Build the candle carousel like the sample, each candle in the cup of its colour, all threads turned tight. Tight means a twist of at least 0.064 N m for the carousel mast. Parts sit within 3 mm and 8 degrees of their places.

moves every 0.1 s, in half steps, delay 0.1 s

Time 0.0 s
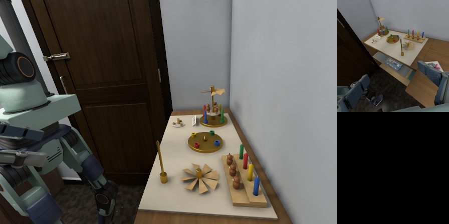C522 R420545327561562550564499424138e367429340

hold
B505501500
B518503500
B533506500
B545508500
B550509500
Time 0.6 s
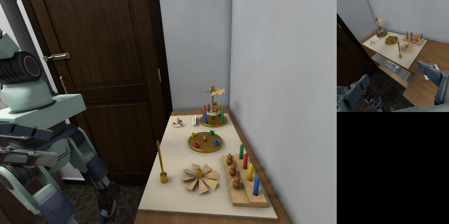C522 R433545326561562550564499423138e380428338

B545509500
B534507500
B518503500
hold
hold
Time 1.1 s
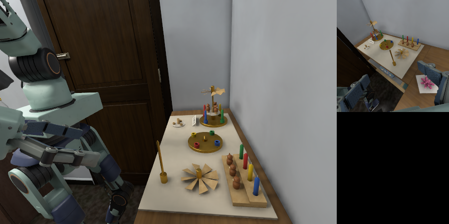C522 R449545324560562550565499424138e396429336

hold
hold
hold
hold
R521500510499504502460
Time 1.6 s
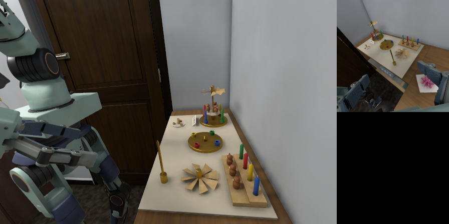C522 R448545324561562550564499424138e395429336

R544500519499510502460
R571500535499514504460
R589500540498518506460
R598500545496520505460
R600500547496522505460
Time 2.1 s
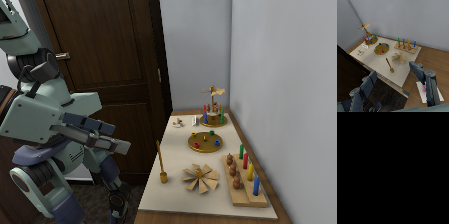C522 R468545332564565540554500416086e401424344

R600500547498522506460
R600504547499520504460
R598510545497520503473
R598518543497522503500
R597524544498522506500
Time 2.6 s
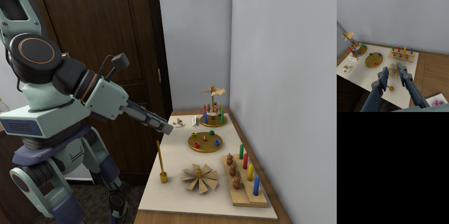C522 R495548344568569526536500407030e411423350

R595532543498520506500
R595538543497520503500
R591544542499520504500
R589546540499520504500
R589546540499520504500
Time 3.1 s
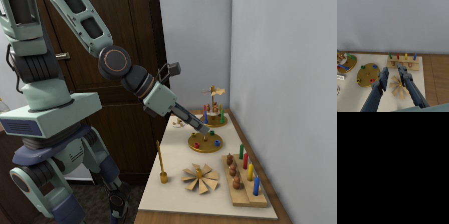C522 R520559356567573513519501402030e430431353

R591546542499518504500
R588544539497518503500
R572536530497516503500e571534583
R551524523497512503500e549526569
R528510511e526514541
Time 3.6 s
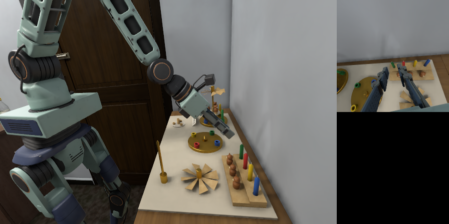C522 R541570366565576503504500400030e450441370

R508504499498502499500
hold
hold
R506518502
R513538503e528530519
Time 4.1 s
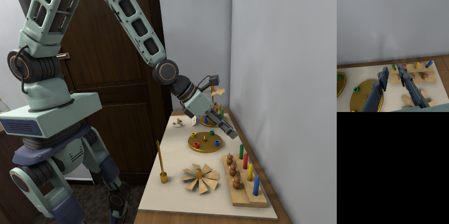C522 R542573365565576502504500400030e452442373

R520552504e537542519
R524554502e538546511
R526552501e534548506
R528550501502500501500e531548503
R529548504e529546504
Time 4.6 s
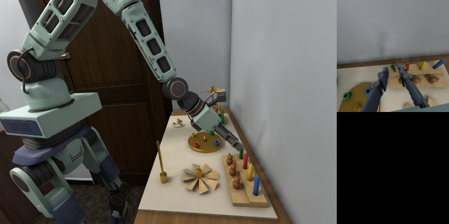C522 R548585366565576503504500400030e462455375

R527542502e524544502
R518530500e516532503
R508516499e509518502
R503506500e504506501
Re502502501
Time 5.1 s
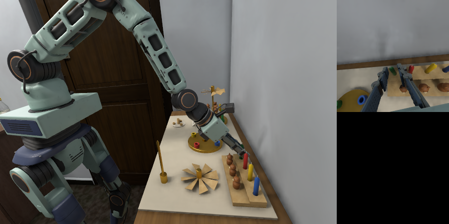C522 R552593366565576503504501400030e466462375

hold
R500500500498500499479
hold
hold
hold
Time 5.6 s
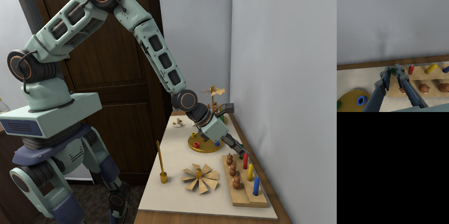C522 R552593366565576502504500400012e466462376

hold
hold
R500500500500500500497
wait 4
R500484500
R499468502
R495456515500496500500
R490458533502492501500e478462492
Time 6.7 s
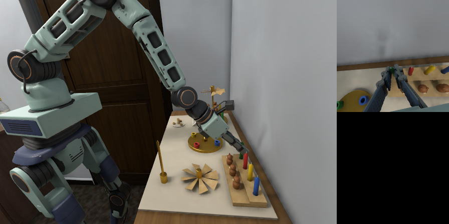C522 R552587367565576503505500400012e463458376

R483472562502484501500e482468500
R474486588500474500500e490478512
R470494601500472500500e493484520
R469494603500470500500e493486520
R472494603500470500500e494488519
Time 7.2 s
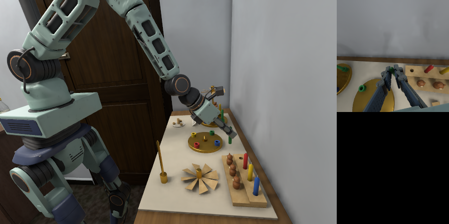C522 R546582387563576515523500403011e460451380

R472496600500472500500e496490517
R470498599500474500500
R474500588500476500500
R483514559502482501500
R492526528502490501500
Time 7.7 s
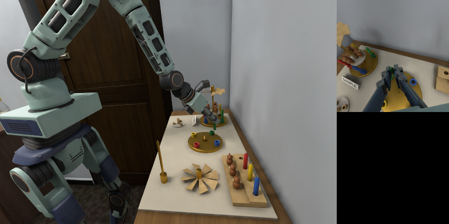C522 R539582414558576530547500412011e460451386

R498520509
hold
R500500500
hold
hold
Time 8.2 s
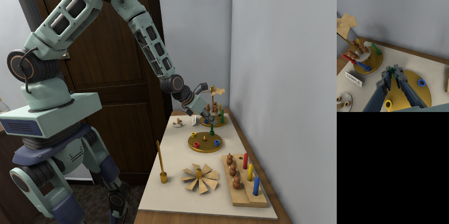C522 R539585415557576532549500413011e461453386

R498504499
R498508499501500498500
R498510499
R500510500
R500510500
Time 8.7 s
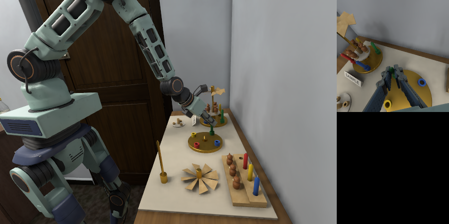C522 R538587415557575532549500413011e462454387

R500510500
R501508498
R501508498
R500510500
R500510500
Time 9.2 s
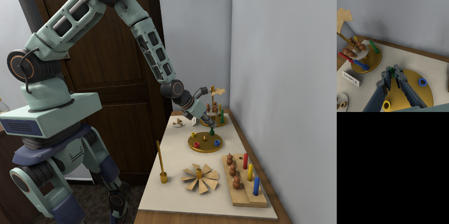C522 R539590415557575532549500413011e464456387

R500510500
R500508500
R500506500
hold
hold
R500500500500500500500
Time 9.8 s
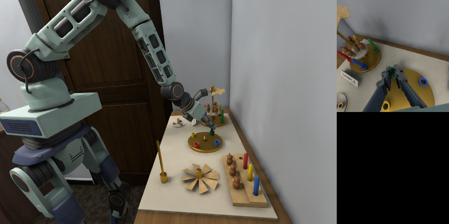C522 R539591415558575532549500413011e464457387

hold
hold
hold
R500502500500500500510
hold
R502500501
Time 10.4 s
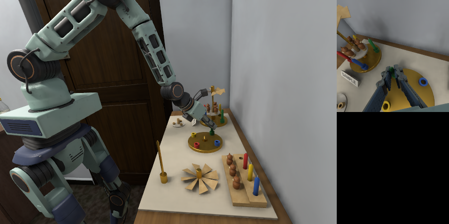C522 R539591415558575532549501413021e464457387

hold
hold
R500500500
hold
hold
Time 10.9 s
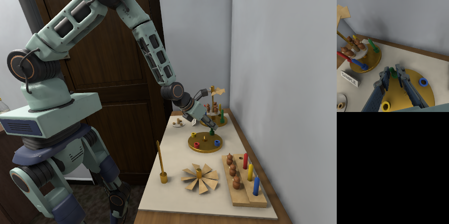C522 R539591415558575532549501413022e464457388

R487482494499500502500
R475460486
R463434479
R459424468500502500509
R476446437500512500500
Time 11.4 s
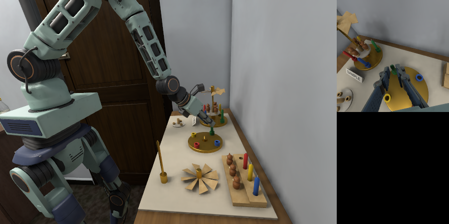C522 R533580411558575532548500412022e456445385

R497480405502522501500
R512500389502526501500
R514504386500528500500
R512504386500528500500
R513502387500528500500
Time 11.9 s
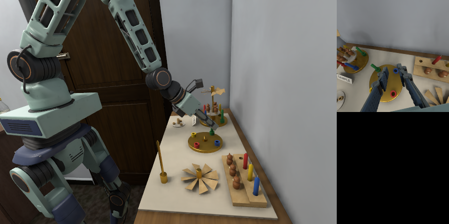C522 R532576385563575519529501404031e453443376

R513502384499528502500e497506463
R512502389499528502500e499508465
R513504387500530500500e501512469
R512504389500528500500e501514472
R512502389498528499500e501514472
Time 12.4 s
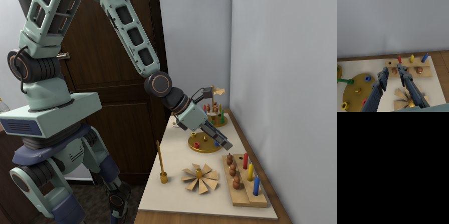C522 R535577354565576502502501400031e453446366

R512502391498528499500e502514473
R509504413500522500500
R507502437499516502500
R503500469
hold
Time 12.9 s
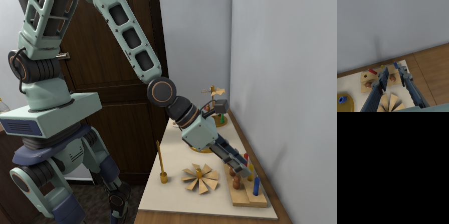C522 R538578331564576489483500402031e453449360

R500500500500502500500
hold
hold
R508514499
R517530499
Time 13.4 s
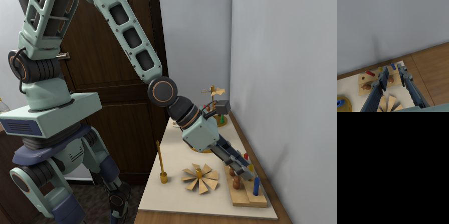C522 R538578331564576488482500402031e454450360

R525542498
R527544497
R528546495
R527542497
R518530500
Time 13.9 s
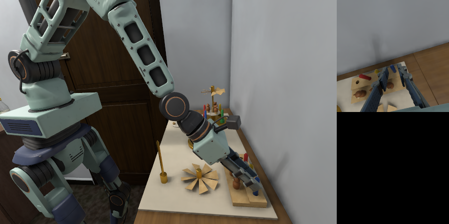C522 R545589330564576489482500402031e461462359

R510516501
R504504498
hold
hold
R500500500500500500478
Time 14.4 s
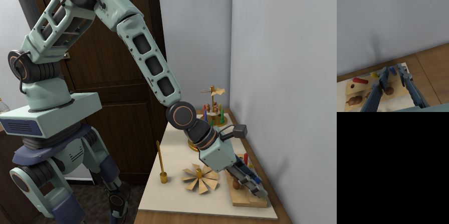C522 R547593329564576488482500402031e462464359

hold
hold
hold
hold
hold
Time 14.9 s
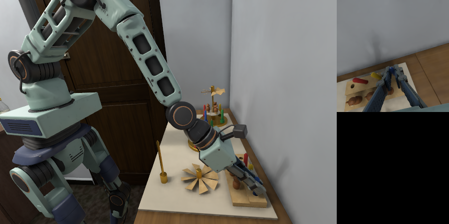C522 R547593329564576488482500402011e462464359

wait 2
R500484500
R497466503500498500500
R492448512500496500500
R485440527500494500500
R472438550500490500500
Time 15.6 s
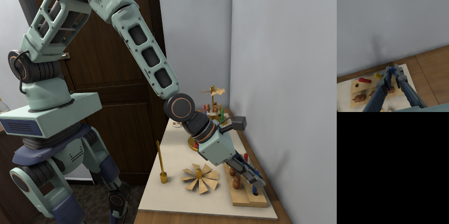C522 R546584331564576490484500401011e457455360

R461442572500484500500
R456444581500482500500
R458448585500480500500
R464462593500478500500e465454522
R475478600502478501500
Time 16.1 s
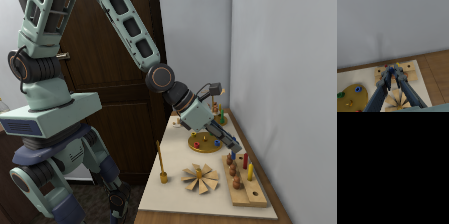C522 R535569352566576499499500400011e447439368

R489500604500478503500
R502520605500478500500
R512538603500478500500
R517548594502480501500
R520550586500482500500
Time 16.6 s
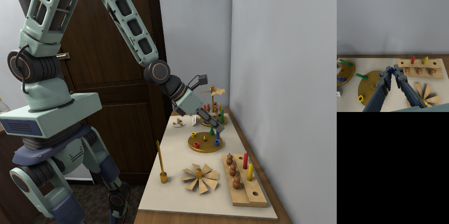C522 R535573379564576512519500402011e453442378

R517550578500486500500
R511546552500490500500
R504538522
R502522504
R500506500
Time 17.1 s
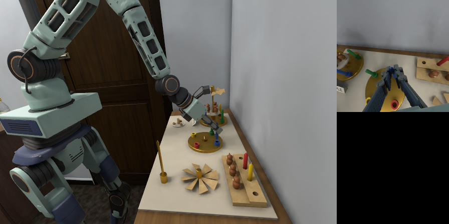C522 R538585393562576518528500404011e460451385

R500500500
hold
hold
R500504500
R501508498
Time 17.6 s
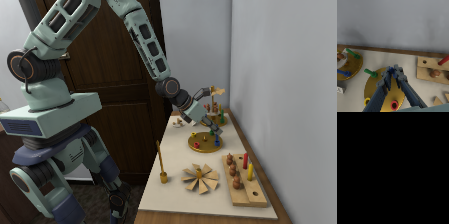C522 R538586393562576518528500404011e460451385

R501510498
R498510499
R497508500
R500510500502500501500
R500510500
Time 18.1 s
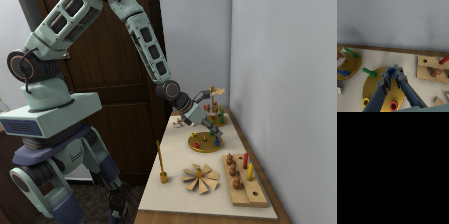C522 R538588393562576519528500404011e462453384

R500510500
R500510500
R500510500
R500508500
R500508500
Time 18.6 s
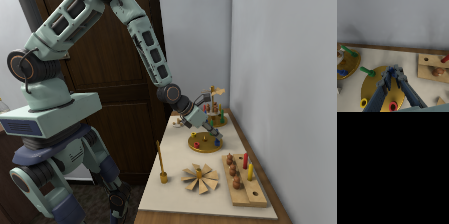C522 R538591393562576519528501404011e463455385

hold
hold
R500504500500500500510
hold
R500502500
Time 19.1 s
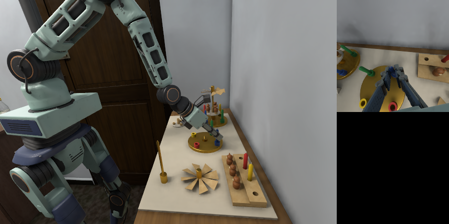C522 R539591393562576519528501404022e463456385

hold
hold
hold
hold
hold
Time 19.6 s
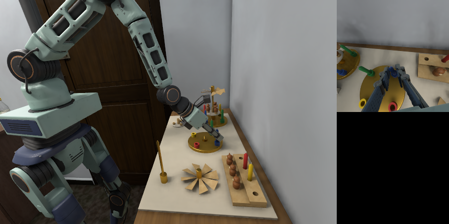C522 R538591393562576519528501404022e463456385

hold
hold
hold
hold
hold
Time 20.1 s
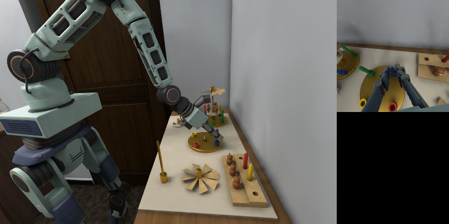C522 R538591393562576519528501404022e463456385

hold
hold
R490482496e489482491
R477462493e476462488
R464438490e459440486
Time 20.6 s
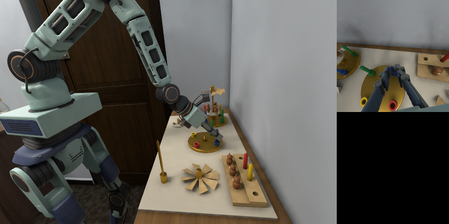C522 R536587392562576519528501404022e461452383

R459428480500500500509
R475444452499508502500
R500472423499516502500
R519494405502522501500
R522502398502524501500
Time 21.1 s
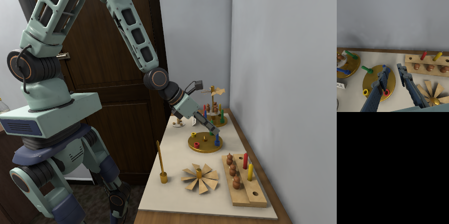C522 R532576378563576512518501402031e453442377

R522504395499524502500
R525504398500524500500
R525504398500524500500
R523504403500524500500
R517502425499518502500
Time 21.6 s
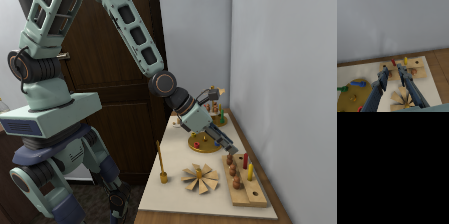C522 R539577348564577497494501400031e454446367

R512502447499514502500
R506500471
R502500491
hold
hold
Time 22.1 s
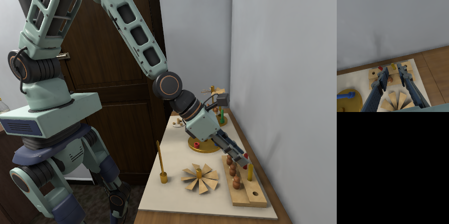C522 R540577342563577494490501401031e454448364

R510514501
R518530500
R524544500
R527544499
R527544499498502499500e527544502
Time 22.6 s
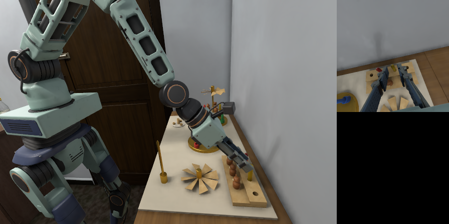C522 R546587342563577494490500401030e459456364

R525542498e524542502
R517530499e519532503
R510516498
hold
hold
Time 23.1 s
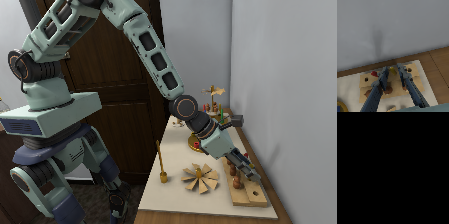C522 R549593342563577493489500401030e463463364

R500500500500500500478
hold
hold
hold
hold
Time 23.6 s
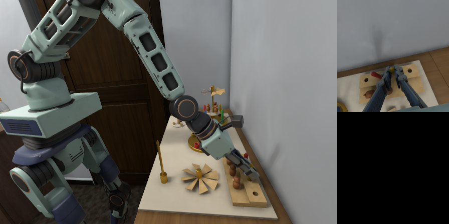C522 R549593342563577493489500401011e463463364

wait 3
R500484500
R500466503
R496448510500496500500
R489438522500492500500
R480430541500484500500
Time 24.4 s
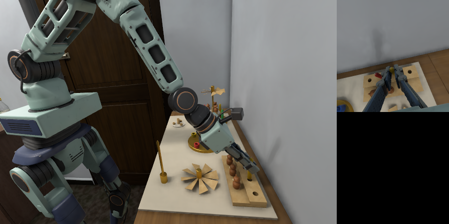C522 R548584343563577494491500400011e458454364

R471430565500476500500
R465444581500472500500
R461466591500470500500
R460492595502472501500
R457510598502474501500e496488517
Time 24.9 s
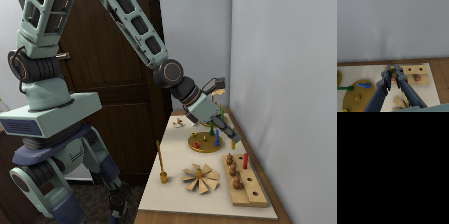C522 R540570363564577508513499401011e449441366

R456520600500474500500
R456522597500476500500
R457522595502478501500
R457522595502478501500
R456522597500478500500
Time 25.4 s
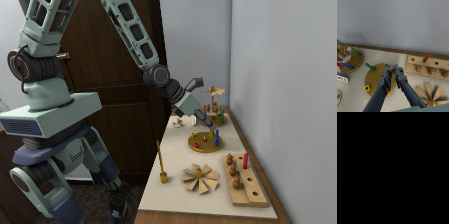C522 R528575389560577522535500406011e451441376

R457522595500480500500
R460522589502482501500
R465524581502484501500
R475530553500490500500
R488534526500496500500
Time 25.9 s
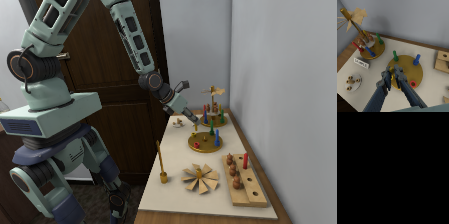C522 R518582414555577532551500414011e455444388

R496522507
hold
R500500500500498500500
hold
R500500500500500500500
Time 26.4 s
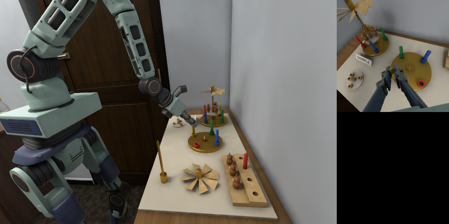C522 R517585415555577533552500414011e457446389

hold
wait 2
R498504499
R498510499
R498512499
R500510500
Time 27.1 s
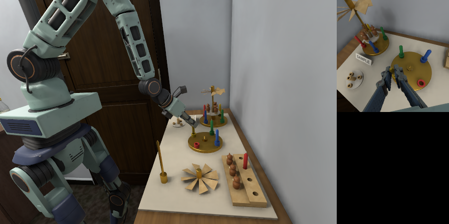C522 R517586415555577533552500414011e458447389

R500510500
R500512500
R500512500
R500510500
R500510500
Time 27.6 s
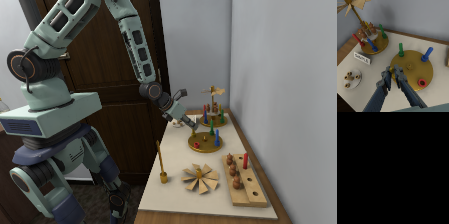C522 R517590415555577533551500414011e460450390

R500510500
R500506500
hold
hold
R500504500500500503510
hold
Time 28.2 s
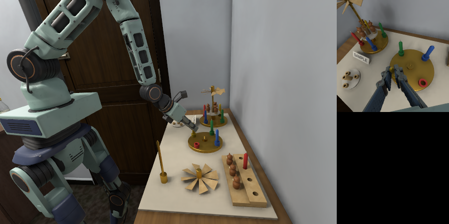C522 R517591415555577533552500414011e460451390

R500502500500500500500
hold
hold
R500500500
hold
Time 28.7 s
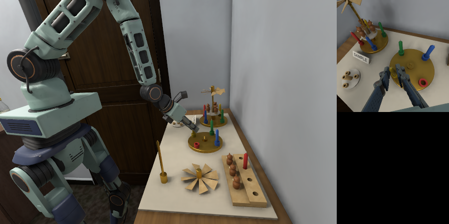C522 R517591415554577533552500414021e460451390

hold
hold
hold
hold
hold
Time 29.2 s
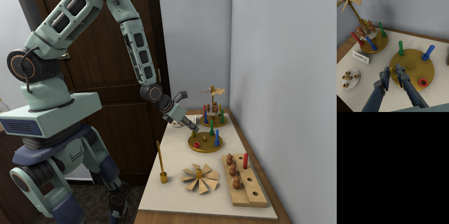C522 R517591415554577533552500414021e461451390

R490482494
R479458487e470460482
R467432480e451438474
R465424470500502500509e438430470
R493446447500510500500
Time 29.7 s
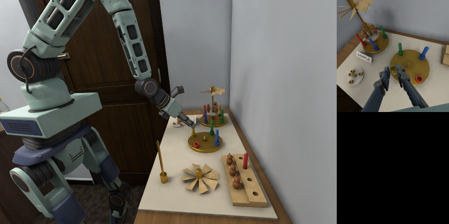C522 R512580411555577533551500414021e451439386

R531478421502522501500
R553498408502526501500
R557504407500528500500
R556504405500528500500
R557504407500528500500
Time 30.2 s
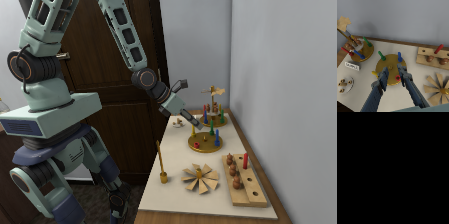C522 R522576387560577520530501405030e450439377

R558502405500528500500
R557502407499528502500
R557502407498530499500
R553504411498528499500
R543502429500522500500
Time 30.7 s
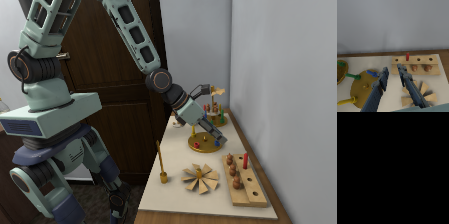C522 R536577364563577504506501400030e453445370

R529502451500516500500
R515500473
hold
hold
hold
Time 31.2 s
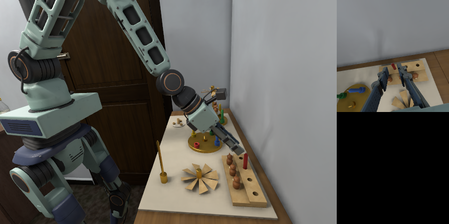C522 R542577354563578499497501400030e454447368

hold
hold
R510514501
R518530500
R524544500
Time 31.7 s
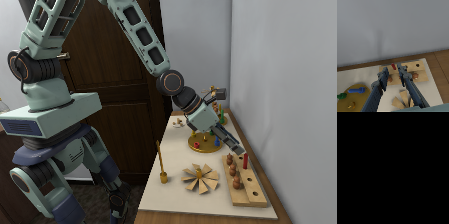C522 R544580354563578498497501400030e457450368

R526546501498502499500
R527546502
R526542501
R517530499
R510516498
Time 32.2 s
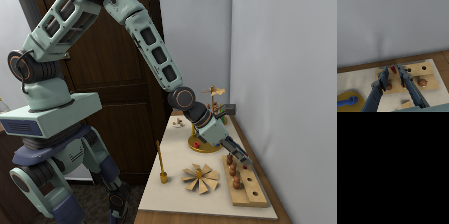C522 R550591354563577497496500400030e464461370

hold
hold
R500500500500500500479
hold
hold
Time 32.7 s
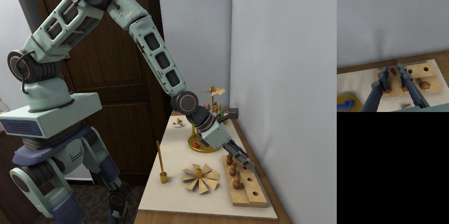C522 R551592354563577497496500400026e464462370

hold
hold
hold
R500500500500500500497
hold
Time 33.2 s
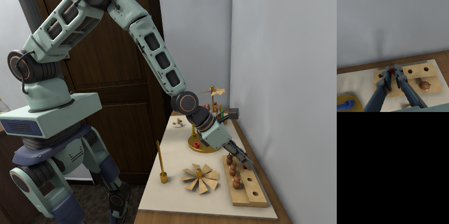C522 R551593354563577497496500400011e464462370

hold
hold
hold
R500484500
R497466503500498500500
R493454520500494500500
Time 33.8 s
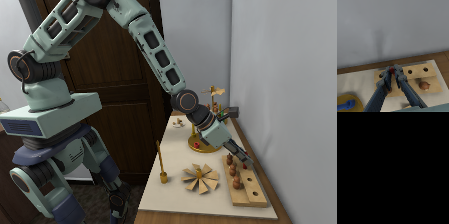C522 R550588355564577498497500400011e463459370

R489456543500490500500
R481468574500486500500
R470482596500480500500
R456490602499476502500
R443492593500474500500
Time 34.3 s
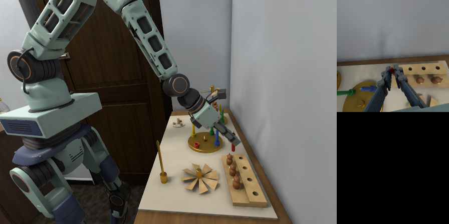C522 R544581374563577507512500401011e459450378

R426496579500474500500
R414500563500476500500
R409502551502476501500
R409506541502478501500
R437518524502486501500
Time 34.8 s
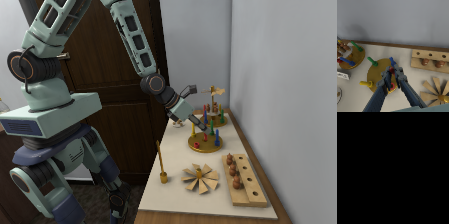C522 R521581391560577521533500406011e454443384

R470530514500492500500
R490526505
hold
hold
hold
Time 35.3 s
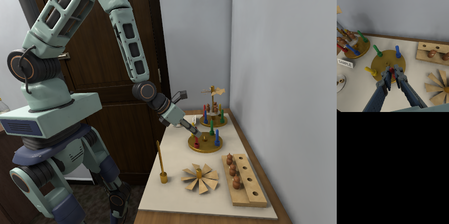C522 R517585393559577523537500407011e456445385

hold
R500504500502500501500
R498508499
R498512499502500501500
R500512500
R500512500
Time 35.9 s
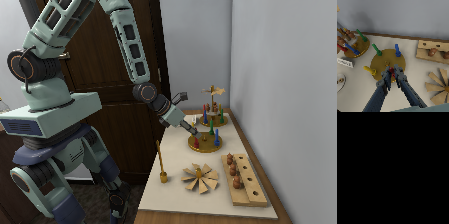C522 R517587393559577524537501407011e458447384

R500512500
R500510500
R500510500
R500512500
R500512500
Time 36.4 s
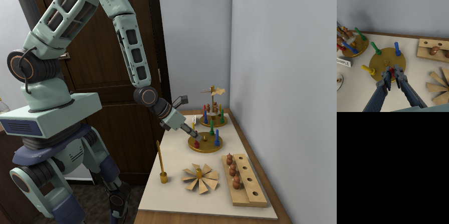C522 R517590393559577524537501407011e459450384

hold
R500500500
hold
hold
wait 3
R500500500500500500510
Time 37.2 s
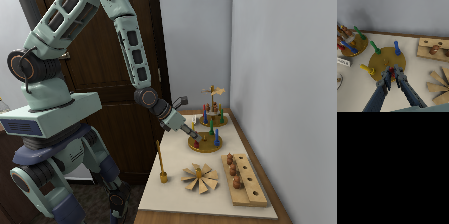C522 R517591393559577524537501407011e460450384

hold
hold
hold
hold
hold
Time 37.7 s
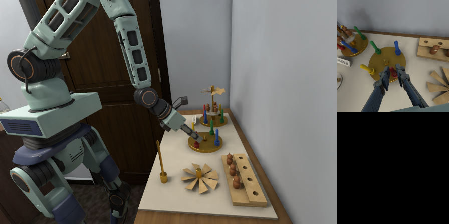C522 R517591393559577524537501407022e460450384

hold
hold
R490484496
R481464491
R468440485
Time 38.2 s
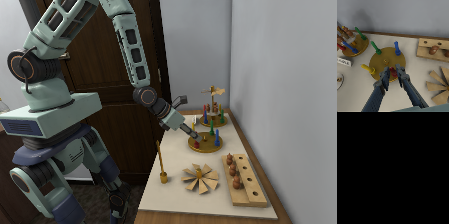C522 R515587392559577524536501407022e457447384

R460428482499496502509
R463442479496484507500e440442453
R468464475494470510500e448460434
R472474468491464513500
R475478468490462512500e464480459
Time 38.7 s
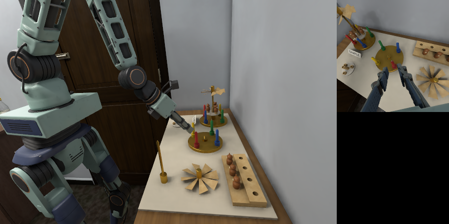C522 R505572385547583531556499417031e442433372

R478482468488462511500e481488494
R479490469488460514500e500494524
R478490470488460514500e509498539
R472486465483452514500e510500543
R462480452476436516500e504498532
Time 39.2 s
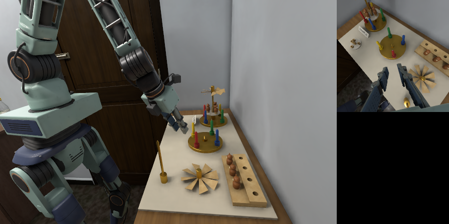C522 R499569377526590534581499442031e441431377

R456474438468422515500
R454474431464416511500
R455474432462416507500
R458474435463420500500
R463476442467428498500
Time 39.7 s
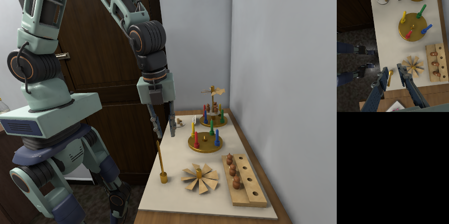C522 R486561358500600509598498519031e437427384

R471482457476444498500
R483490474484464500500
R494496489492484501500
hold
R500500500
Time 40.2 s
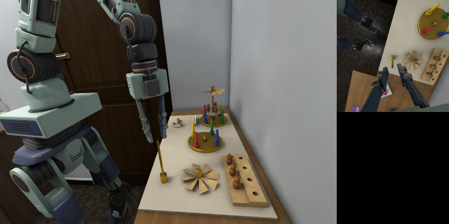C522 R483559353500600498591501541031e432424386

R500500500500500500500
R500508500
R499520502
R498534499503498500500
R498544499
R498546499
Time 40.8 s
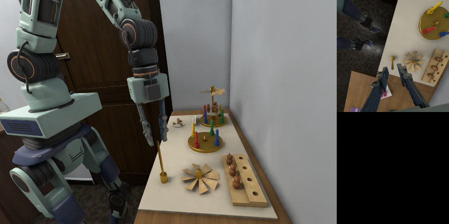C522 R483564353500600500591500542031e437427384

R497540500
R500530500
R500518500
R500508500
hold
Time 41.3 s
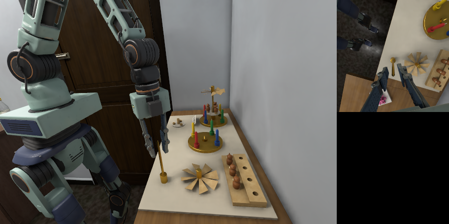C522 R483572353500600500591500542031e441430382

hold
R500500500502500501470
hold
hold
hold
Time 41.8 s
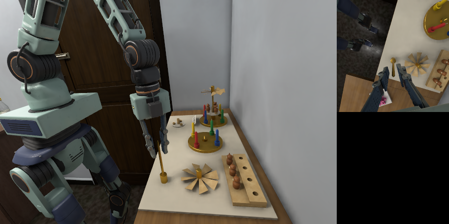C522 R483573353499600500591501542016e441431382

hold
hold
hold
hold
R502480501
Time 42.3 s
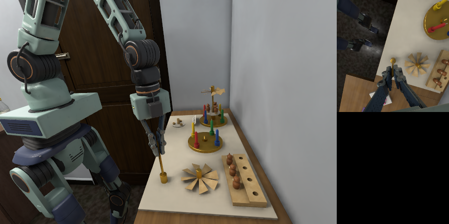C522 R482572353499600500591501542007e441431382

R503460508500494500500
R514450536498476499500
R526450565500458500500
R536454584500446500500
R542462586500440500500
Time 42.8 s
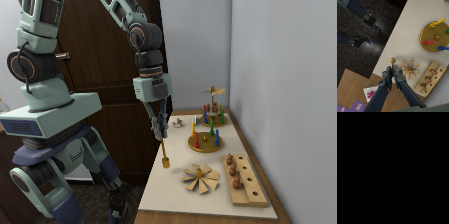C522 R489560367500600500572501569007e434425388

R545476586500440500500
R549486587502440501500
R549496587502440501500
R552500587501438498500
R553500583501440498500
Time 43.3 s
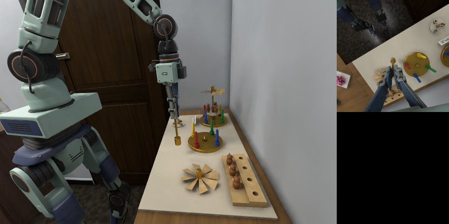C522 R503557390499600499522501598007e438427394

R557498578501440498500
R565500562501440498500
R576500547501440498500
R581502528501444498500
R579506513501448498500
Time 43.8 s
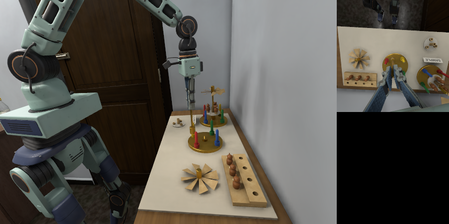C522 R523558403499600499468500595007e449437396

R557518504501464498500
R527526502501484498500
R507518501500494497500
hold
R500500500
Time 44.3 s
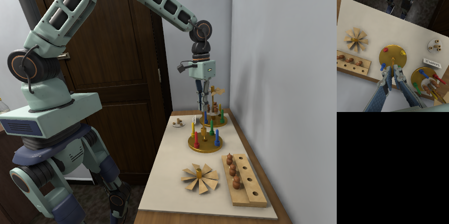C522 R528562404500600499456501590007e455444395

hold
hold
R501502498
R503506500
R504508498
R503508500
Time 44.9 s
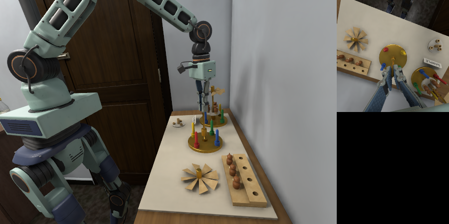C522 R529563404500600499456500590007e456445395

R500508500
R500510500
R500510500
R500508500
R500508500
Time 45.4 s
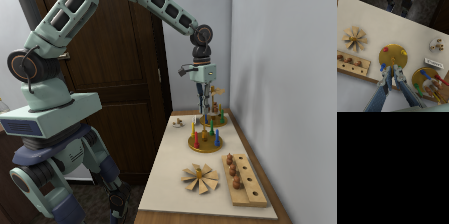C522 R529565404500600499456500590007e457446395

R500508500
hold
hold
hold
hold
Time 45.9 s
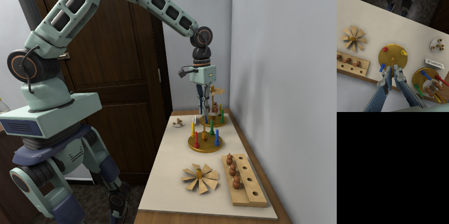C522 R529566404500600499456500590007e457447395

R500504497500546500500
R498504499502592501500
R498504499502608501500
R498504499499610502500
R499504502499610502500
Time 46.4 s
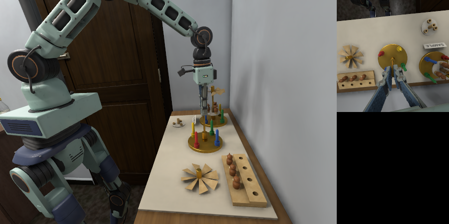C522 R529566404500600501517499598007e457447401

R499504502499610502500e496506541
R499504502502612501500
R499504502500610500500
R497504503500610500500
R499504504500610500500
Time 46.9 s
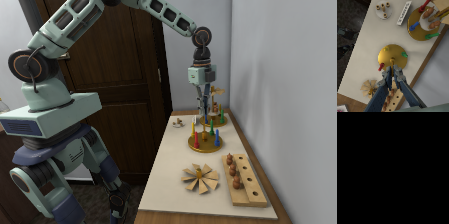C522 R529566403500600501597500526007e455448410

R499504504502610501500
R499504504502612501500
R500504506502612501500
R500504506499610502500
R502504507499610502500
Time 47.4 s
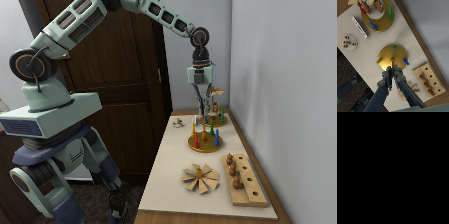C522 R529566403501600501572500430007e454451419

R502504507502610501500
R503504505503610500500e496522539
R503504505500602500500
R503504505500564500500
R503504505500524500500
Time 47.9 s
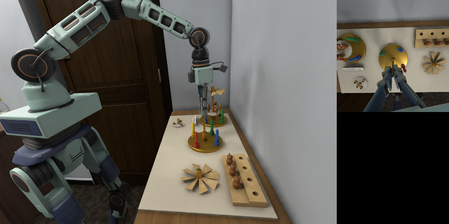C522 R529566403501600500495500400007e454456427

hold
hold
R502500501500500500500
hold
hold
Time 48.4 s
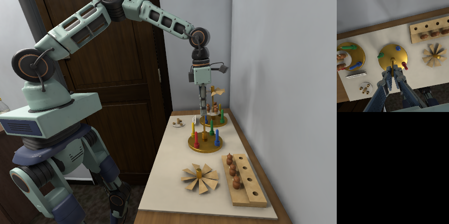C522 R529566403500600500490500401007e454456428

hold
R500500500
hold
hold
hold
R500500500500500500510
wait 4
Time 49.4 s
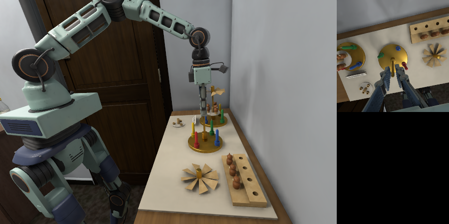C522 R529566403500600499490500401017e454456428

R502502501501472498500
R502504504501430498500
R500502503500406500500
R502500501500398500500
R500500500500396500500
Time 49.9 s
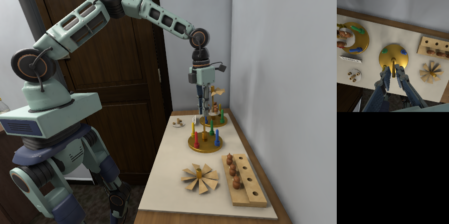C522 R529567404500600500550500413017e454453422

R498500499500394500500
R498500499501396498500
R501498498501398498500
R500500497498398499500
R500500500498396499500
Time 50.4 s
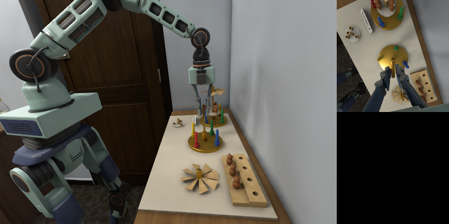C522 R529567404500600501600500494017e455449413

R500500500500396500500
R500500497500398500500
R500500497500398500500
R500500500500396500500
R501500498500398500500
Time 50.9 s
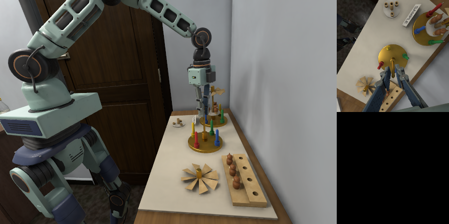C522 R529567404499600500561500579017e456447405

R501500498500396500500
R500500500500396500500
R500500500500396500500
R500500500500396500500
R501500498500396500500e502500476
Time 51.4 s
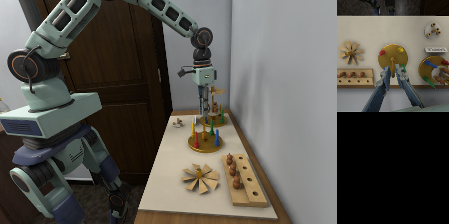C522 R529567404499600500469500595017e457447396

R500500500500396500500
R502502501500396500500
R500502500500396500500
R500500500500398500500
R499500502500398500500
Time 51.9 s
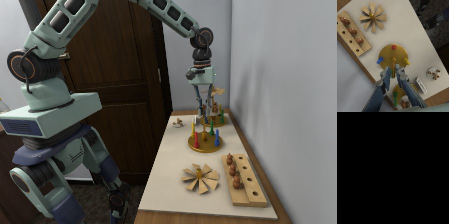C522 R529567404500600499404500527017e458448389

R500500500500396500500
R500500500500396500500
R500500500500396500500
R499500502500398500500
R500500500500398500500
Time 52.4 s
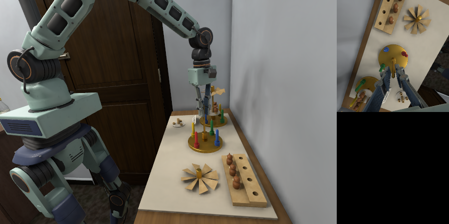C522 R529567404501600499431500428017e459450380

R500500500500398500500
R500502500500398500500
R497502500500396500500
R497500500500396500500
R498500499500424500500
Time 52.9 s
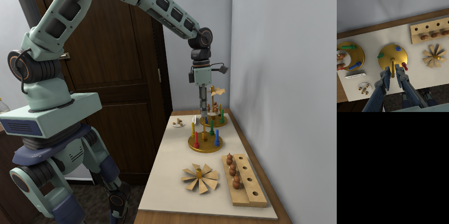C522 R529567404501600500511500401017e460453372

R500500500502466501500
hold
R500500500500500500500
R500500500500500500483
hold
hold
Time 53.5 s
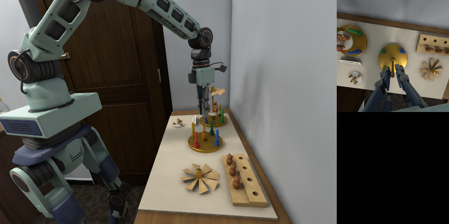C522 R529567404500600500527500404015e460454370

hold
hold
hold
R500500500
R500500500500528500500
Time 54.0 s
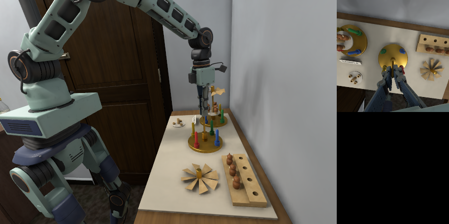C522 R529567404500600500526500404007e460454370

R500500500500570500500
R502500501500596500500
R502500501498602499500
R503500500498604499500
R503500500500602500500
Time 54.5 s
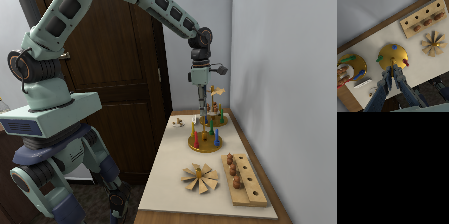C522 R529567404501600500446500416007e459451377

R503500500500602500500
R503500500500604500500
R503500500500604500500
R501500498498604499500
R501500498498604499500
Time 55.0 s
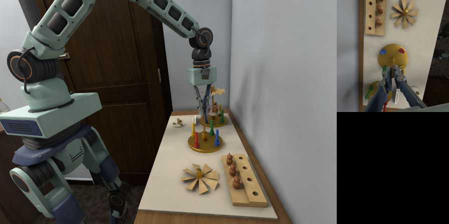C522 R529567404500600500400500497007e458448385

R501500498499602502500
R501500498500604500500
R501500498500604500500
R501500498500604500500
R501500498499604502500
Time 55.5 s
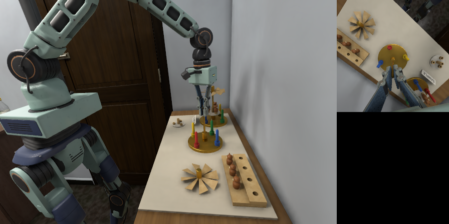C522 R529567404499600500441500581007e458447394

R501500498499604502500
R498500499500604500500e494500537
R498500499500602500500
R500500500500602500500
R500500500499604502500
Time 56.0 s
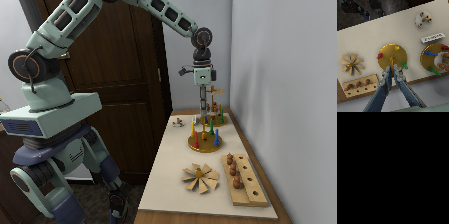C522 R529567404499600501535500594007e457447402

R499500502499604502500
R499500502500602500500
R499500502500604500500
R499500502500602500500
R500500503500604500500
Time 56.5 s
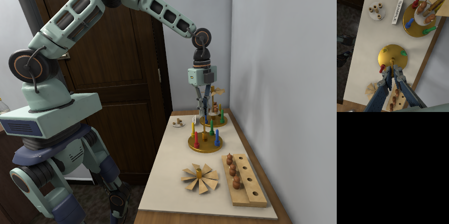C522 R529567404500600501597500524007e456449411

R500500503500604500500
R499500504500604500500
R499500504502604501500
R500500506502604501500
R500500506500602503500
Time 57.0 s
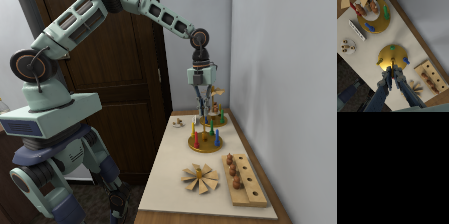C522 R529567403501600501574500432007e454451419

R502500504500602500500
R503500505500604500500e496518539
R503500505500604500500
R503500505500576500500
R503500505500534500500
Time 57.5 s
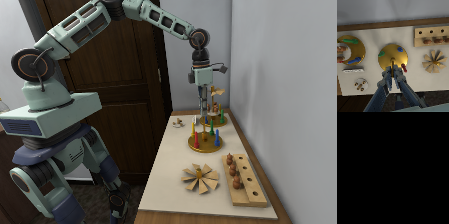C522 R529567403501600500493500400007e454456427

hold
hold
R500500500500500500500
hold
hold
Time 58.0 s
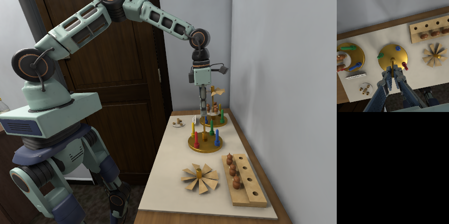C522 R529567403500600499489499401007e454456428

hold
R502500501500498500510
hold
R500500500500500500500
hold
R500500500500496500500
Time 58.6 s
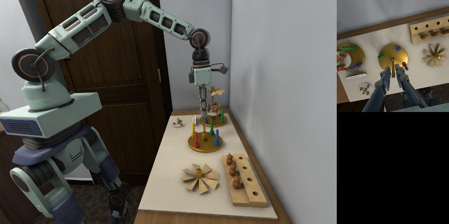C522 R529567404500600499489499401017e454456428

R500500503501460498500
R500500503501418498500
R500498500500400500500
R500500500500398500500
R500500500500396500500
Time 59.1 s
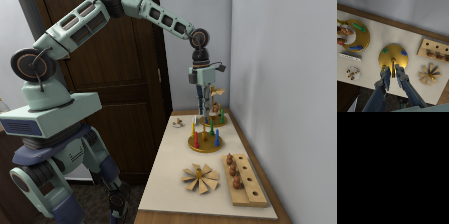C522 R529567404500600500555500417017e454452422

R498500499500396500500
R498500499500396500500
R500498500501396498500
R501498498501396498500
R500500497500396500500
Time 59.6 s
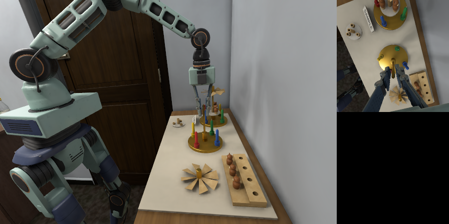C522 R529567404500600501600500500017e456449412

R500500500500396500500
R500500500500398500500
R500500497498398499500
R501500498500396500500
R500500500500396500500
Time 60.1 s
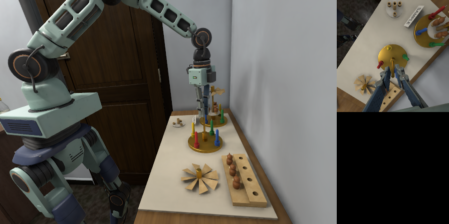C522 R529567404499600500548500588017e457447404

R501500498500398500500
R500500500500398500500
R501500498500398500500
R501500498500396500500
R500500500500396500500e502500476
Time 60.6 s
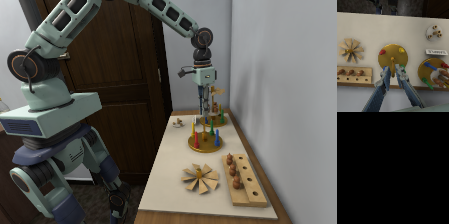C522 R529567404499600499463500593017e458447396

R499500502500396500500
R499500502500396500500
R501502498500396500500
R501502498500396500500
R500500500500398500500
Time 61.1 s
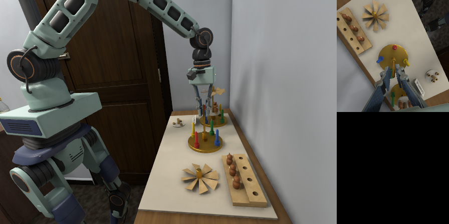C522 R529567404500600499401500512017e458448388

R499500502500398500500
R499500502500396500500
R500500500500398500500
R500500500500396500500
R500500500500396500500
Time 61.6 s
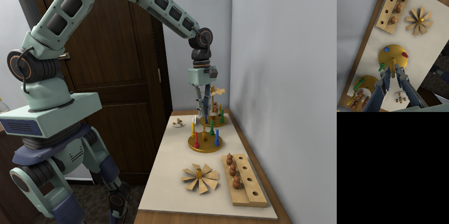C522 R529567404501600499428500431017e459450379

R499502502500396500500
R499502502500396500500
R498500499500398500500
R498500499500402500500
R500500500502436501500
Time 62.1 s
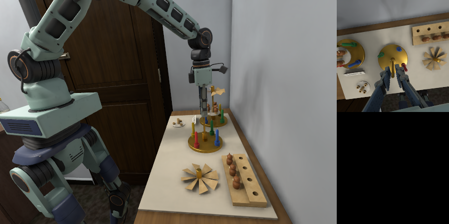C522 R529567404501600500522500402017e460454371

R500500500502476501500
hold
hold
R500500500500502500483
hold
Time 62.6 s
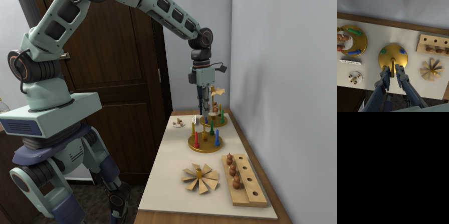C522 R529567404501600501526500403017e460454370

hold
hold
hold
hold
hold
hold
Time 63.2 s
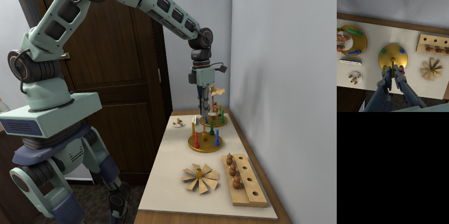C522 R529567404501600501526500403008e460454370

R500500500
hold
R500500500500504500500
R500500500500538500500
R500500500500580500500
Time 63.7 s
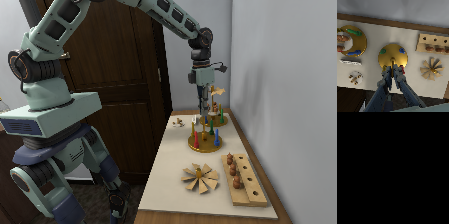C522 R529567404501600501515501401007e460454371

R500500500500600500500
R502500501500602500500
R502500501500602500500
R503500500500604500500
R503500500499604502500
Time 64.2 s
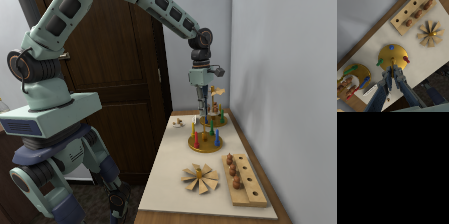C522 R529567404501600500428501431007e459450379

R503500500499606502500
R501500498498604499500
R501500498498602499500
R501500498500602500500
R501500498500604500500
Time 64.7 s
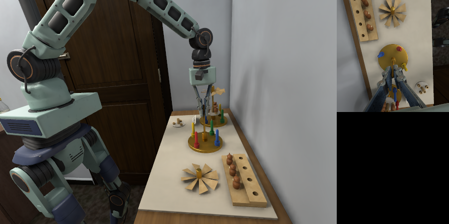C522 R529567404500600500405500531007e458448387

R501500498500604500500
R501500498499604502500
R501500498499604502500
R501500498499602502500
R500500497500602500500e494498537
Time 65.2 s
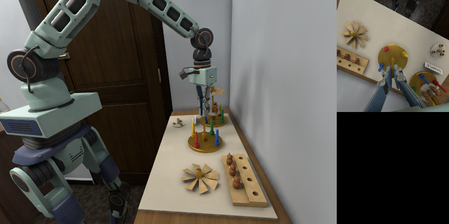C522 R529567404499600500464500593007e458447395

R498500499500604500500
R498500499499604502500
R498498499499604502500
R498498499500604500500
R498500499500602500500
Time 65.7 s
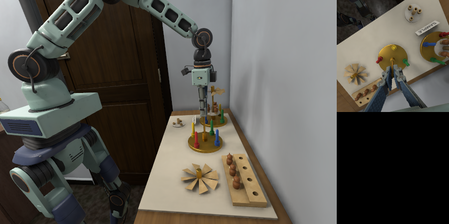C522 R529568404499600501557500582007e457448404

R499500502499604502500
R499500502499604502500
R499500502500602500500
R499500502500602500500
R499500502499604502500
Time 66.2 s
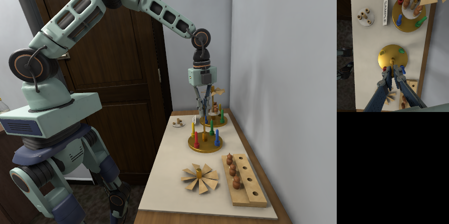C522 R529568404500600501600500499007e456449413

R500500503499604502500
R500500503500604500500
R500500503500604500500
R500500503502602501500
R500500503502602501500
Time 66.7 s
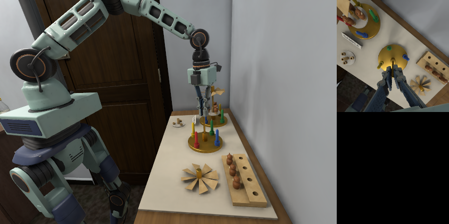C522 R529568403501600501555500416007e455452421

R502500504500604500500
R502500504500600500500
R502500504500564500500e498516524
R502500504500524500500
hold
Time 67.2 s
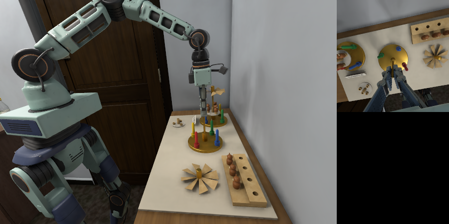C522 R529568403501600500489500401007e454456428

hold
R500500500500500500500
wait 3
R500500500500498500510
hold
R500500500500500500500
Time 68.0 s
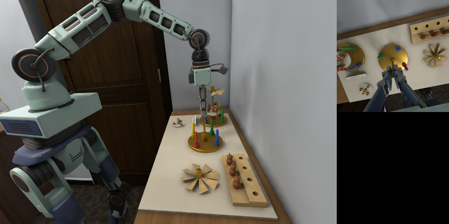C522 R529568404501600500490500401015e454456427

hold
R500500500500486500500
R500500503500448500500
R502500501500412500500
R502498501500398500500
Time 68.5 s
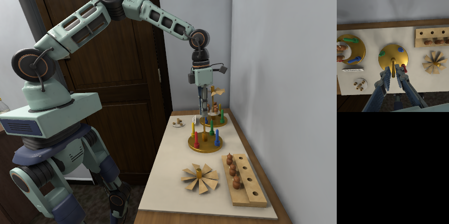C522 R529568404501600500525500403017e454454424

R500500500500396500500
R500500500500396500500
R501500498501396498500
R501498498501398498500
R498498499500398500500
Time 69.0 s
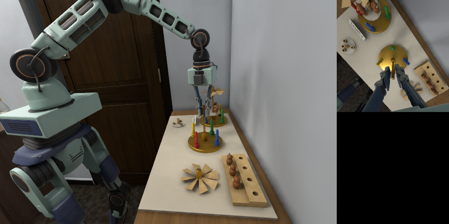C522 R529567404500600501594500467017e455450415

R500500500500396500500
R500500500500396500500
R500500500500398500500
R500500500500398500500
R500500500500396500500
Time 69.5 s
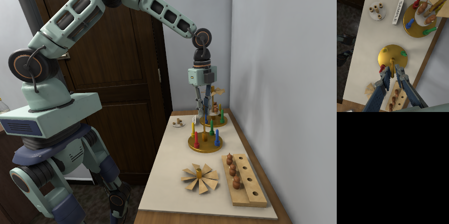C522 R529567404499600501574500567017e457448407

R500500500500396500500
R500500500500396500500
R501500498501398498500
R501500498501396498500
R500500500500396500500
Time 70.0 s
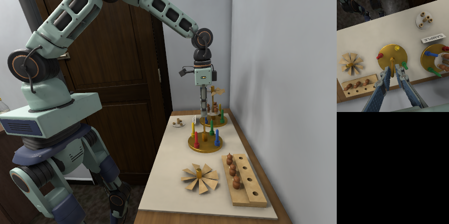C522 R529567404499600500495500600017e457447398

R499500502500396500500
R500500500500396500500e503500479
R500500500498398499500
R499502502498398499500
R498500499500396500500
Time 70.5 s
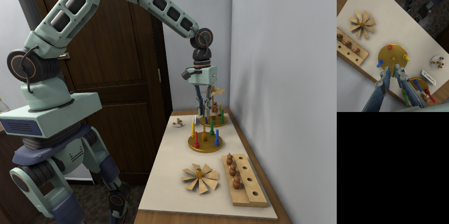C522 R529568404500600499415501552017e458447392

R500500497500396500500
R500500500500398500500
R499500502500398500500
R500500500500396500500
R500502500500396500500
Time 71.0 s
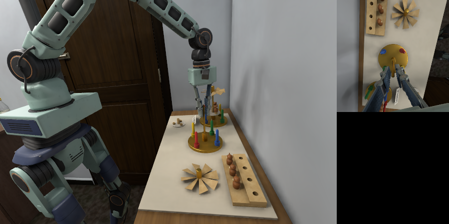C522 R529567404501600499409500458017e459449383

R500502500500396500500
R500500500500398500500
R498500499500396500500
R498500499500396500500
R498500499500396500500
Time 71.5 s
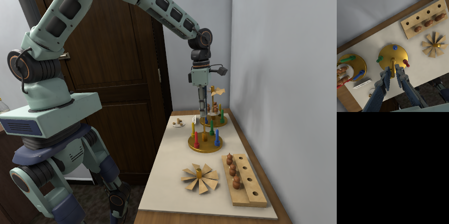C522 R529567404501600500484500401017e460452374

R500502500500410500500
R500502500500448500500
R500500500
hold
hold
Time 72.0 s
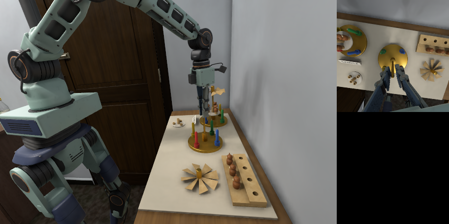C522 R529567404501600500526500404017e460454370

R500500500500500500483
hold
hold
hold
hold
hold
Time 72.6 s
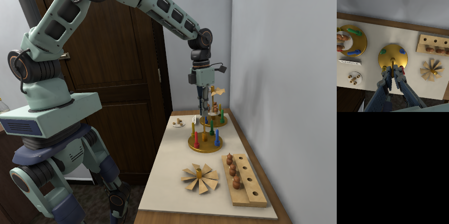C522 R529567404501600500527500404007e460454370

R500500500500514500500
R500500500500552500500
R500500500500586500500
R500500500500600500500
R501500498500604500500
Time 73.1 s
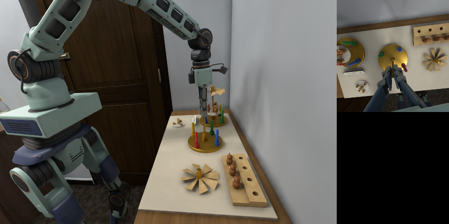C522 R529568404501600500472500404007e460452375

R501500498500604500500
R501500498500604500500
R501500498500604500500
R501500498500604500500
R501500498499604502500
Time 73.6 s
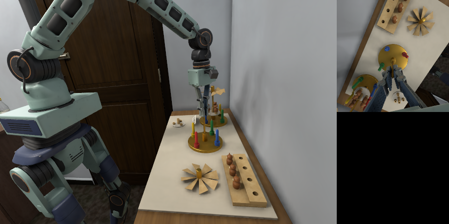C522 R529568404500600500408500461007e459449383

R501500498499602502500
R501500498498602499500
R501500498498604499500
R500498497500604500500
R500498497499604502500
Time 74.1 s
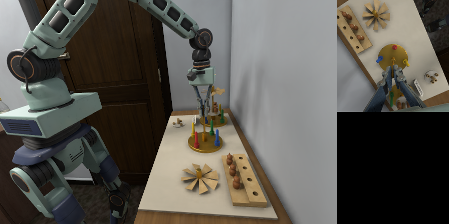C522 R529568404500600500416500554007e458447391

R500498497499604502500
R498498499500602500500
R498498499500604500500
R498498499499604502500
R498498499499604502500
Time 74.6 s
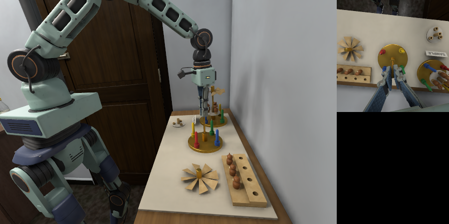C522 R529568404499600500498500600007e457447400

R498498499500602500500
R498498499500604500500
R497498500500604500500e494506540
R499498502500604500500
R499498502499602502500
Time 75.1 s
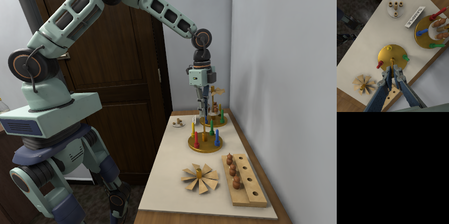C522 R529568404500600501587500549007e456448409

R499498502499604502500
R499498502500604500500
R499498502500602500500
R499498502500604500500
R500498503500604500500
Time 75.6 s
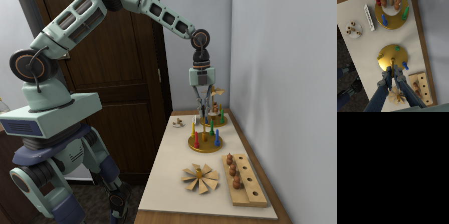C522 R529568404500600501593500464007e455451417

R500498503502604501500
R500498503502604501500
R500500503500604500500
R500500503500602500500
R500500503502592501500
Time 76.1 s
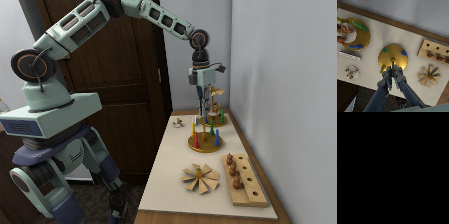C522 R529568403501600500513500401007e454454425

R500500503502552501500
hold
hold
R500498503500498500510
hold
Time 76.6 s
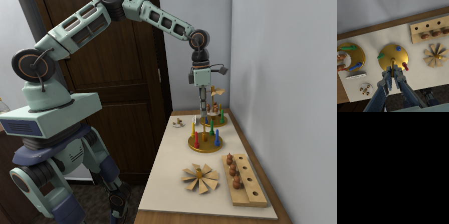C522 R529568403501600500489500401007e454456427

hold
hold
hold
R500502500500468500500
R501502498500422500500
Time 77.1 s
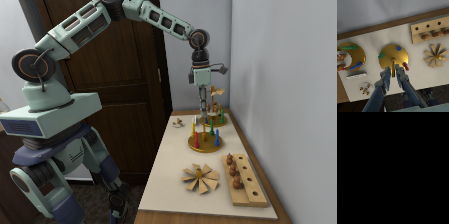C522 R529568404501600500493500400017e454455426

R501500498498396499500
R501500498498390499500e504486474
R500498500500392500500
R500500500500390500500
R501500498500390500500
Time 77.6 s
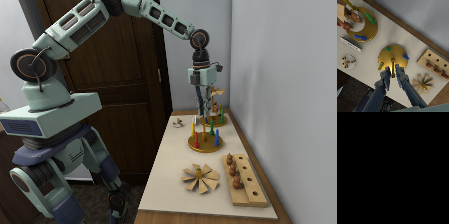C522 R529568404500600501578500438017e455451418

R502500501500392500500
R502500501500392500500
R500500500500392500500
R500498500501390498500
R500500500501392498500
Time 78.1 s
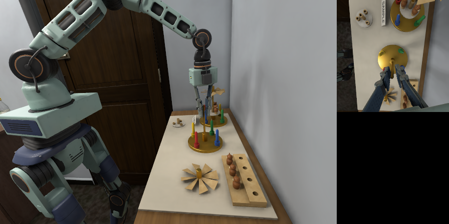C522 R529568404499600501594500535017e456449409

R500500500500424500500
R500500500500468500500
hold
R498500499500500500500
R500500500
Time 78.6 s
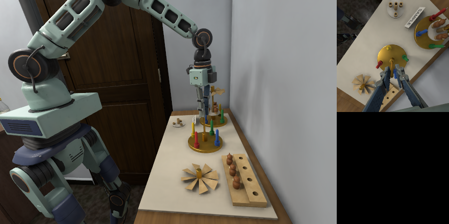C522 R529568404499600501569500573017e457448406

R500500500500500500483
hold
hold
hold
R503500503500502500500
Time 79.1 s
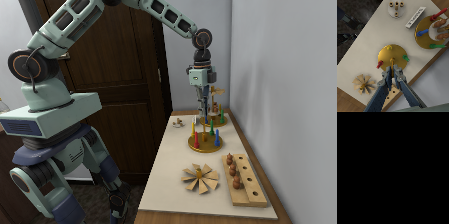C522 R529568404499600501569500573007e457448406

R503500503500526500500
R503500503500560500500
R503500503500580500500
R503500503500582500500
R503500503498560499500
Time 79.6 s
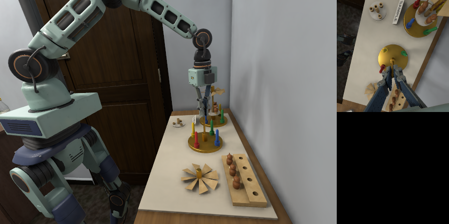C522 R529568404499600501597501524007e457449410

R503500503500528497500
hold
hold
R504500501500528500500
R504500501500558500500
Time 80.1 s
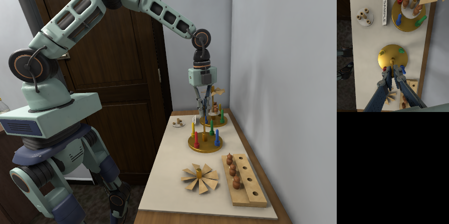C522 R529568404499600501600500510007e456449412

R503500503500570500500
R502500501500572500500
R502500501500570500500e495508527
R503500500500572500500
R502500501500572500500
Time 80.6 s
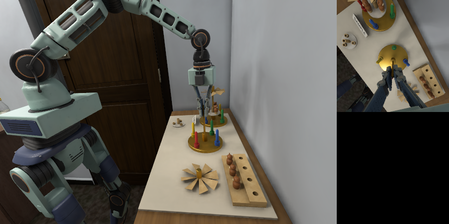C522 R529568403500600501584501446007e455451418

R502500501500566500500
R500500500500492500500
hold
hold
hold
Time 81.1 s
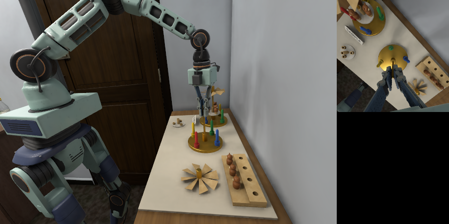C522 R529568404500600501579500438007e455452418

hold
R498500499500498500530
hold
R500500500
hold
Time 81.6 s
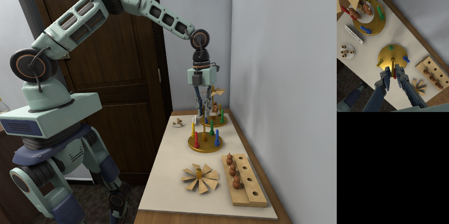C522 R529568403500600501579500439036e455451418

hold
hold
R500500500500502500500
R500506500504506498500
R500514500509512492500
R500524500515520486500
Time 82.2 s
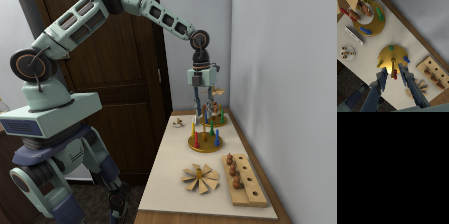C522 R529570404503600504576501435037e455451417

R500528500519524482500
R498534499520528480500
R501534498520530477500
R500534500518530476500
R500532497517528475500
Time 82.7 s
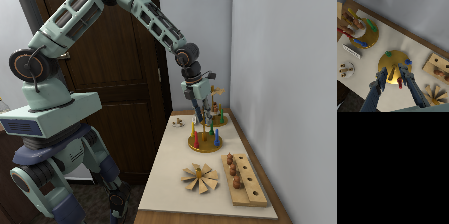C522 R529579404528594518555500416037e455446406

R498524496511522481500
R500514497508514488500
R502510501505510491500e506502441
R500510500505508491500e504504440
R494512500505508494500e503506466
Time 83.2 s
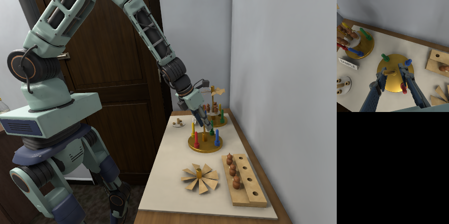C522 R529583404540590519545499410037e456444388

R496512499505508494500e505506507
R502512501505510491500e506508548
R504512498505512488500e506512569
R507508498504510490500e504512556
R504502498e502506525
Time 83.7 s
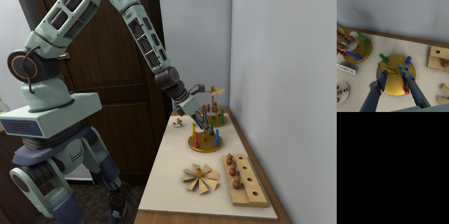C522 R528586403548585519536501407037e457447397

R501500498500502497500e501502508
hold
hold
R500502500
R499514502
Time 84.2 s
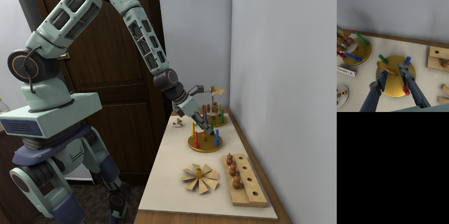C522 R528586403549585519536500407037e457447399

R497526503499500502500
R499532504
R500532503
R499522502
R500512500
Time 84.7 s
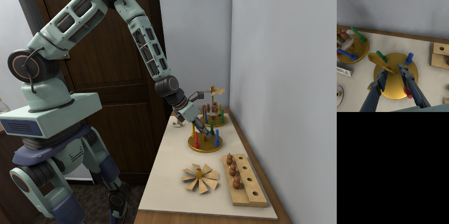C522 R528594404549585518536500407037e461453402

R500504500
hold
hold
R498500499500502500482
hold
R500500500500500500500
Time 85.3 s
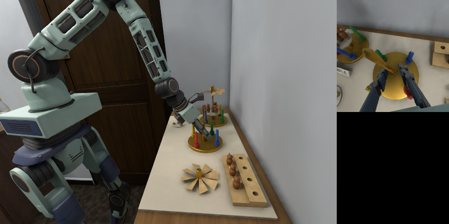C522 R528594404549585518535500406032e461453403

hold
hold
hold
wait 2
R502500501500512500500
R502500501500526500500
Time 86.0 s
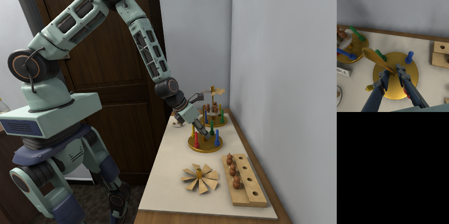C522 R528594404550585515529500404024e461454404

R500500503500532500500
R500500503502532501500e487506558
R500500503502532501500
R500500503503532500500e482512564
R499502504503532500500
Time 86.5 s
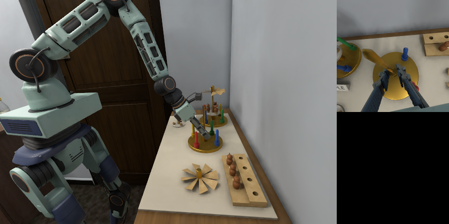C522 R528594404552585501503500400025e457455421

R497502503502532501500e480514560
R496502505502532501500
R495502506502530501500
R495502506502520501500
hold
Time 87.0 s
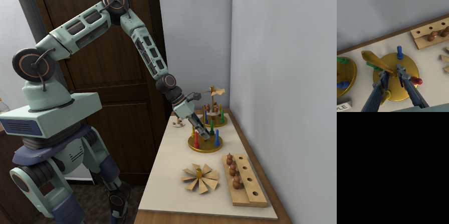C522 R529594403551585487476499403024e452459433

hold
R500500500500500500500
hold
hold
hold
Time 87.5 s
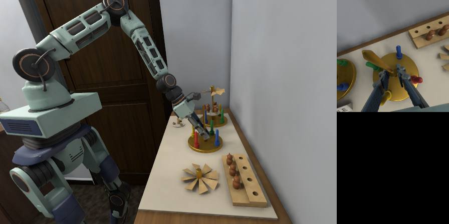C522 R529594403551585486476499403024e452459434

R499500502500500500513
hold
hold
hold
hold
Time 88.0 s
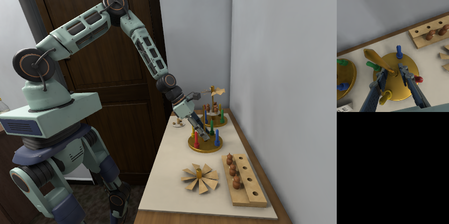C522 R529594404551585486476499403037e452459434

hold
R493482505502498501500
R485460508e479458490
R474432509502500501500e457440497
R464418511502500501493e442430500
R456412515500496500500e432426499
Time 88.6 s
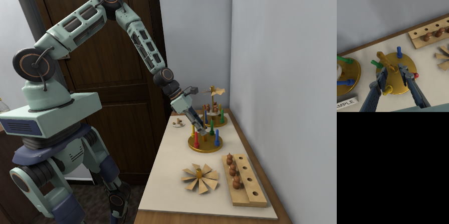C522 R524584405551585488476500403037e444447433

R453420520498488499500e428432501
R460450537500472497500e443460511
R468484552500456494500e465490522
R473510561500450494500e483514535
R472522569500446494500
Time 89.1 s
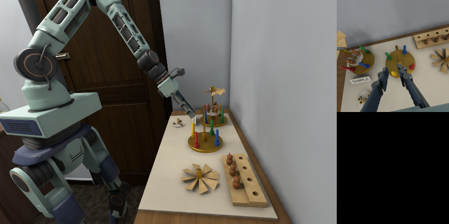C522 R514570415555584501501500400030e431439438

R469534576500446494500
R466544582502448494500
R465546583502450494500
R464548585502450494500
R464548585504454495500
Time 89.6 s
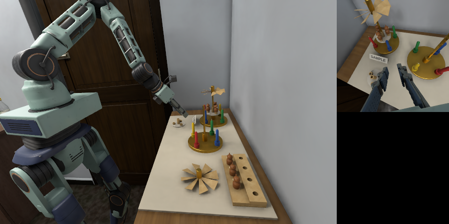C522 R504582439551580531552500415030e432452449

R465546581503460497500e505552534
R471536565503468497500e501540527
R479524545501476498500e501528517
R490512523
R496504507502496501500
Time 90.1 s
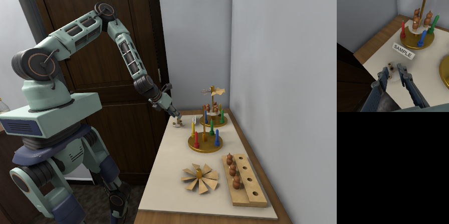C522 R498590454543579544572499431030e432461456

R500500500
hold
R503500500
R506510502
R510520504500502500500
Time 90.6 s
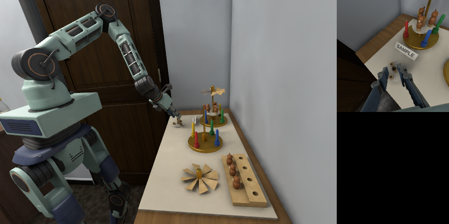C522 R498591454542579545573500431030e434462455

R513526506
R511524509
R508518507
R505510504
hold
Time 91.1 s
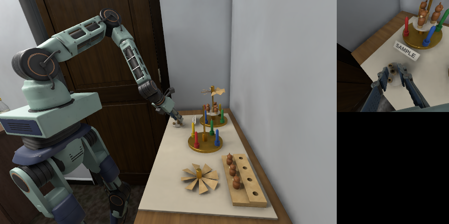C522 R501596456542579545572500431030e436467456

hold
R498500499500500500480
hold
hold
hold
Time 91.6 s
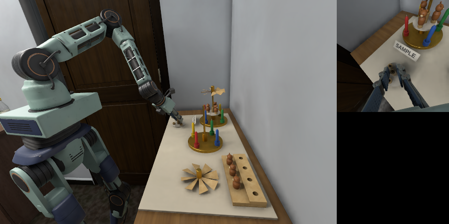C522 R501596456542579545572500431015e436467456

hold
hold
R500500500500500500495
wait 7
R500480500
R502458494
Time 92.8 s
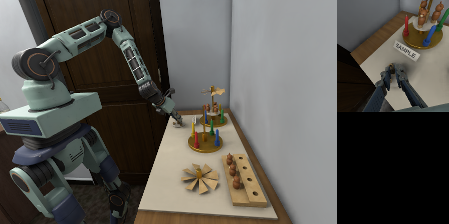C522 R501595456542579545572500431015e435465456

R515438473500506500500e488446477
R528430450500512500500e495444466
R534426439500512500500e500440457
R534428437500514500500e499440452
R533428434500516500500e495442451
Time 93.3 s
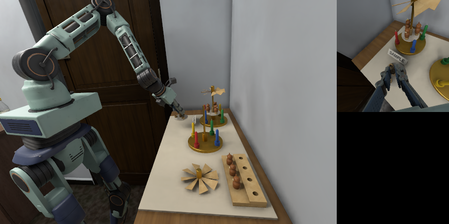C522 R508576443547579540565500424015e434449446

R534426437500516500500e491444450
R535426435500516500500e488446450
R535426435500518500500e484448449
R535426435500518500500e481452452
R535426435500518500500e480456453
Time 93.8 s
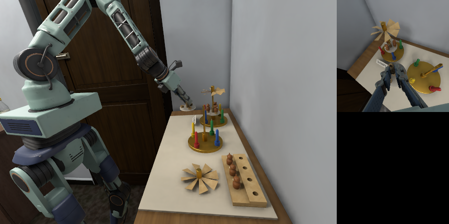C522 R516558427552579533554500416015e430435433

R535430432500520500500e481462457
R537440429500524500500e485472466
R539462428500528500500e499490480
R536490434500528500500
R526514454500520500500
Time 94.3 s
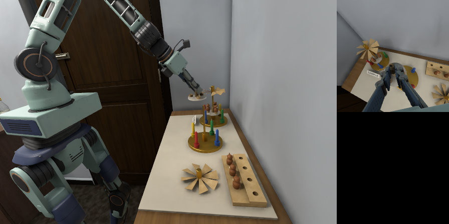C522 R526544406558579520532501405015e428430425

R515526476498510499500
R505520491498504499500
hold
hold
hold
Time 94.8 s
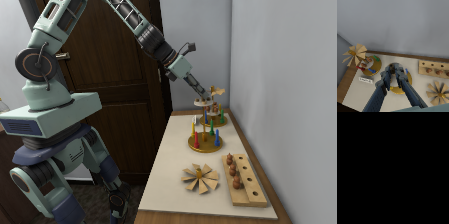C522 R528548403559579517527500404015e432432426

R500502500
R499506502
R499508502501498498500
R500510503
R502510501
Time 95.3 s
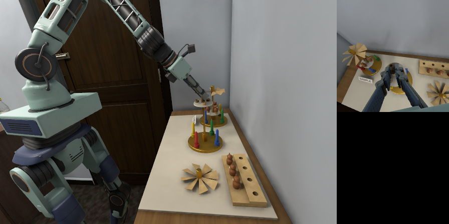C522 R528549403560578518528501404015e433433427

R500510500
R500510500
R500512500
R500512500
R500510500498500499500
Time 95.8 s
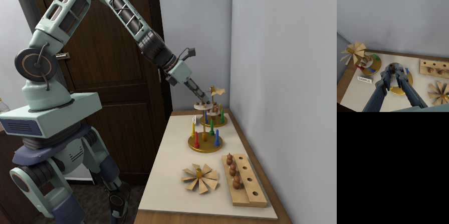C522 R528552403560578518528500404015e435435427

R500510500
hold
hold
hold
R500518500
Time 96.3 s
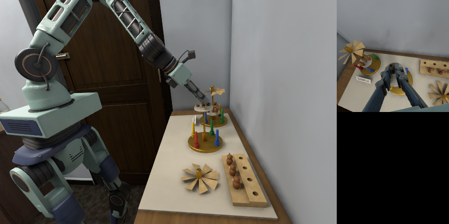C522 R528553403560578517528500404015e436436428

R500540500
R502558501e533548526
R500566500e536556529
R500568500e537558524
R500568500e535558520
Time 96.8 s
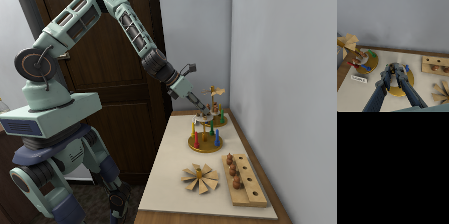C522 R528570403560578518528500404015e444449434

R500566500e532558517
R499562502e528556516
R500544500
R500528500
R500516500
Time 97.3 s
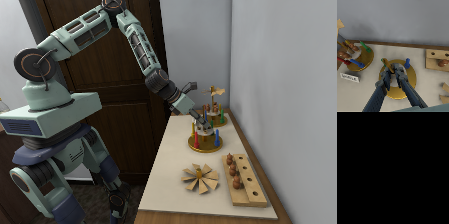C522 R528582403560578518528500404015e451461437

R500510500
hold
hold
R500502500500500500510
hold
hold
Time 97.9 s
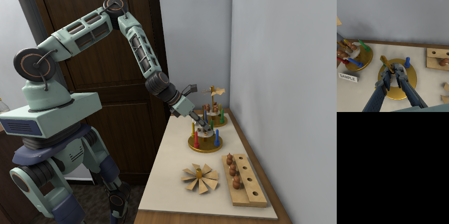C522 R528584403560578517528500404019e451462438

R500500500
hold
hold
R487484497
R475466489500500500505
R467454474500502500500
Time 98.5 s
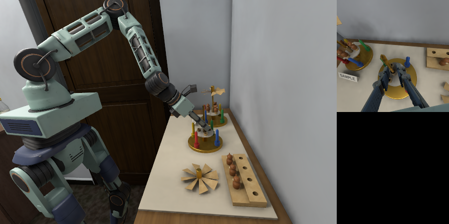C522 R525580403560578517528500404025e449459437

R470456455500504503500e487458478
R491480428499508504500e512484468
R510506406499510504500e538512456
R521520396499512504500e549526447
R521520396499512504500e547528446
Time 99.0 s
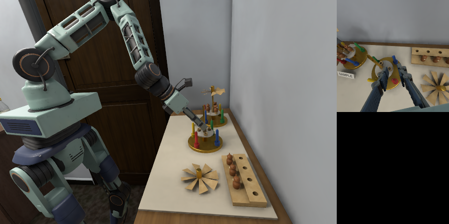C522 R523576385559580513522500402030e454456427

R520518398499512504500e543530447
R521518396499512504500e540530445
R521518399499512504500e537530442
R520518398499514504500e533530441
R520516398499514504500e530532441
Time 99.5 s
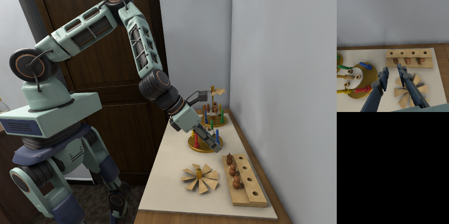C522 R528581357557582506511500401030e465464411

R519516405499512502500e526532443
R516514424499510502500e519526453
R510510445499506502500e513520466
R505504473499504502500
R502500491
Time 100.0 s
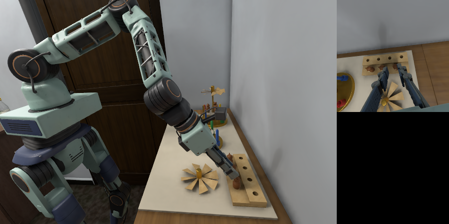C522 R532585336555584501502500400030e470470400

hold
hold
R509516502500500500497
R516534503
R520544501
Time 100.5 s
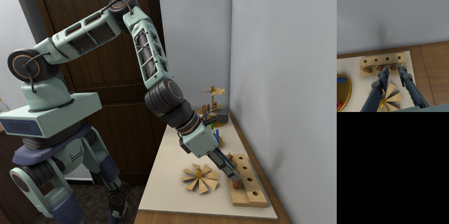C522 R534589337554584501501500400027e471473399

R520542501498500499500
R514532502e508532499
R509518502e505520504
R504506501
hold
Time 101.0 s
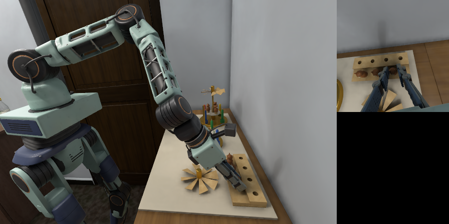C522 R537596337555584501502500400027e472480398

hold
R498500499500500500490
hold
hold
hold
hold
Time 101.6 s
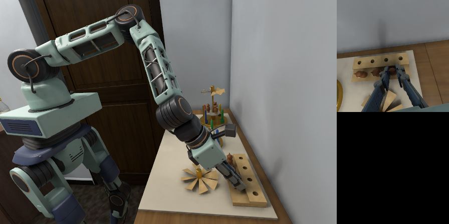C522 R537596337555584501501500400020e472480398

hold
R500482500
R497462503
R484442513500502500500e483452522
R468430525500506500500e473436540
R454424537500508500500e461422551
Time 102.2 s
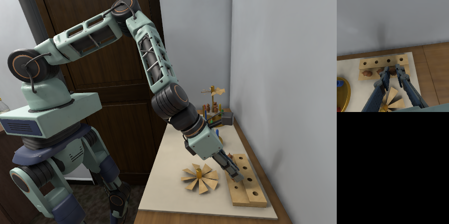C522 R533582340556583499498500400020e469469403

R447426546502510501500e451418553
R446434559502512501500e443422559
R452448574502512501500e437430567
R460468589499512502500
R467484599499514502500
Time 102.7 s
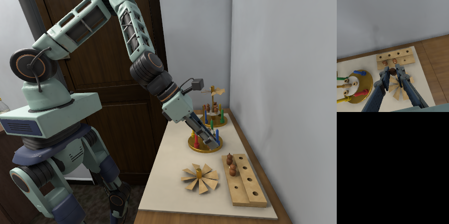C522 R520568360555583492487499401020e453450420

R474494604502514501500
R476500604502512501500e439478564
R479504604502512501500e439484564
R483506605500514500500
R499512605500514500500
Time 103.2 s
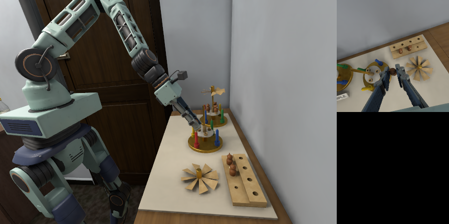C522 R515568385554583486476500403020e436444438

R517520599502514501500
R532528591502514501500
R537532577502512501500
R525536548501506498500
R512536523501502498500
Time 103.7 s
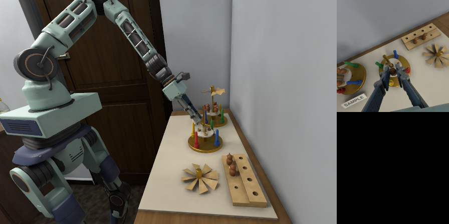C522 R522576407551583480465499406020e436448442

R503522508
hold
hold
hold
R501500498
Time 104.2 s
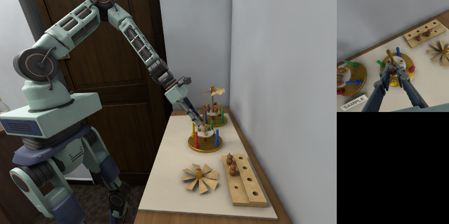C522 R523578408552583480465500406020e436451445

R503504497
R501508496
R500510497
R500510497
R501510498
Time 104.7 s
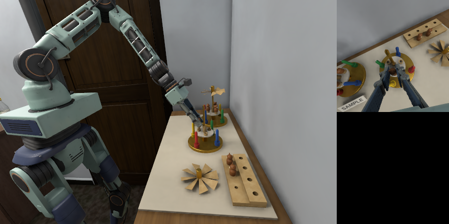C522 R523580407552583480465500406020e437453446

R500510500
R498512499
R500514497
hold
hold
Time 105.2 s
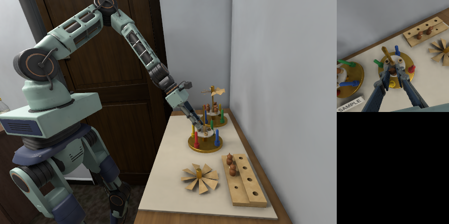C522 R523583407552583480465500406020e438456448

R500500500499500502510
R500500500499500502507
hold
hold
hold
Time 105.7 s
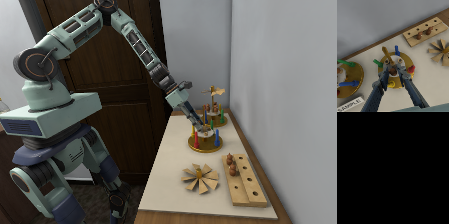C522 R523583407551584480465499406027e438455447

hold
hold
hold
hold
hold
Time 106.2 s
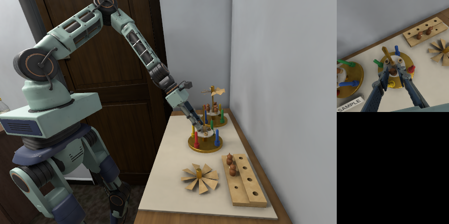C522 R523583407551584480465499406027e438455447

hold
hold
hold
hold
hold
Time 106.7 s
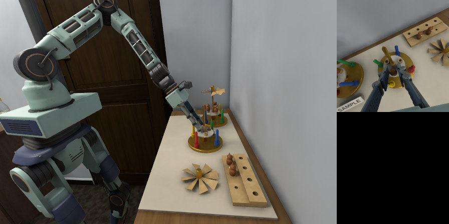C522 R523583407551584480465499406027e438455447

hold
hold
R492482503
R483462507500500500503
R481438507
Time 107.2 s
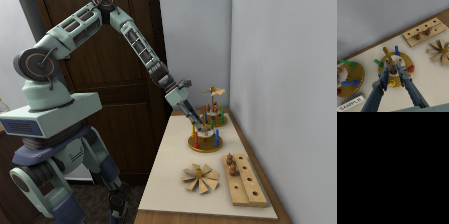C522 R521579407551583480465499406027e436451446

R488422505498500499500
R517418493500498497500
R547424480500496497500
R565428464500496497500
R566436451498496496500
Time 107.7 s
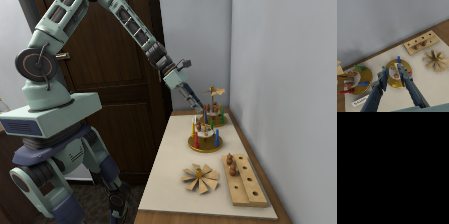C522 R528558404554582481467499406030e434433424

R556456435498494496500
R548476420498492496500
R540496408500494494500
R530514407500494494500
R517538417500494494500
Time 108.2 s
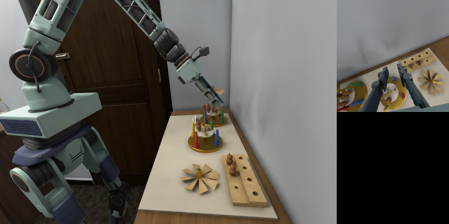C522 R540553382558580483472499404030e441432408

R506560426498494496500e549562553
R494574442498496496500
R485582453498498496500
R480586462498498496500
R479584466497498497500
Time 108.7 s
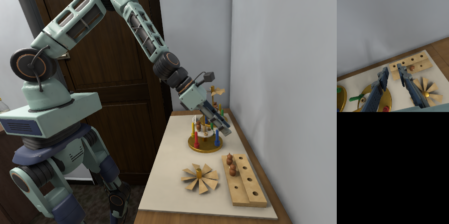C522 R537576366561578485476500403030e455453421

R484570470498498499500
R489548480
R494524489
R497506497498500499500
hold
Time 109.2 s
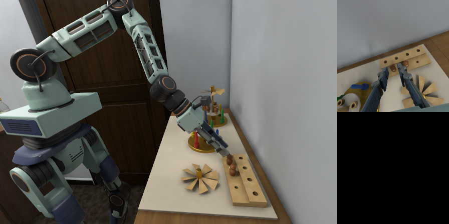C522 R535585362562577485477499403030e461464423

R499500502500500500500
R502504501502500501497
R508518499
R517534499
R523546498
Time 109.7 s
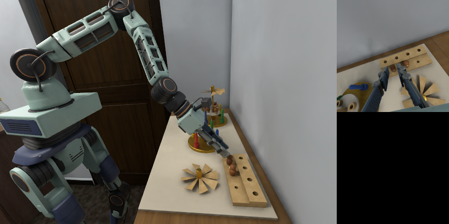C522 R536588362561578485477499403027e463468422

R524546497
R518534497
R511518499
R504506501
R500502500
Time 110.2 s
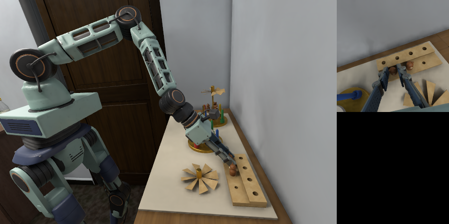C522 R540596362561578485477499403027e466475421

hold
R500500500500500500489
hold
hold
hold
hold
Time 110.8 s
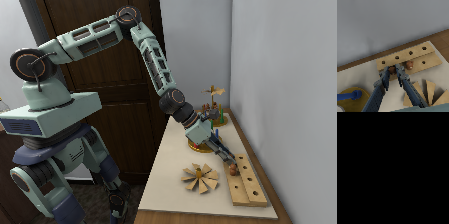C522 R540596362561577485477499403020e466475421

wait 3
R500482500
R499466502500496500500e490470499
R494456519500472500500e492466488
R487456539500444500500e497464473
R483462554500422500500e504472459
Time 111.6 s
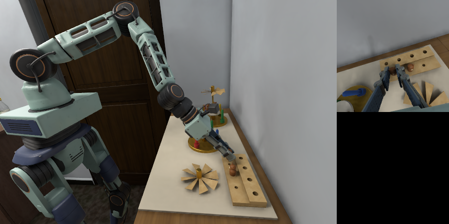C522 R540589365563577494491499400020e464468419

R479470561500410500500e511488451
R478472565502406501500e513500451
R475472566502404501500e515508455
R473472564500404500500e517518462
R473476564500404500500e516524469
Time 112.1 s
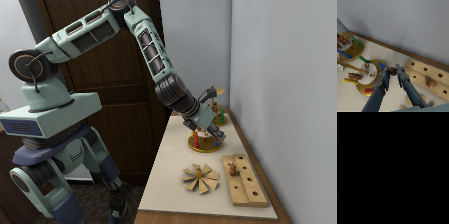C522 R534580381546578542568499427020e467468408

R475476563500406500500e515528476
R476480556500414500500e515534486
R483502538502442501500e513534488
R490522521502468501500e512534489
R496520507
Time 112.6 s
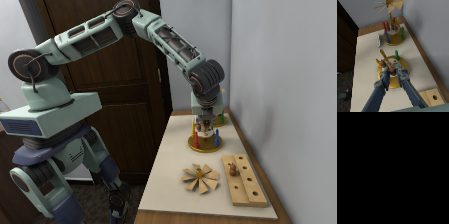C522 R529578395506578563600500491020e471476404

hold
R500500500
hold
hold
R500504503
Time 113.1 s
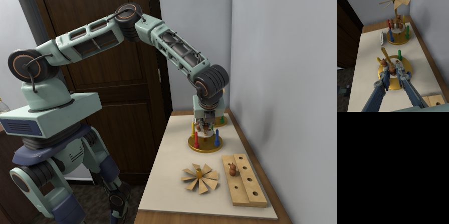C522 R529579396505578563600500491020e471477404

R500508503
R500510503500498503500
R502510501
R500510500500500500500
R500510500
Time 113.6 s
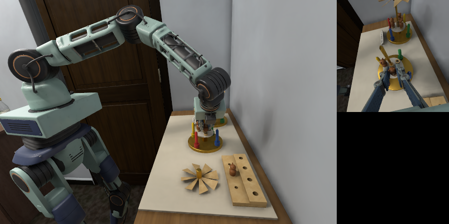C522 R529581396504578563600501492020e472479403

R499510502
R500510500
R500506500
hold
hold
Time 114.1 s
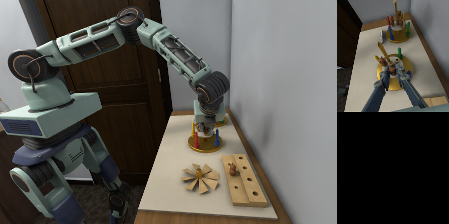C522 R529583396504578563600501492020e472480403

R500500500500500500510
R500500500500500500507
hold
hold
hold
hold
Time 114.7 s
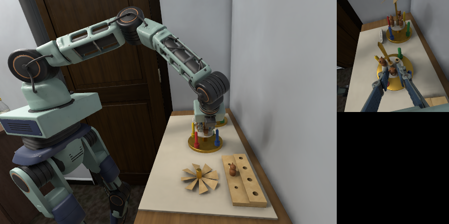C522 R529583396504578563600501492027e472480403

hold
hold
hold
hold
hold
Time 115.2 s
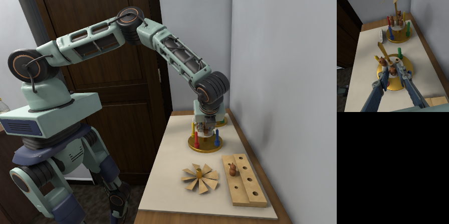C522 R529583396504578563600501492027e472480403

hold
hold
hold
hold
R499484492
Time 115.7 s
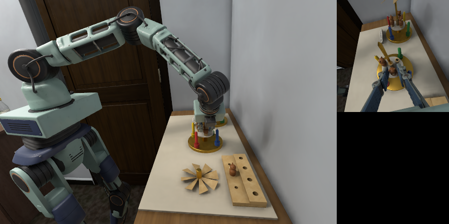C522 R529583396504578563600501492027e472480403

R499464480500500500503
R499442465497496500500
R501432453493488499500e496474483
R507440446483466498500e500496484
R513458442473442495500e506520487
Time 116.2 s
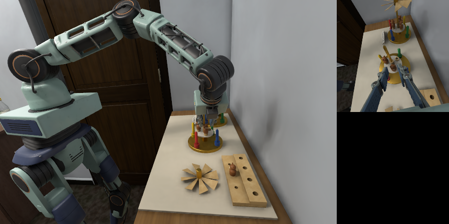C522 R528570388501580560600500499030e471475399

R518476433467432490500
R520488425466430484500
R522498419469430481500
R525510419470432479500
R526528422473434476500
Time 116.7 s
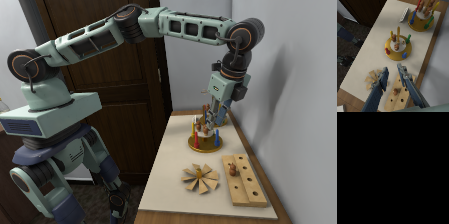C522 R534566368483595526580498560030e473481395

R525546429475434473500e501514527
R521568439480440475500
R516578453483452477500
R510568467489466482500
R506548484493478486500
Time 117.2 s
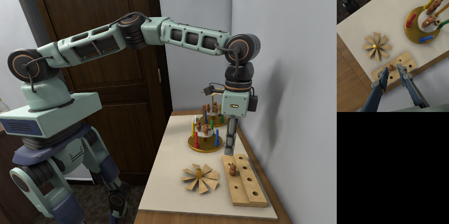C522 R539582350497600501534500594030e473485400

R504524493497488492500
hold
hold
hold
R498516496500502503497
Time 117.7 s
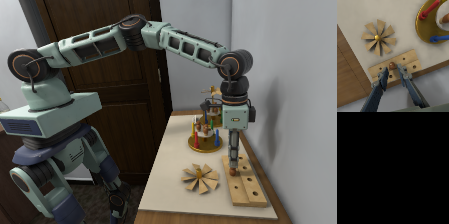C522 R540585349501600499529501596030e473485401

R498530493
R500540494
R500540500
R499530502
R500516500
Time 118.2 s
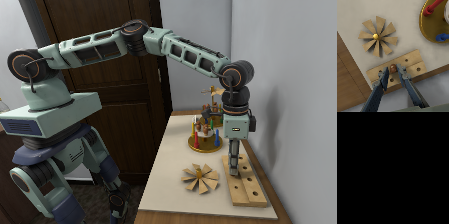C522 R539595348499600499530501595027e474491398

R501506498
hold
R500500500
R500498500500500500489
hold
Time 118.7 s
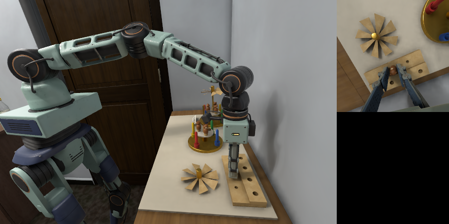C522 R539595348500600499530501595027e475491398

R500500500
hold
hold
hold
R500482500e499492504
R502462504500506500500e498486511
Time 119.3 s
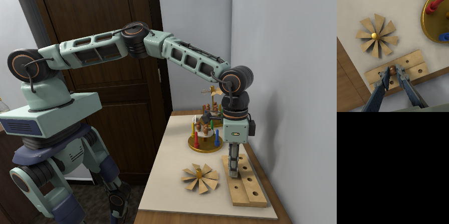C522 R539594348499600499530501595020e474491398

R507442525500528500500
R513432549502556501500
R521426568502576501500
R524428576502588501500e489482543
R523434581502594501500e488488545
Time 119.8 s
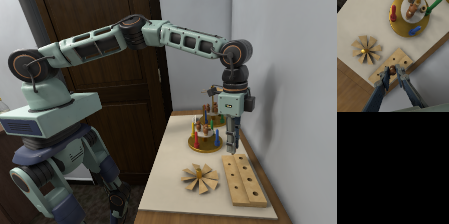C522 R545574364500600500581500559020e472484408

R517442581502596501500e487488542
R509454582502598501500e485488545
R499468581502598501500e482492551
R487488579500598500500
R477506578502598501500
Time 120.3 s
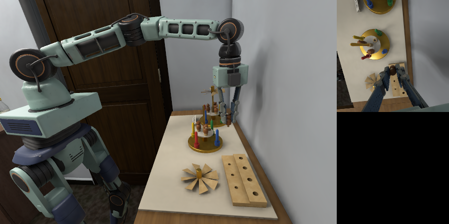C522 R546565384500600500598500481020e467481422

R467520578502598501500e468506570
R461530575500598503500e463514574
R460536574500594503500e460516571
R464536566500584503500e466516558
R476538543500556503500e480522535
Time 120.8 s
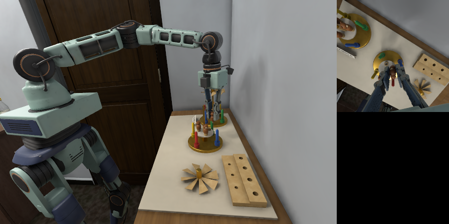C522 R535574405500600501544501410020e458484440

R487538521500530500500
R498524506
R499508502
R500500500500500500500
hold
hold
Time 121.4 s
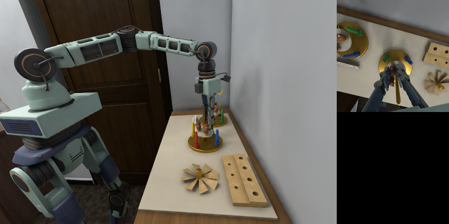C522 R535578407500600500536500407020e457487443

hold
R501504498
R503508500499500502500
R503510500
R500510500
R498510499
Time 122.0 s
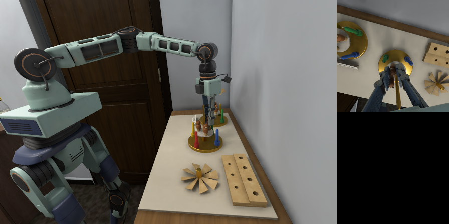C522 R535580406499600500536500407020e457488442

R500510500
R500510500
R500510500
hold
hold
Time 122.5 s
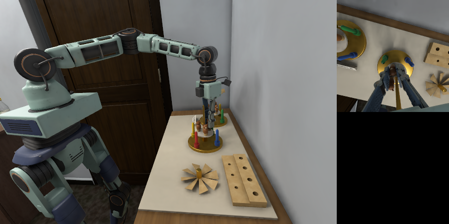C522 R535582406500600500536500407020e458489442

hold
R500500500500500500510
R500500500500500500507
hold
hold
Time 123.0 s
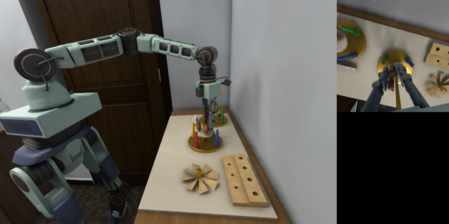C522 R535582406500600500536500407027e458489442

hold
hold
hold
hold
hold
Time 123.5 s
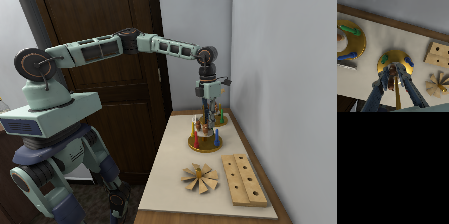C522 R535582406500600500536500407027e458489442

hold
hold
hold
hold
hold
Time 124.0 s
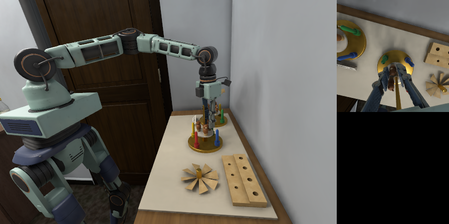C522 R535582406500600500536500407027e458489442

hold
hold
hold
R500478500
R500450500500500500503
R500420500e489464504
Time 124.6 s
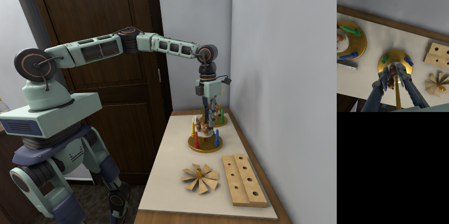C522 R535577406500600500536500407027e457486442

R500398500
R498388499
R497388495498500499500e487444494
R491396479500504494500e480446499
R483406462504506490500e474442499
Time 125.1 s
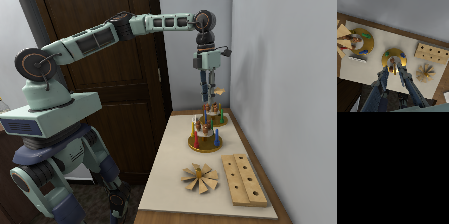C522 R534548405502600499535499406030e452471442

R471434435509510481500e466440502
R461462413511514472500e462440504
R456484404509518468500e465446501
R455494403506518468500e472452492
R456500404506516468500e482456481
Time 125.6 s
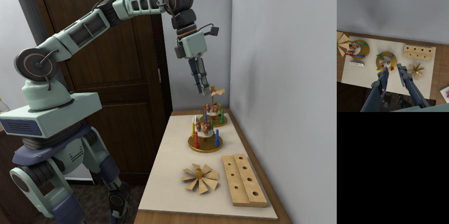C522 R523538383528596506522499403030e444456442

R454500400506518468500e489458472
R454502400505518467500e499462465
R456510404503516469500e510470455
R461534413504514471500e530492450
R469562428502512476500e549518450
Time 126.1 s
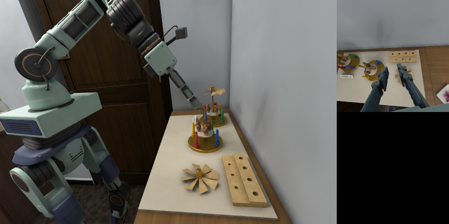C522 R510543355558581504506500400030e445447430

R481588455499508486500e560546462
R490602478500504494500e561566476
R498610493e558578482
R500612497e551582486
R500612500e546586487
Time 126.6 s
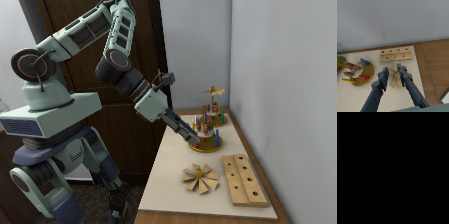C522 R508569351562578502503500400030e461465422

R500608500e539588489
R500586500
R497560500
R499530502
hold
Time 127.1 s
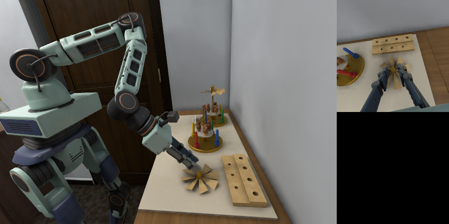C522 R508589351562578502504500400030e468481419

R500500500
hold
R500502500
R507512501
R513524503499500502500
R517528504e503524505
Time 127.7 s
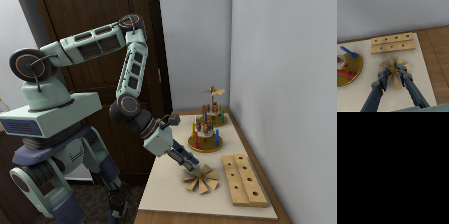C522 R509592351562579502503500400030e468482419

R515526505e503524505
R510518504e502516504
R506510500
R503504500
hold
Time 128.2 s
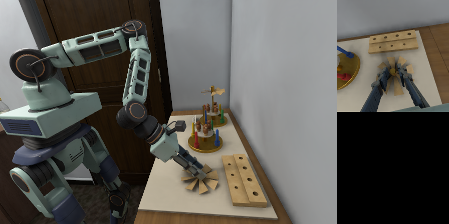C522 R512596351561579502503500400030e469486420

R500500500500500500482
hold
hold
hold
hold
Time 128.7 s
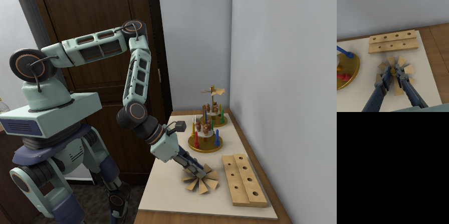C522 R512596351561579502503500400017e469486420

hold
R500480503
R502456507
R508434528e474440530
R513422549e458426548
R517418563e446416554
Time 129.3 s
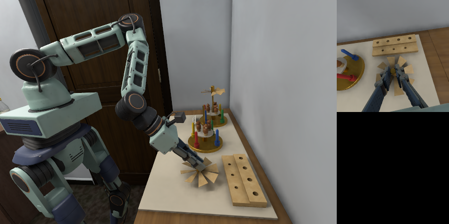C522 R513586355561579502503500400017e464474426

R518416565500502500500e437418551
R519418564e432422545
R520418565e429422536
R519418564e427424527
R518418565e422426520
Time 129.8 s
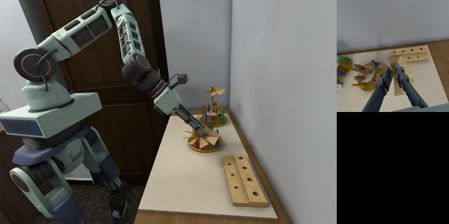C522 R518563373561579501502499400017e445452437

R518418565e421432511
R519418564502502501500e424436506
R521424568e426446502
R521438574e437462506
R523478578
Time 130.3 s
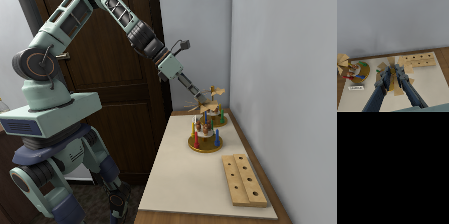C522 R524542391561579501501500400017e424437440

R522520572501502498500
R516542548
R506538524
R500522506
R500508500
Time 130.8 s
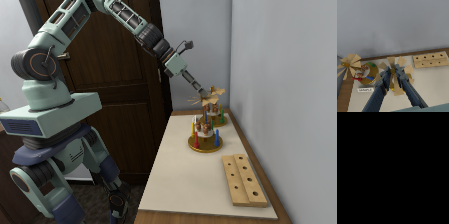C522 R528547404561579500500500400017e425442445

hold
hold
R500502500
R500506497498500499500
R500508497
R498508499e504512511
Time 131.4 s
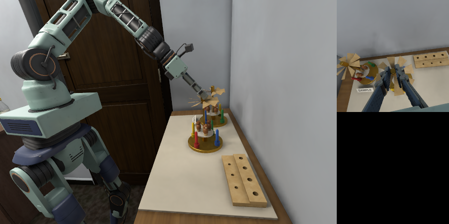C522 R528548403562579500501499400017e426443446

R498510499
R500510500
R500510500
R500508500
R500508500
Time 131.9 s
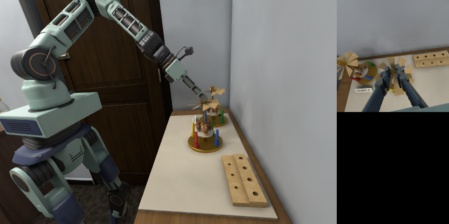C522 R528551403562579500501499400017e427445448

R500510500
R500510500
R500508500
R500508500
R500510500
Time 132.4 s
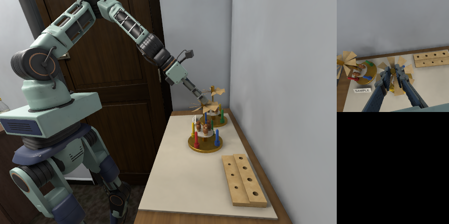C522 R528553403562579500500499400017e428447449

R500508500
R500500500
hold
hold
hold
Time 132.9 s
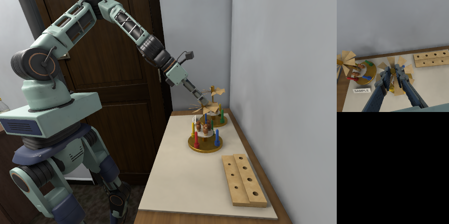C522 R528554403562579500501499400017e429448449

hold
hold
R500500500500500500510
R500500500500500500509
hold
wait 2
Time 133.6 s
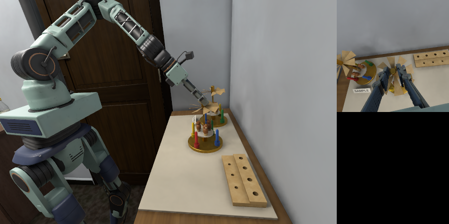C522 R528554403562579500500499400026e429448449

hold
R489482501
R479460500500500500534
R474432493500502500500
R476416485500504500500e443430459
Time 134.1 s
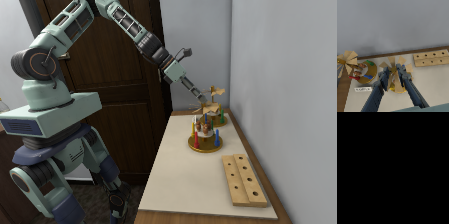C522 R525548403562579500500499400028e422439445

R470426455500510500500e450440457
R462446428499516502500e463454460
R460458415500518500500e472462462
R461462416500518500500e475468468
R468470430500514500500e480478477
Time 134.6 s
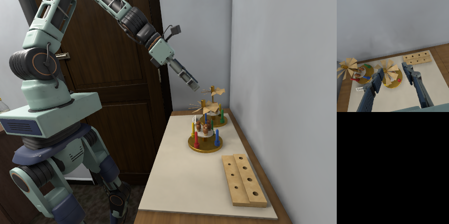C522 R515531388562578492489499401060e411426434

R478478452500510500500
R488490474499506502500
hold
hold
hold
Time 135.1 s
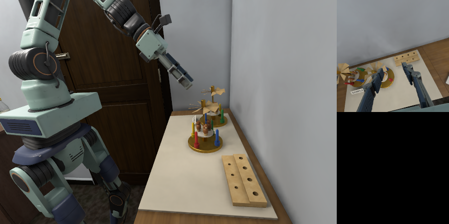C522 R511527379561579488483499402060e410425432

R503514503501488493470
R505532504500472487500
R507546498501460480500e580534503
R511556502501450474500e622568515
R514560502504446471500e649582484
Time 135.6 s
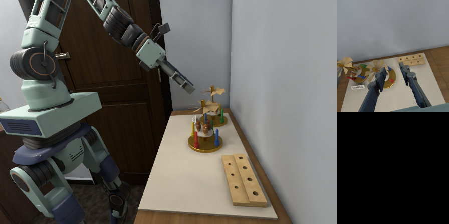C522 R512535380570572504505501400031e425431430

R511564496506444471500e662594444
R510568498509440471500e662610413
R509572505514436472500e648626387
R506578505519432474500e625634362
R505580504522432477500e588620341
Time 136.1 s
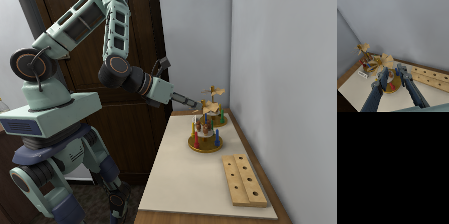C522 R515554381571550550557500418030e465461406

R503570503523440480500e553598344
R502552501519454484500e525576379
R499534502511470491500e510550424
R499516502504486495500
R500504500500496500500
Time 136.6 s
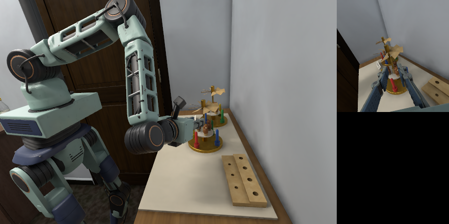C522 R516568381548529583586499450030e472479378

hold
hold
R508504518503500500496e497492495
R518508537504500498500e495488488
R525510548507500498500e494490482
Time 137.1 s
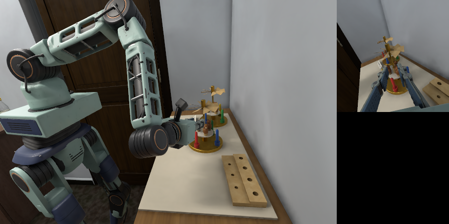C522 R518569385548528583587500450026e472478377

R525510553507500498500e498498490
R525510551506500500500
R525510548503500500500
R525510545
R521510540
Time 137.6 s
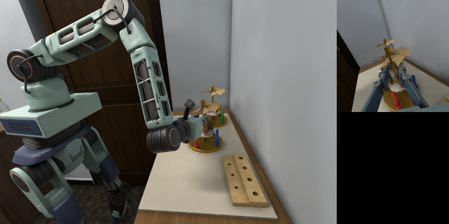C522 R525571397548523585587501451026e472478378

R515508529
R510506516
hold
R500500503
R500500500500500500474
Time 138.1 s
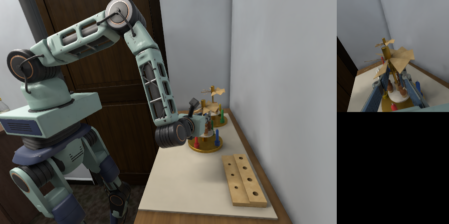C522 R528573403548524585587501450026e472479380

R500500500
hold
hold
hold
hold
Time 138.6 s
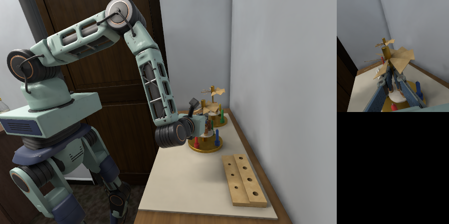C522 R528573403548524585587501451007e472479380

hold
hold
R500500500500506500500
R500500500500512500500e499492510
R498500499500518500500
R497500500500522500500
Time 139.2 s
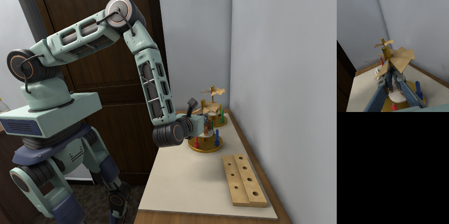C522 R528573403553523582584501446007e472477382

R499500502500524503500
R499500502500522503500
R497500500502520501500
R497500500502520501500
R497500500502516501500
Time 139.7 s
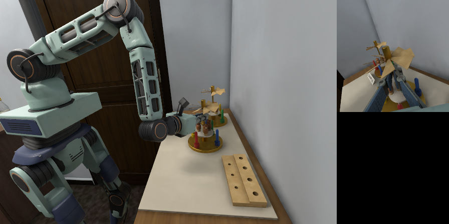C522 R527573403569523568570501429007e471473383

R497500500500512503500e498494511
hold
hold
hold
R498500499500500500519
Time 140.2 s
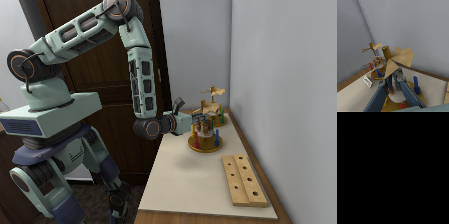C522 R527573403574524563565501424007e471472385

hold
hold
hold
hold
hold
hold
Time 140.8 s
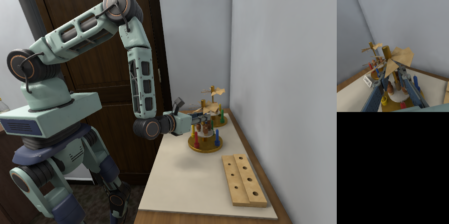C522 R527573403574524563565501424026e471472385

hold
R486496488
R473492476
R461488466
R455486461499498502500
R449484456496496505500e492482482
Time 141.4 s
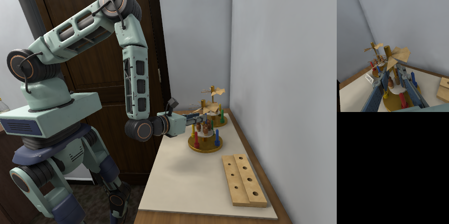C522 R518570396573525563565501424026e470470380

R447480454493494508534e488472490
R450468457488490514500e477446502
R456454462483488520500e464422517
R462442470479486521500e453406530
R471440478479486521500e446410538
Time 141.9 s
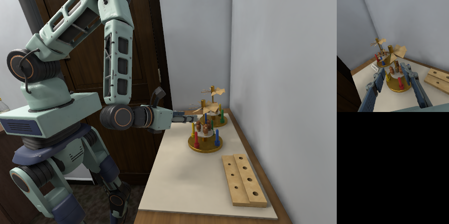C522 R506560386564542565571501430060e462453383

R482450484483490517500
R488466490487492512500
R494482495
hold
hold
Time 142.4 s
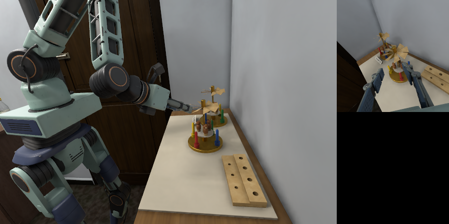C522 R503552383555554564575501434060e454442388

hold
R500500500
hold
hold
hold
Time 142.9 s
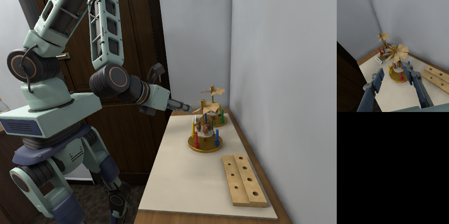C522 R503552383555554564575501434060e454442388

hold
hold
hold
hold
hold
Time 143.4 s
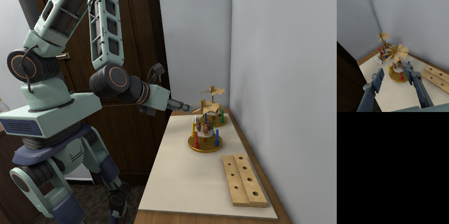C522 R503552383555554564575501434060e454442388

done
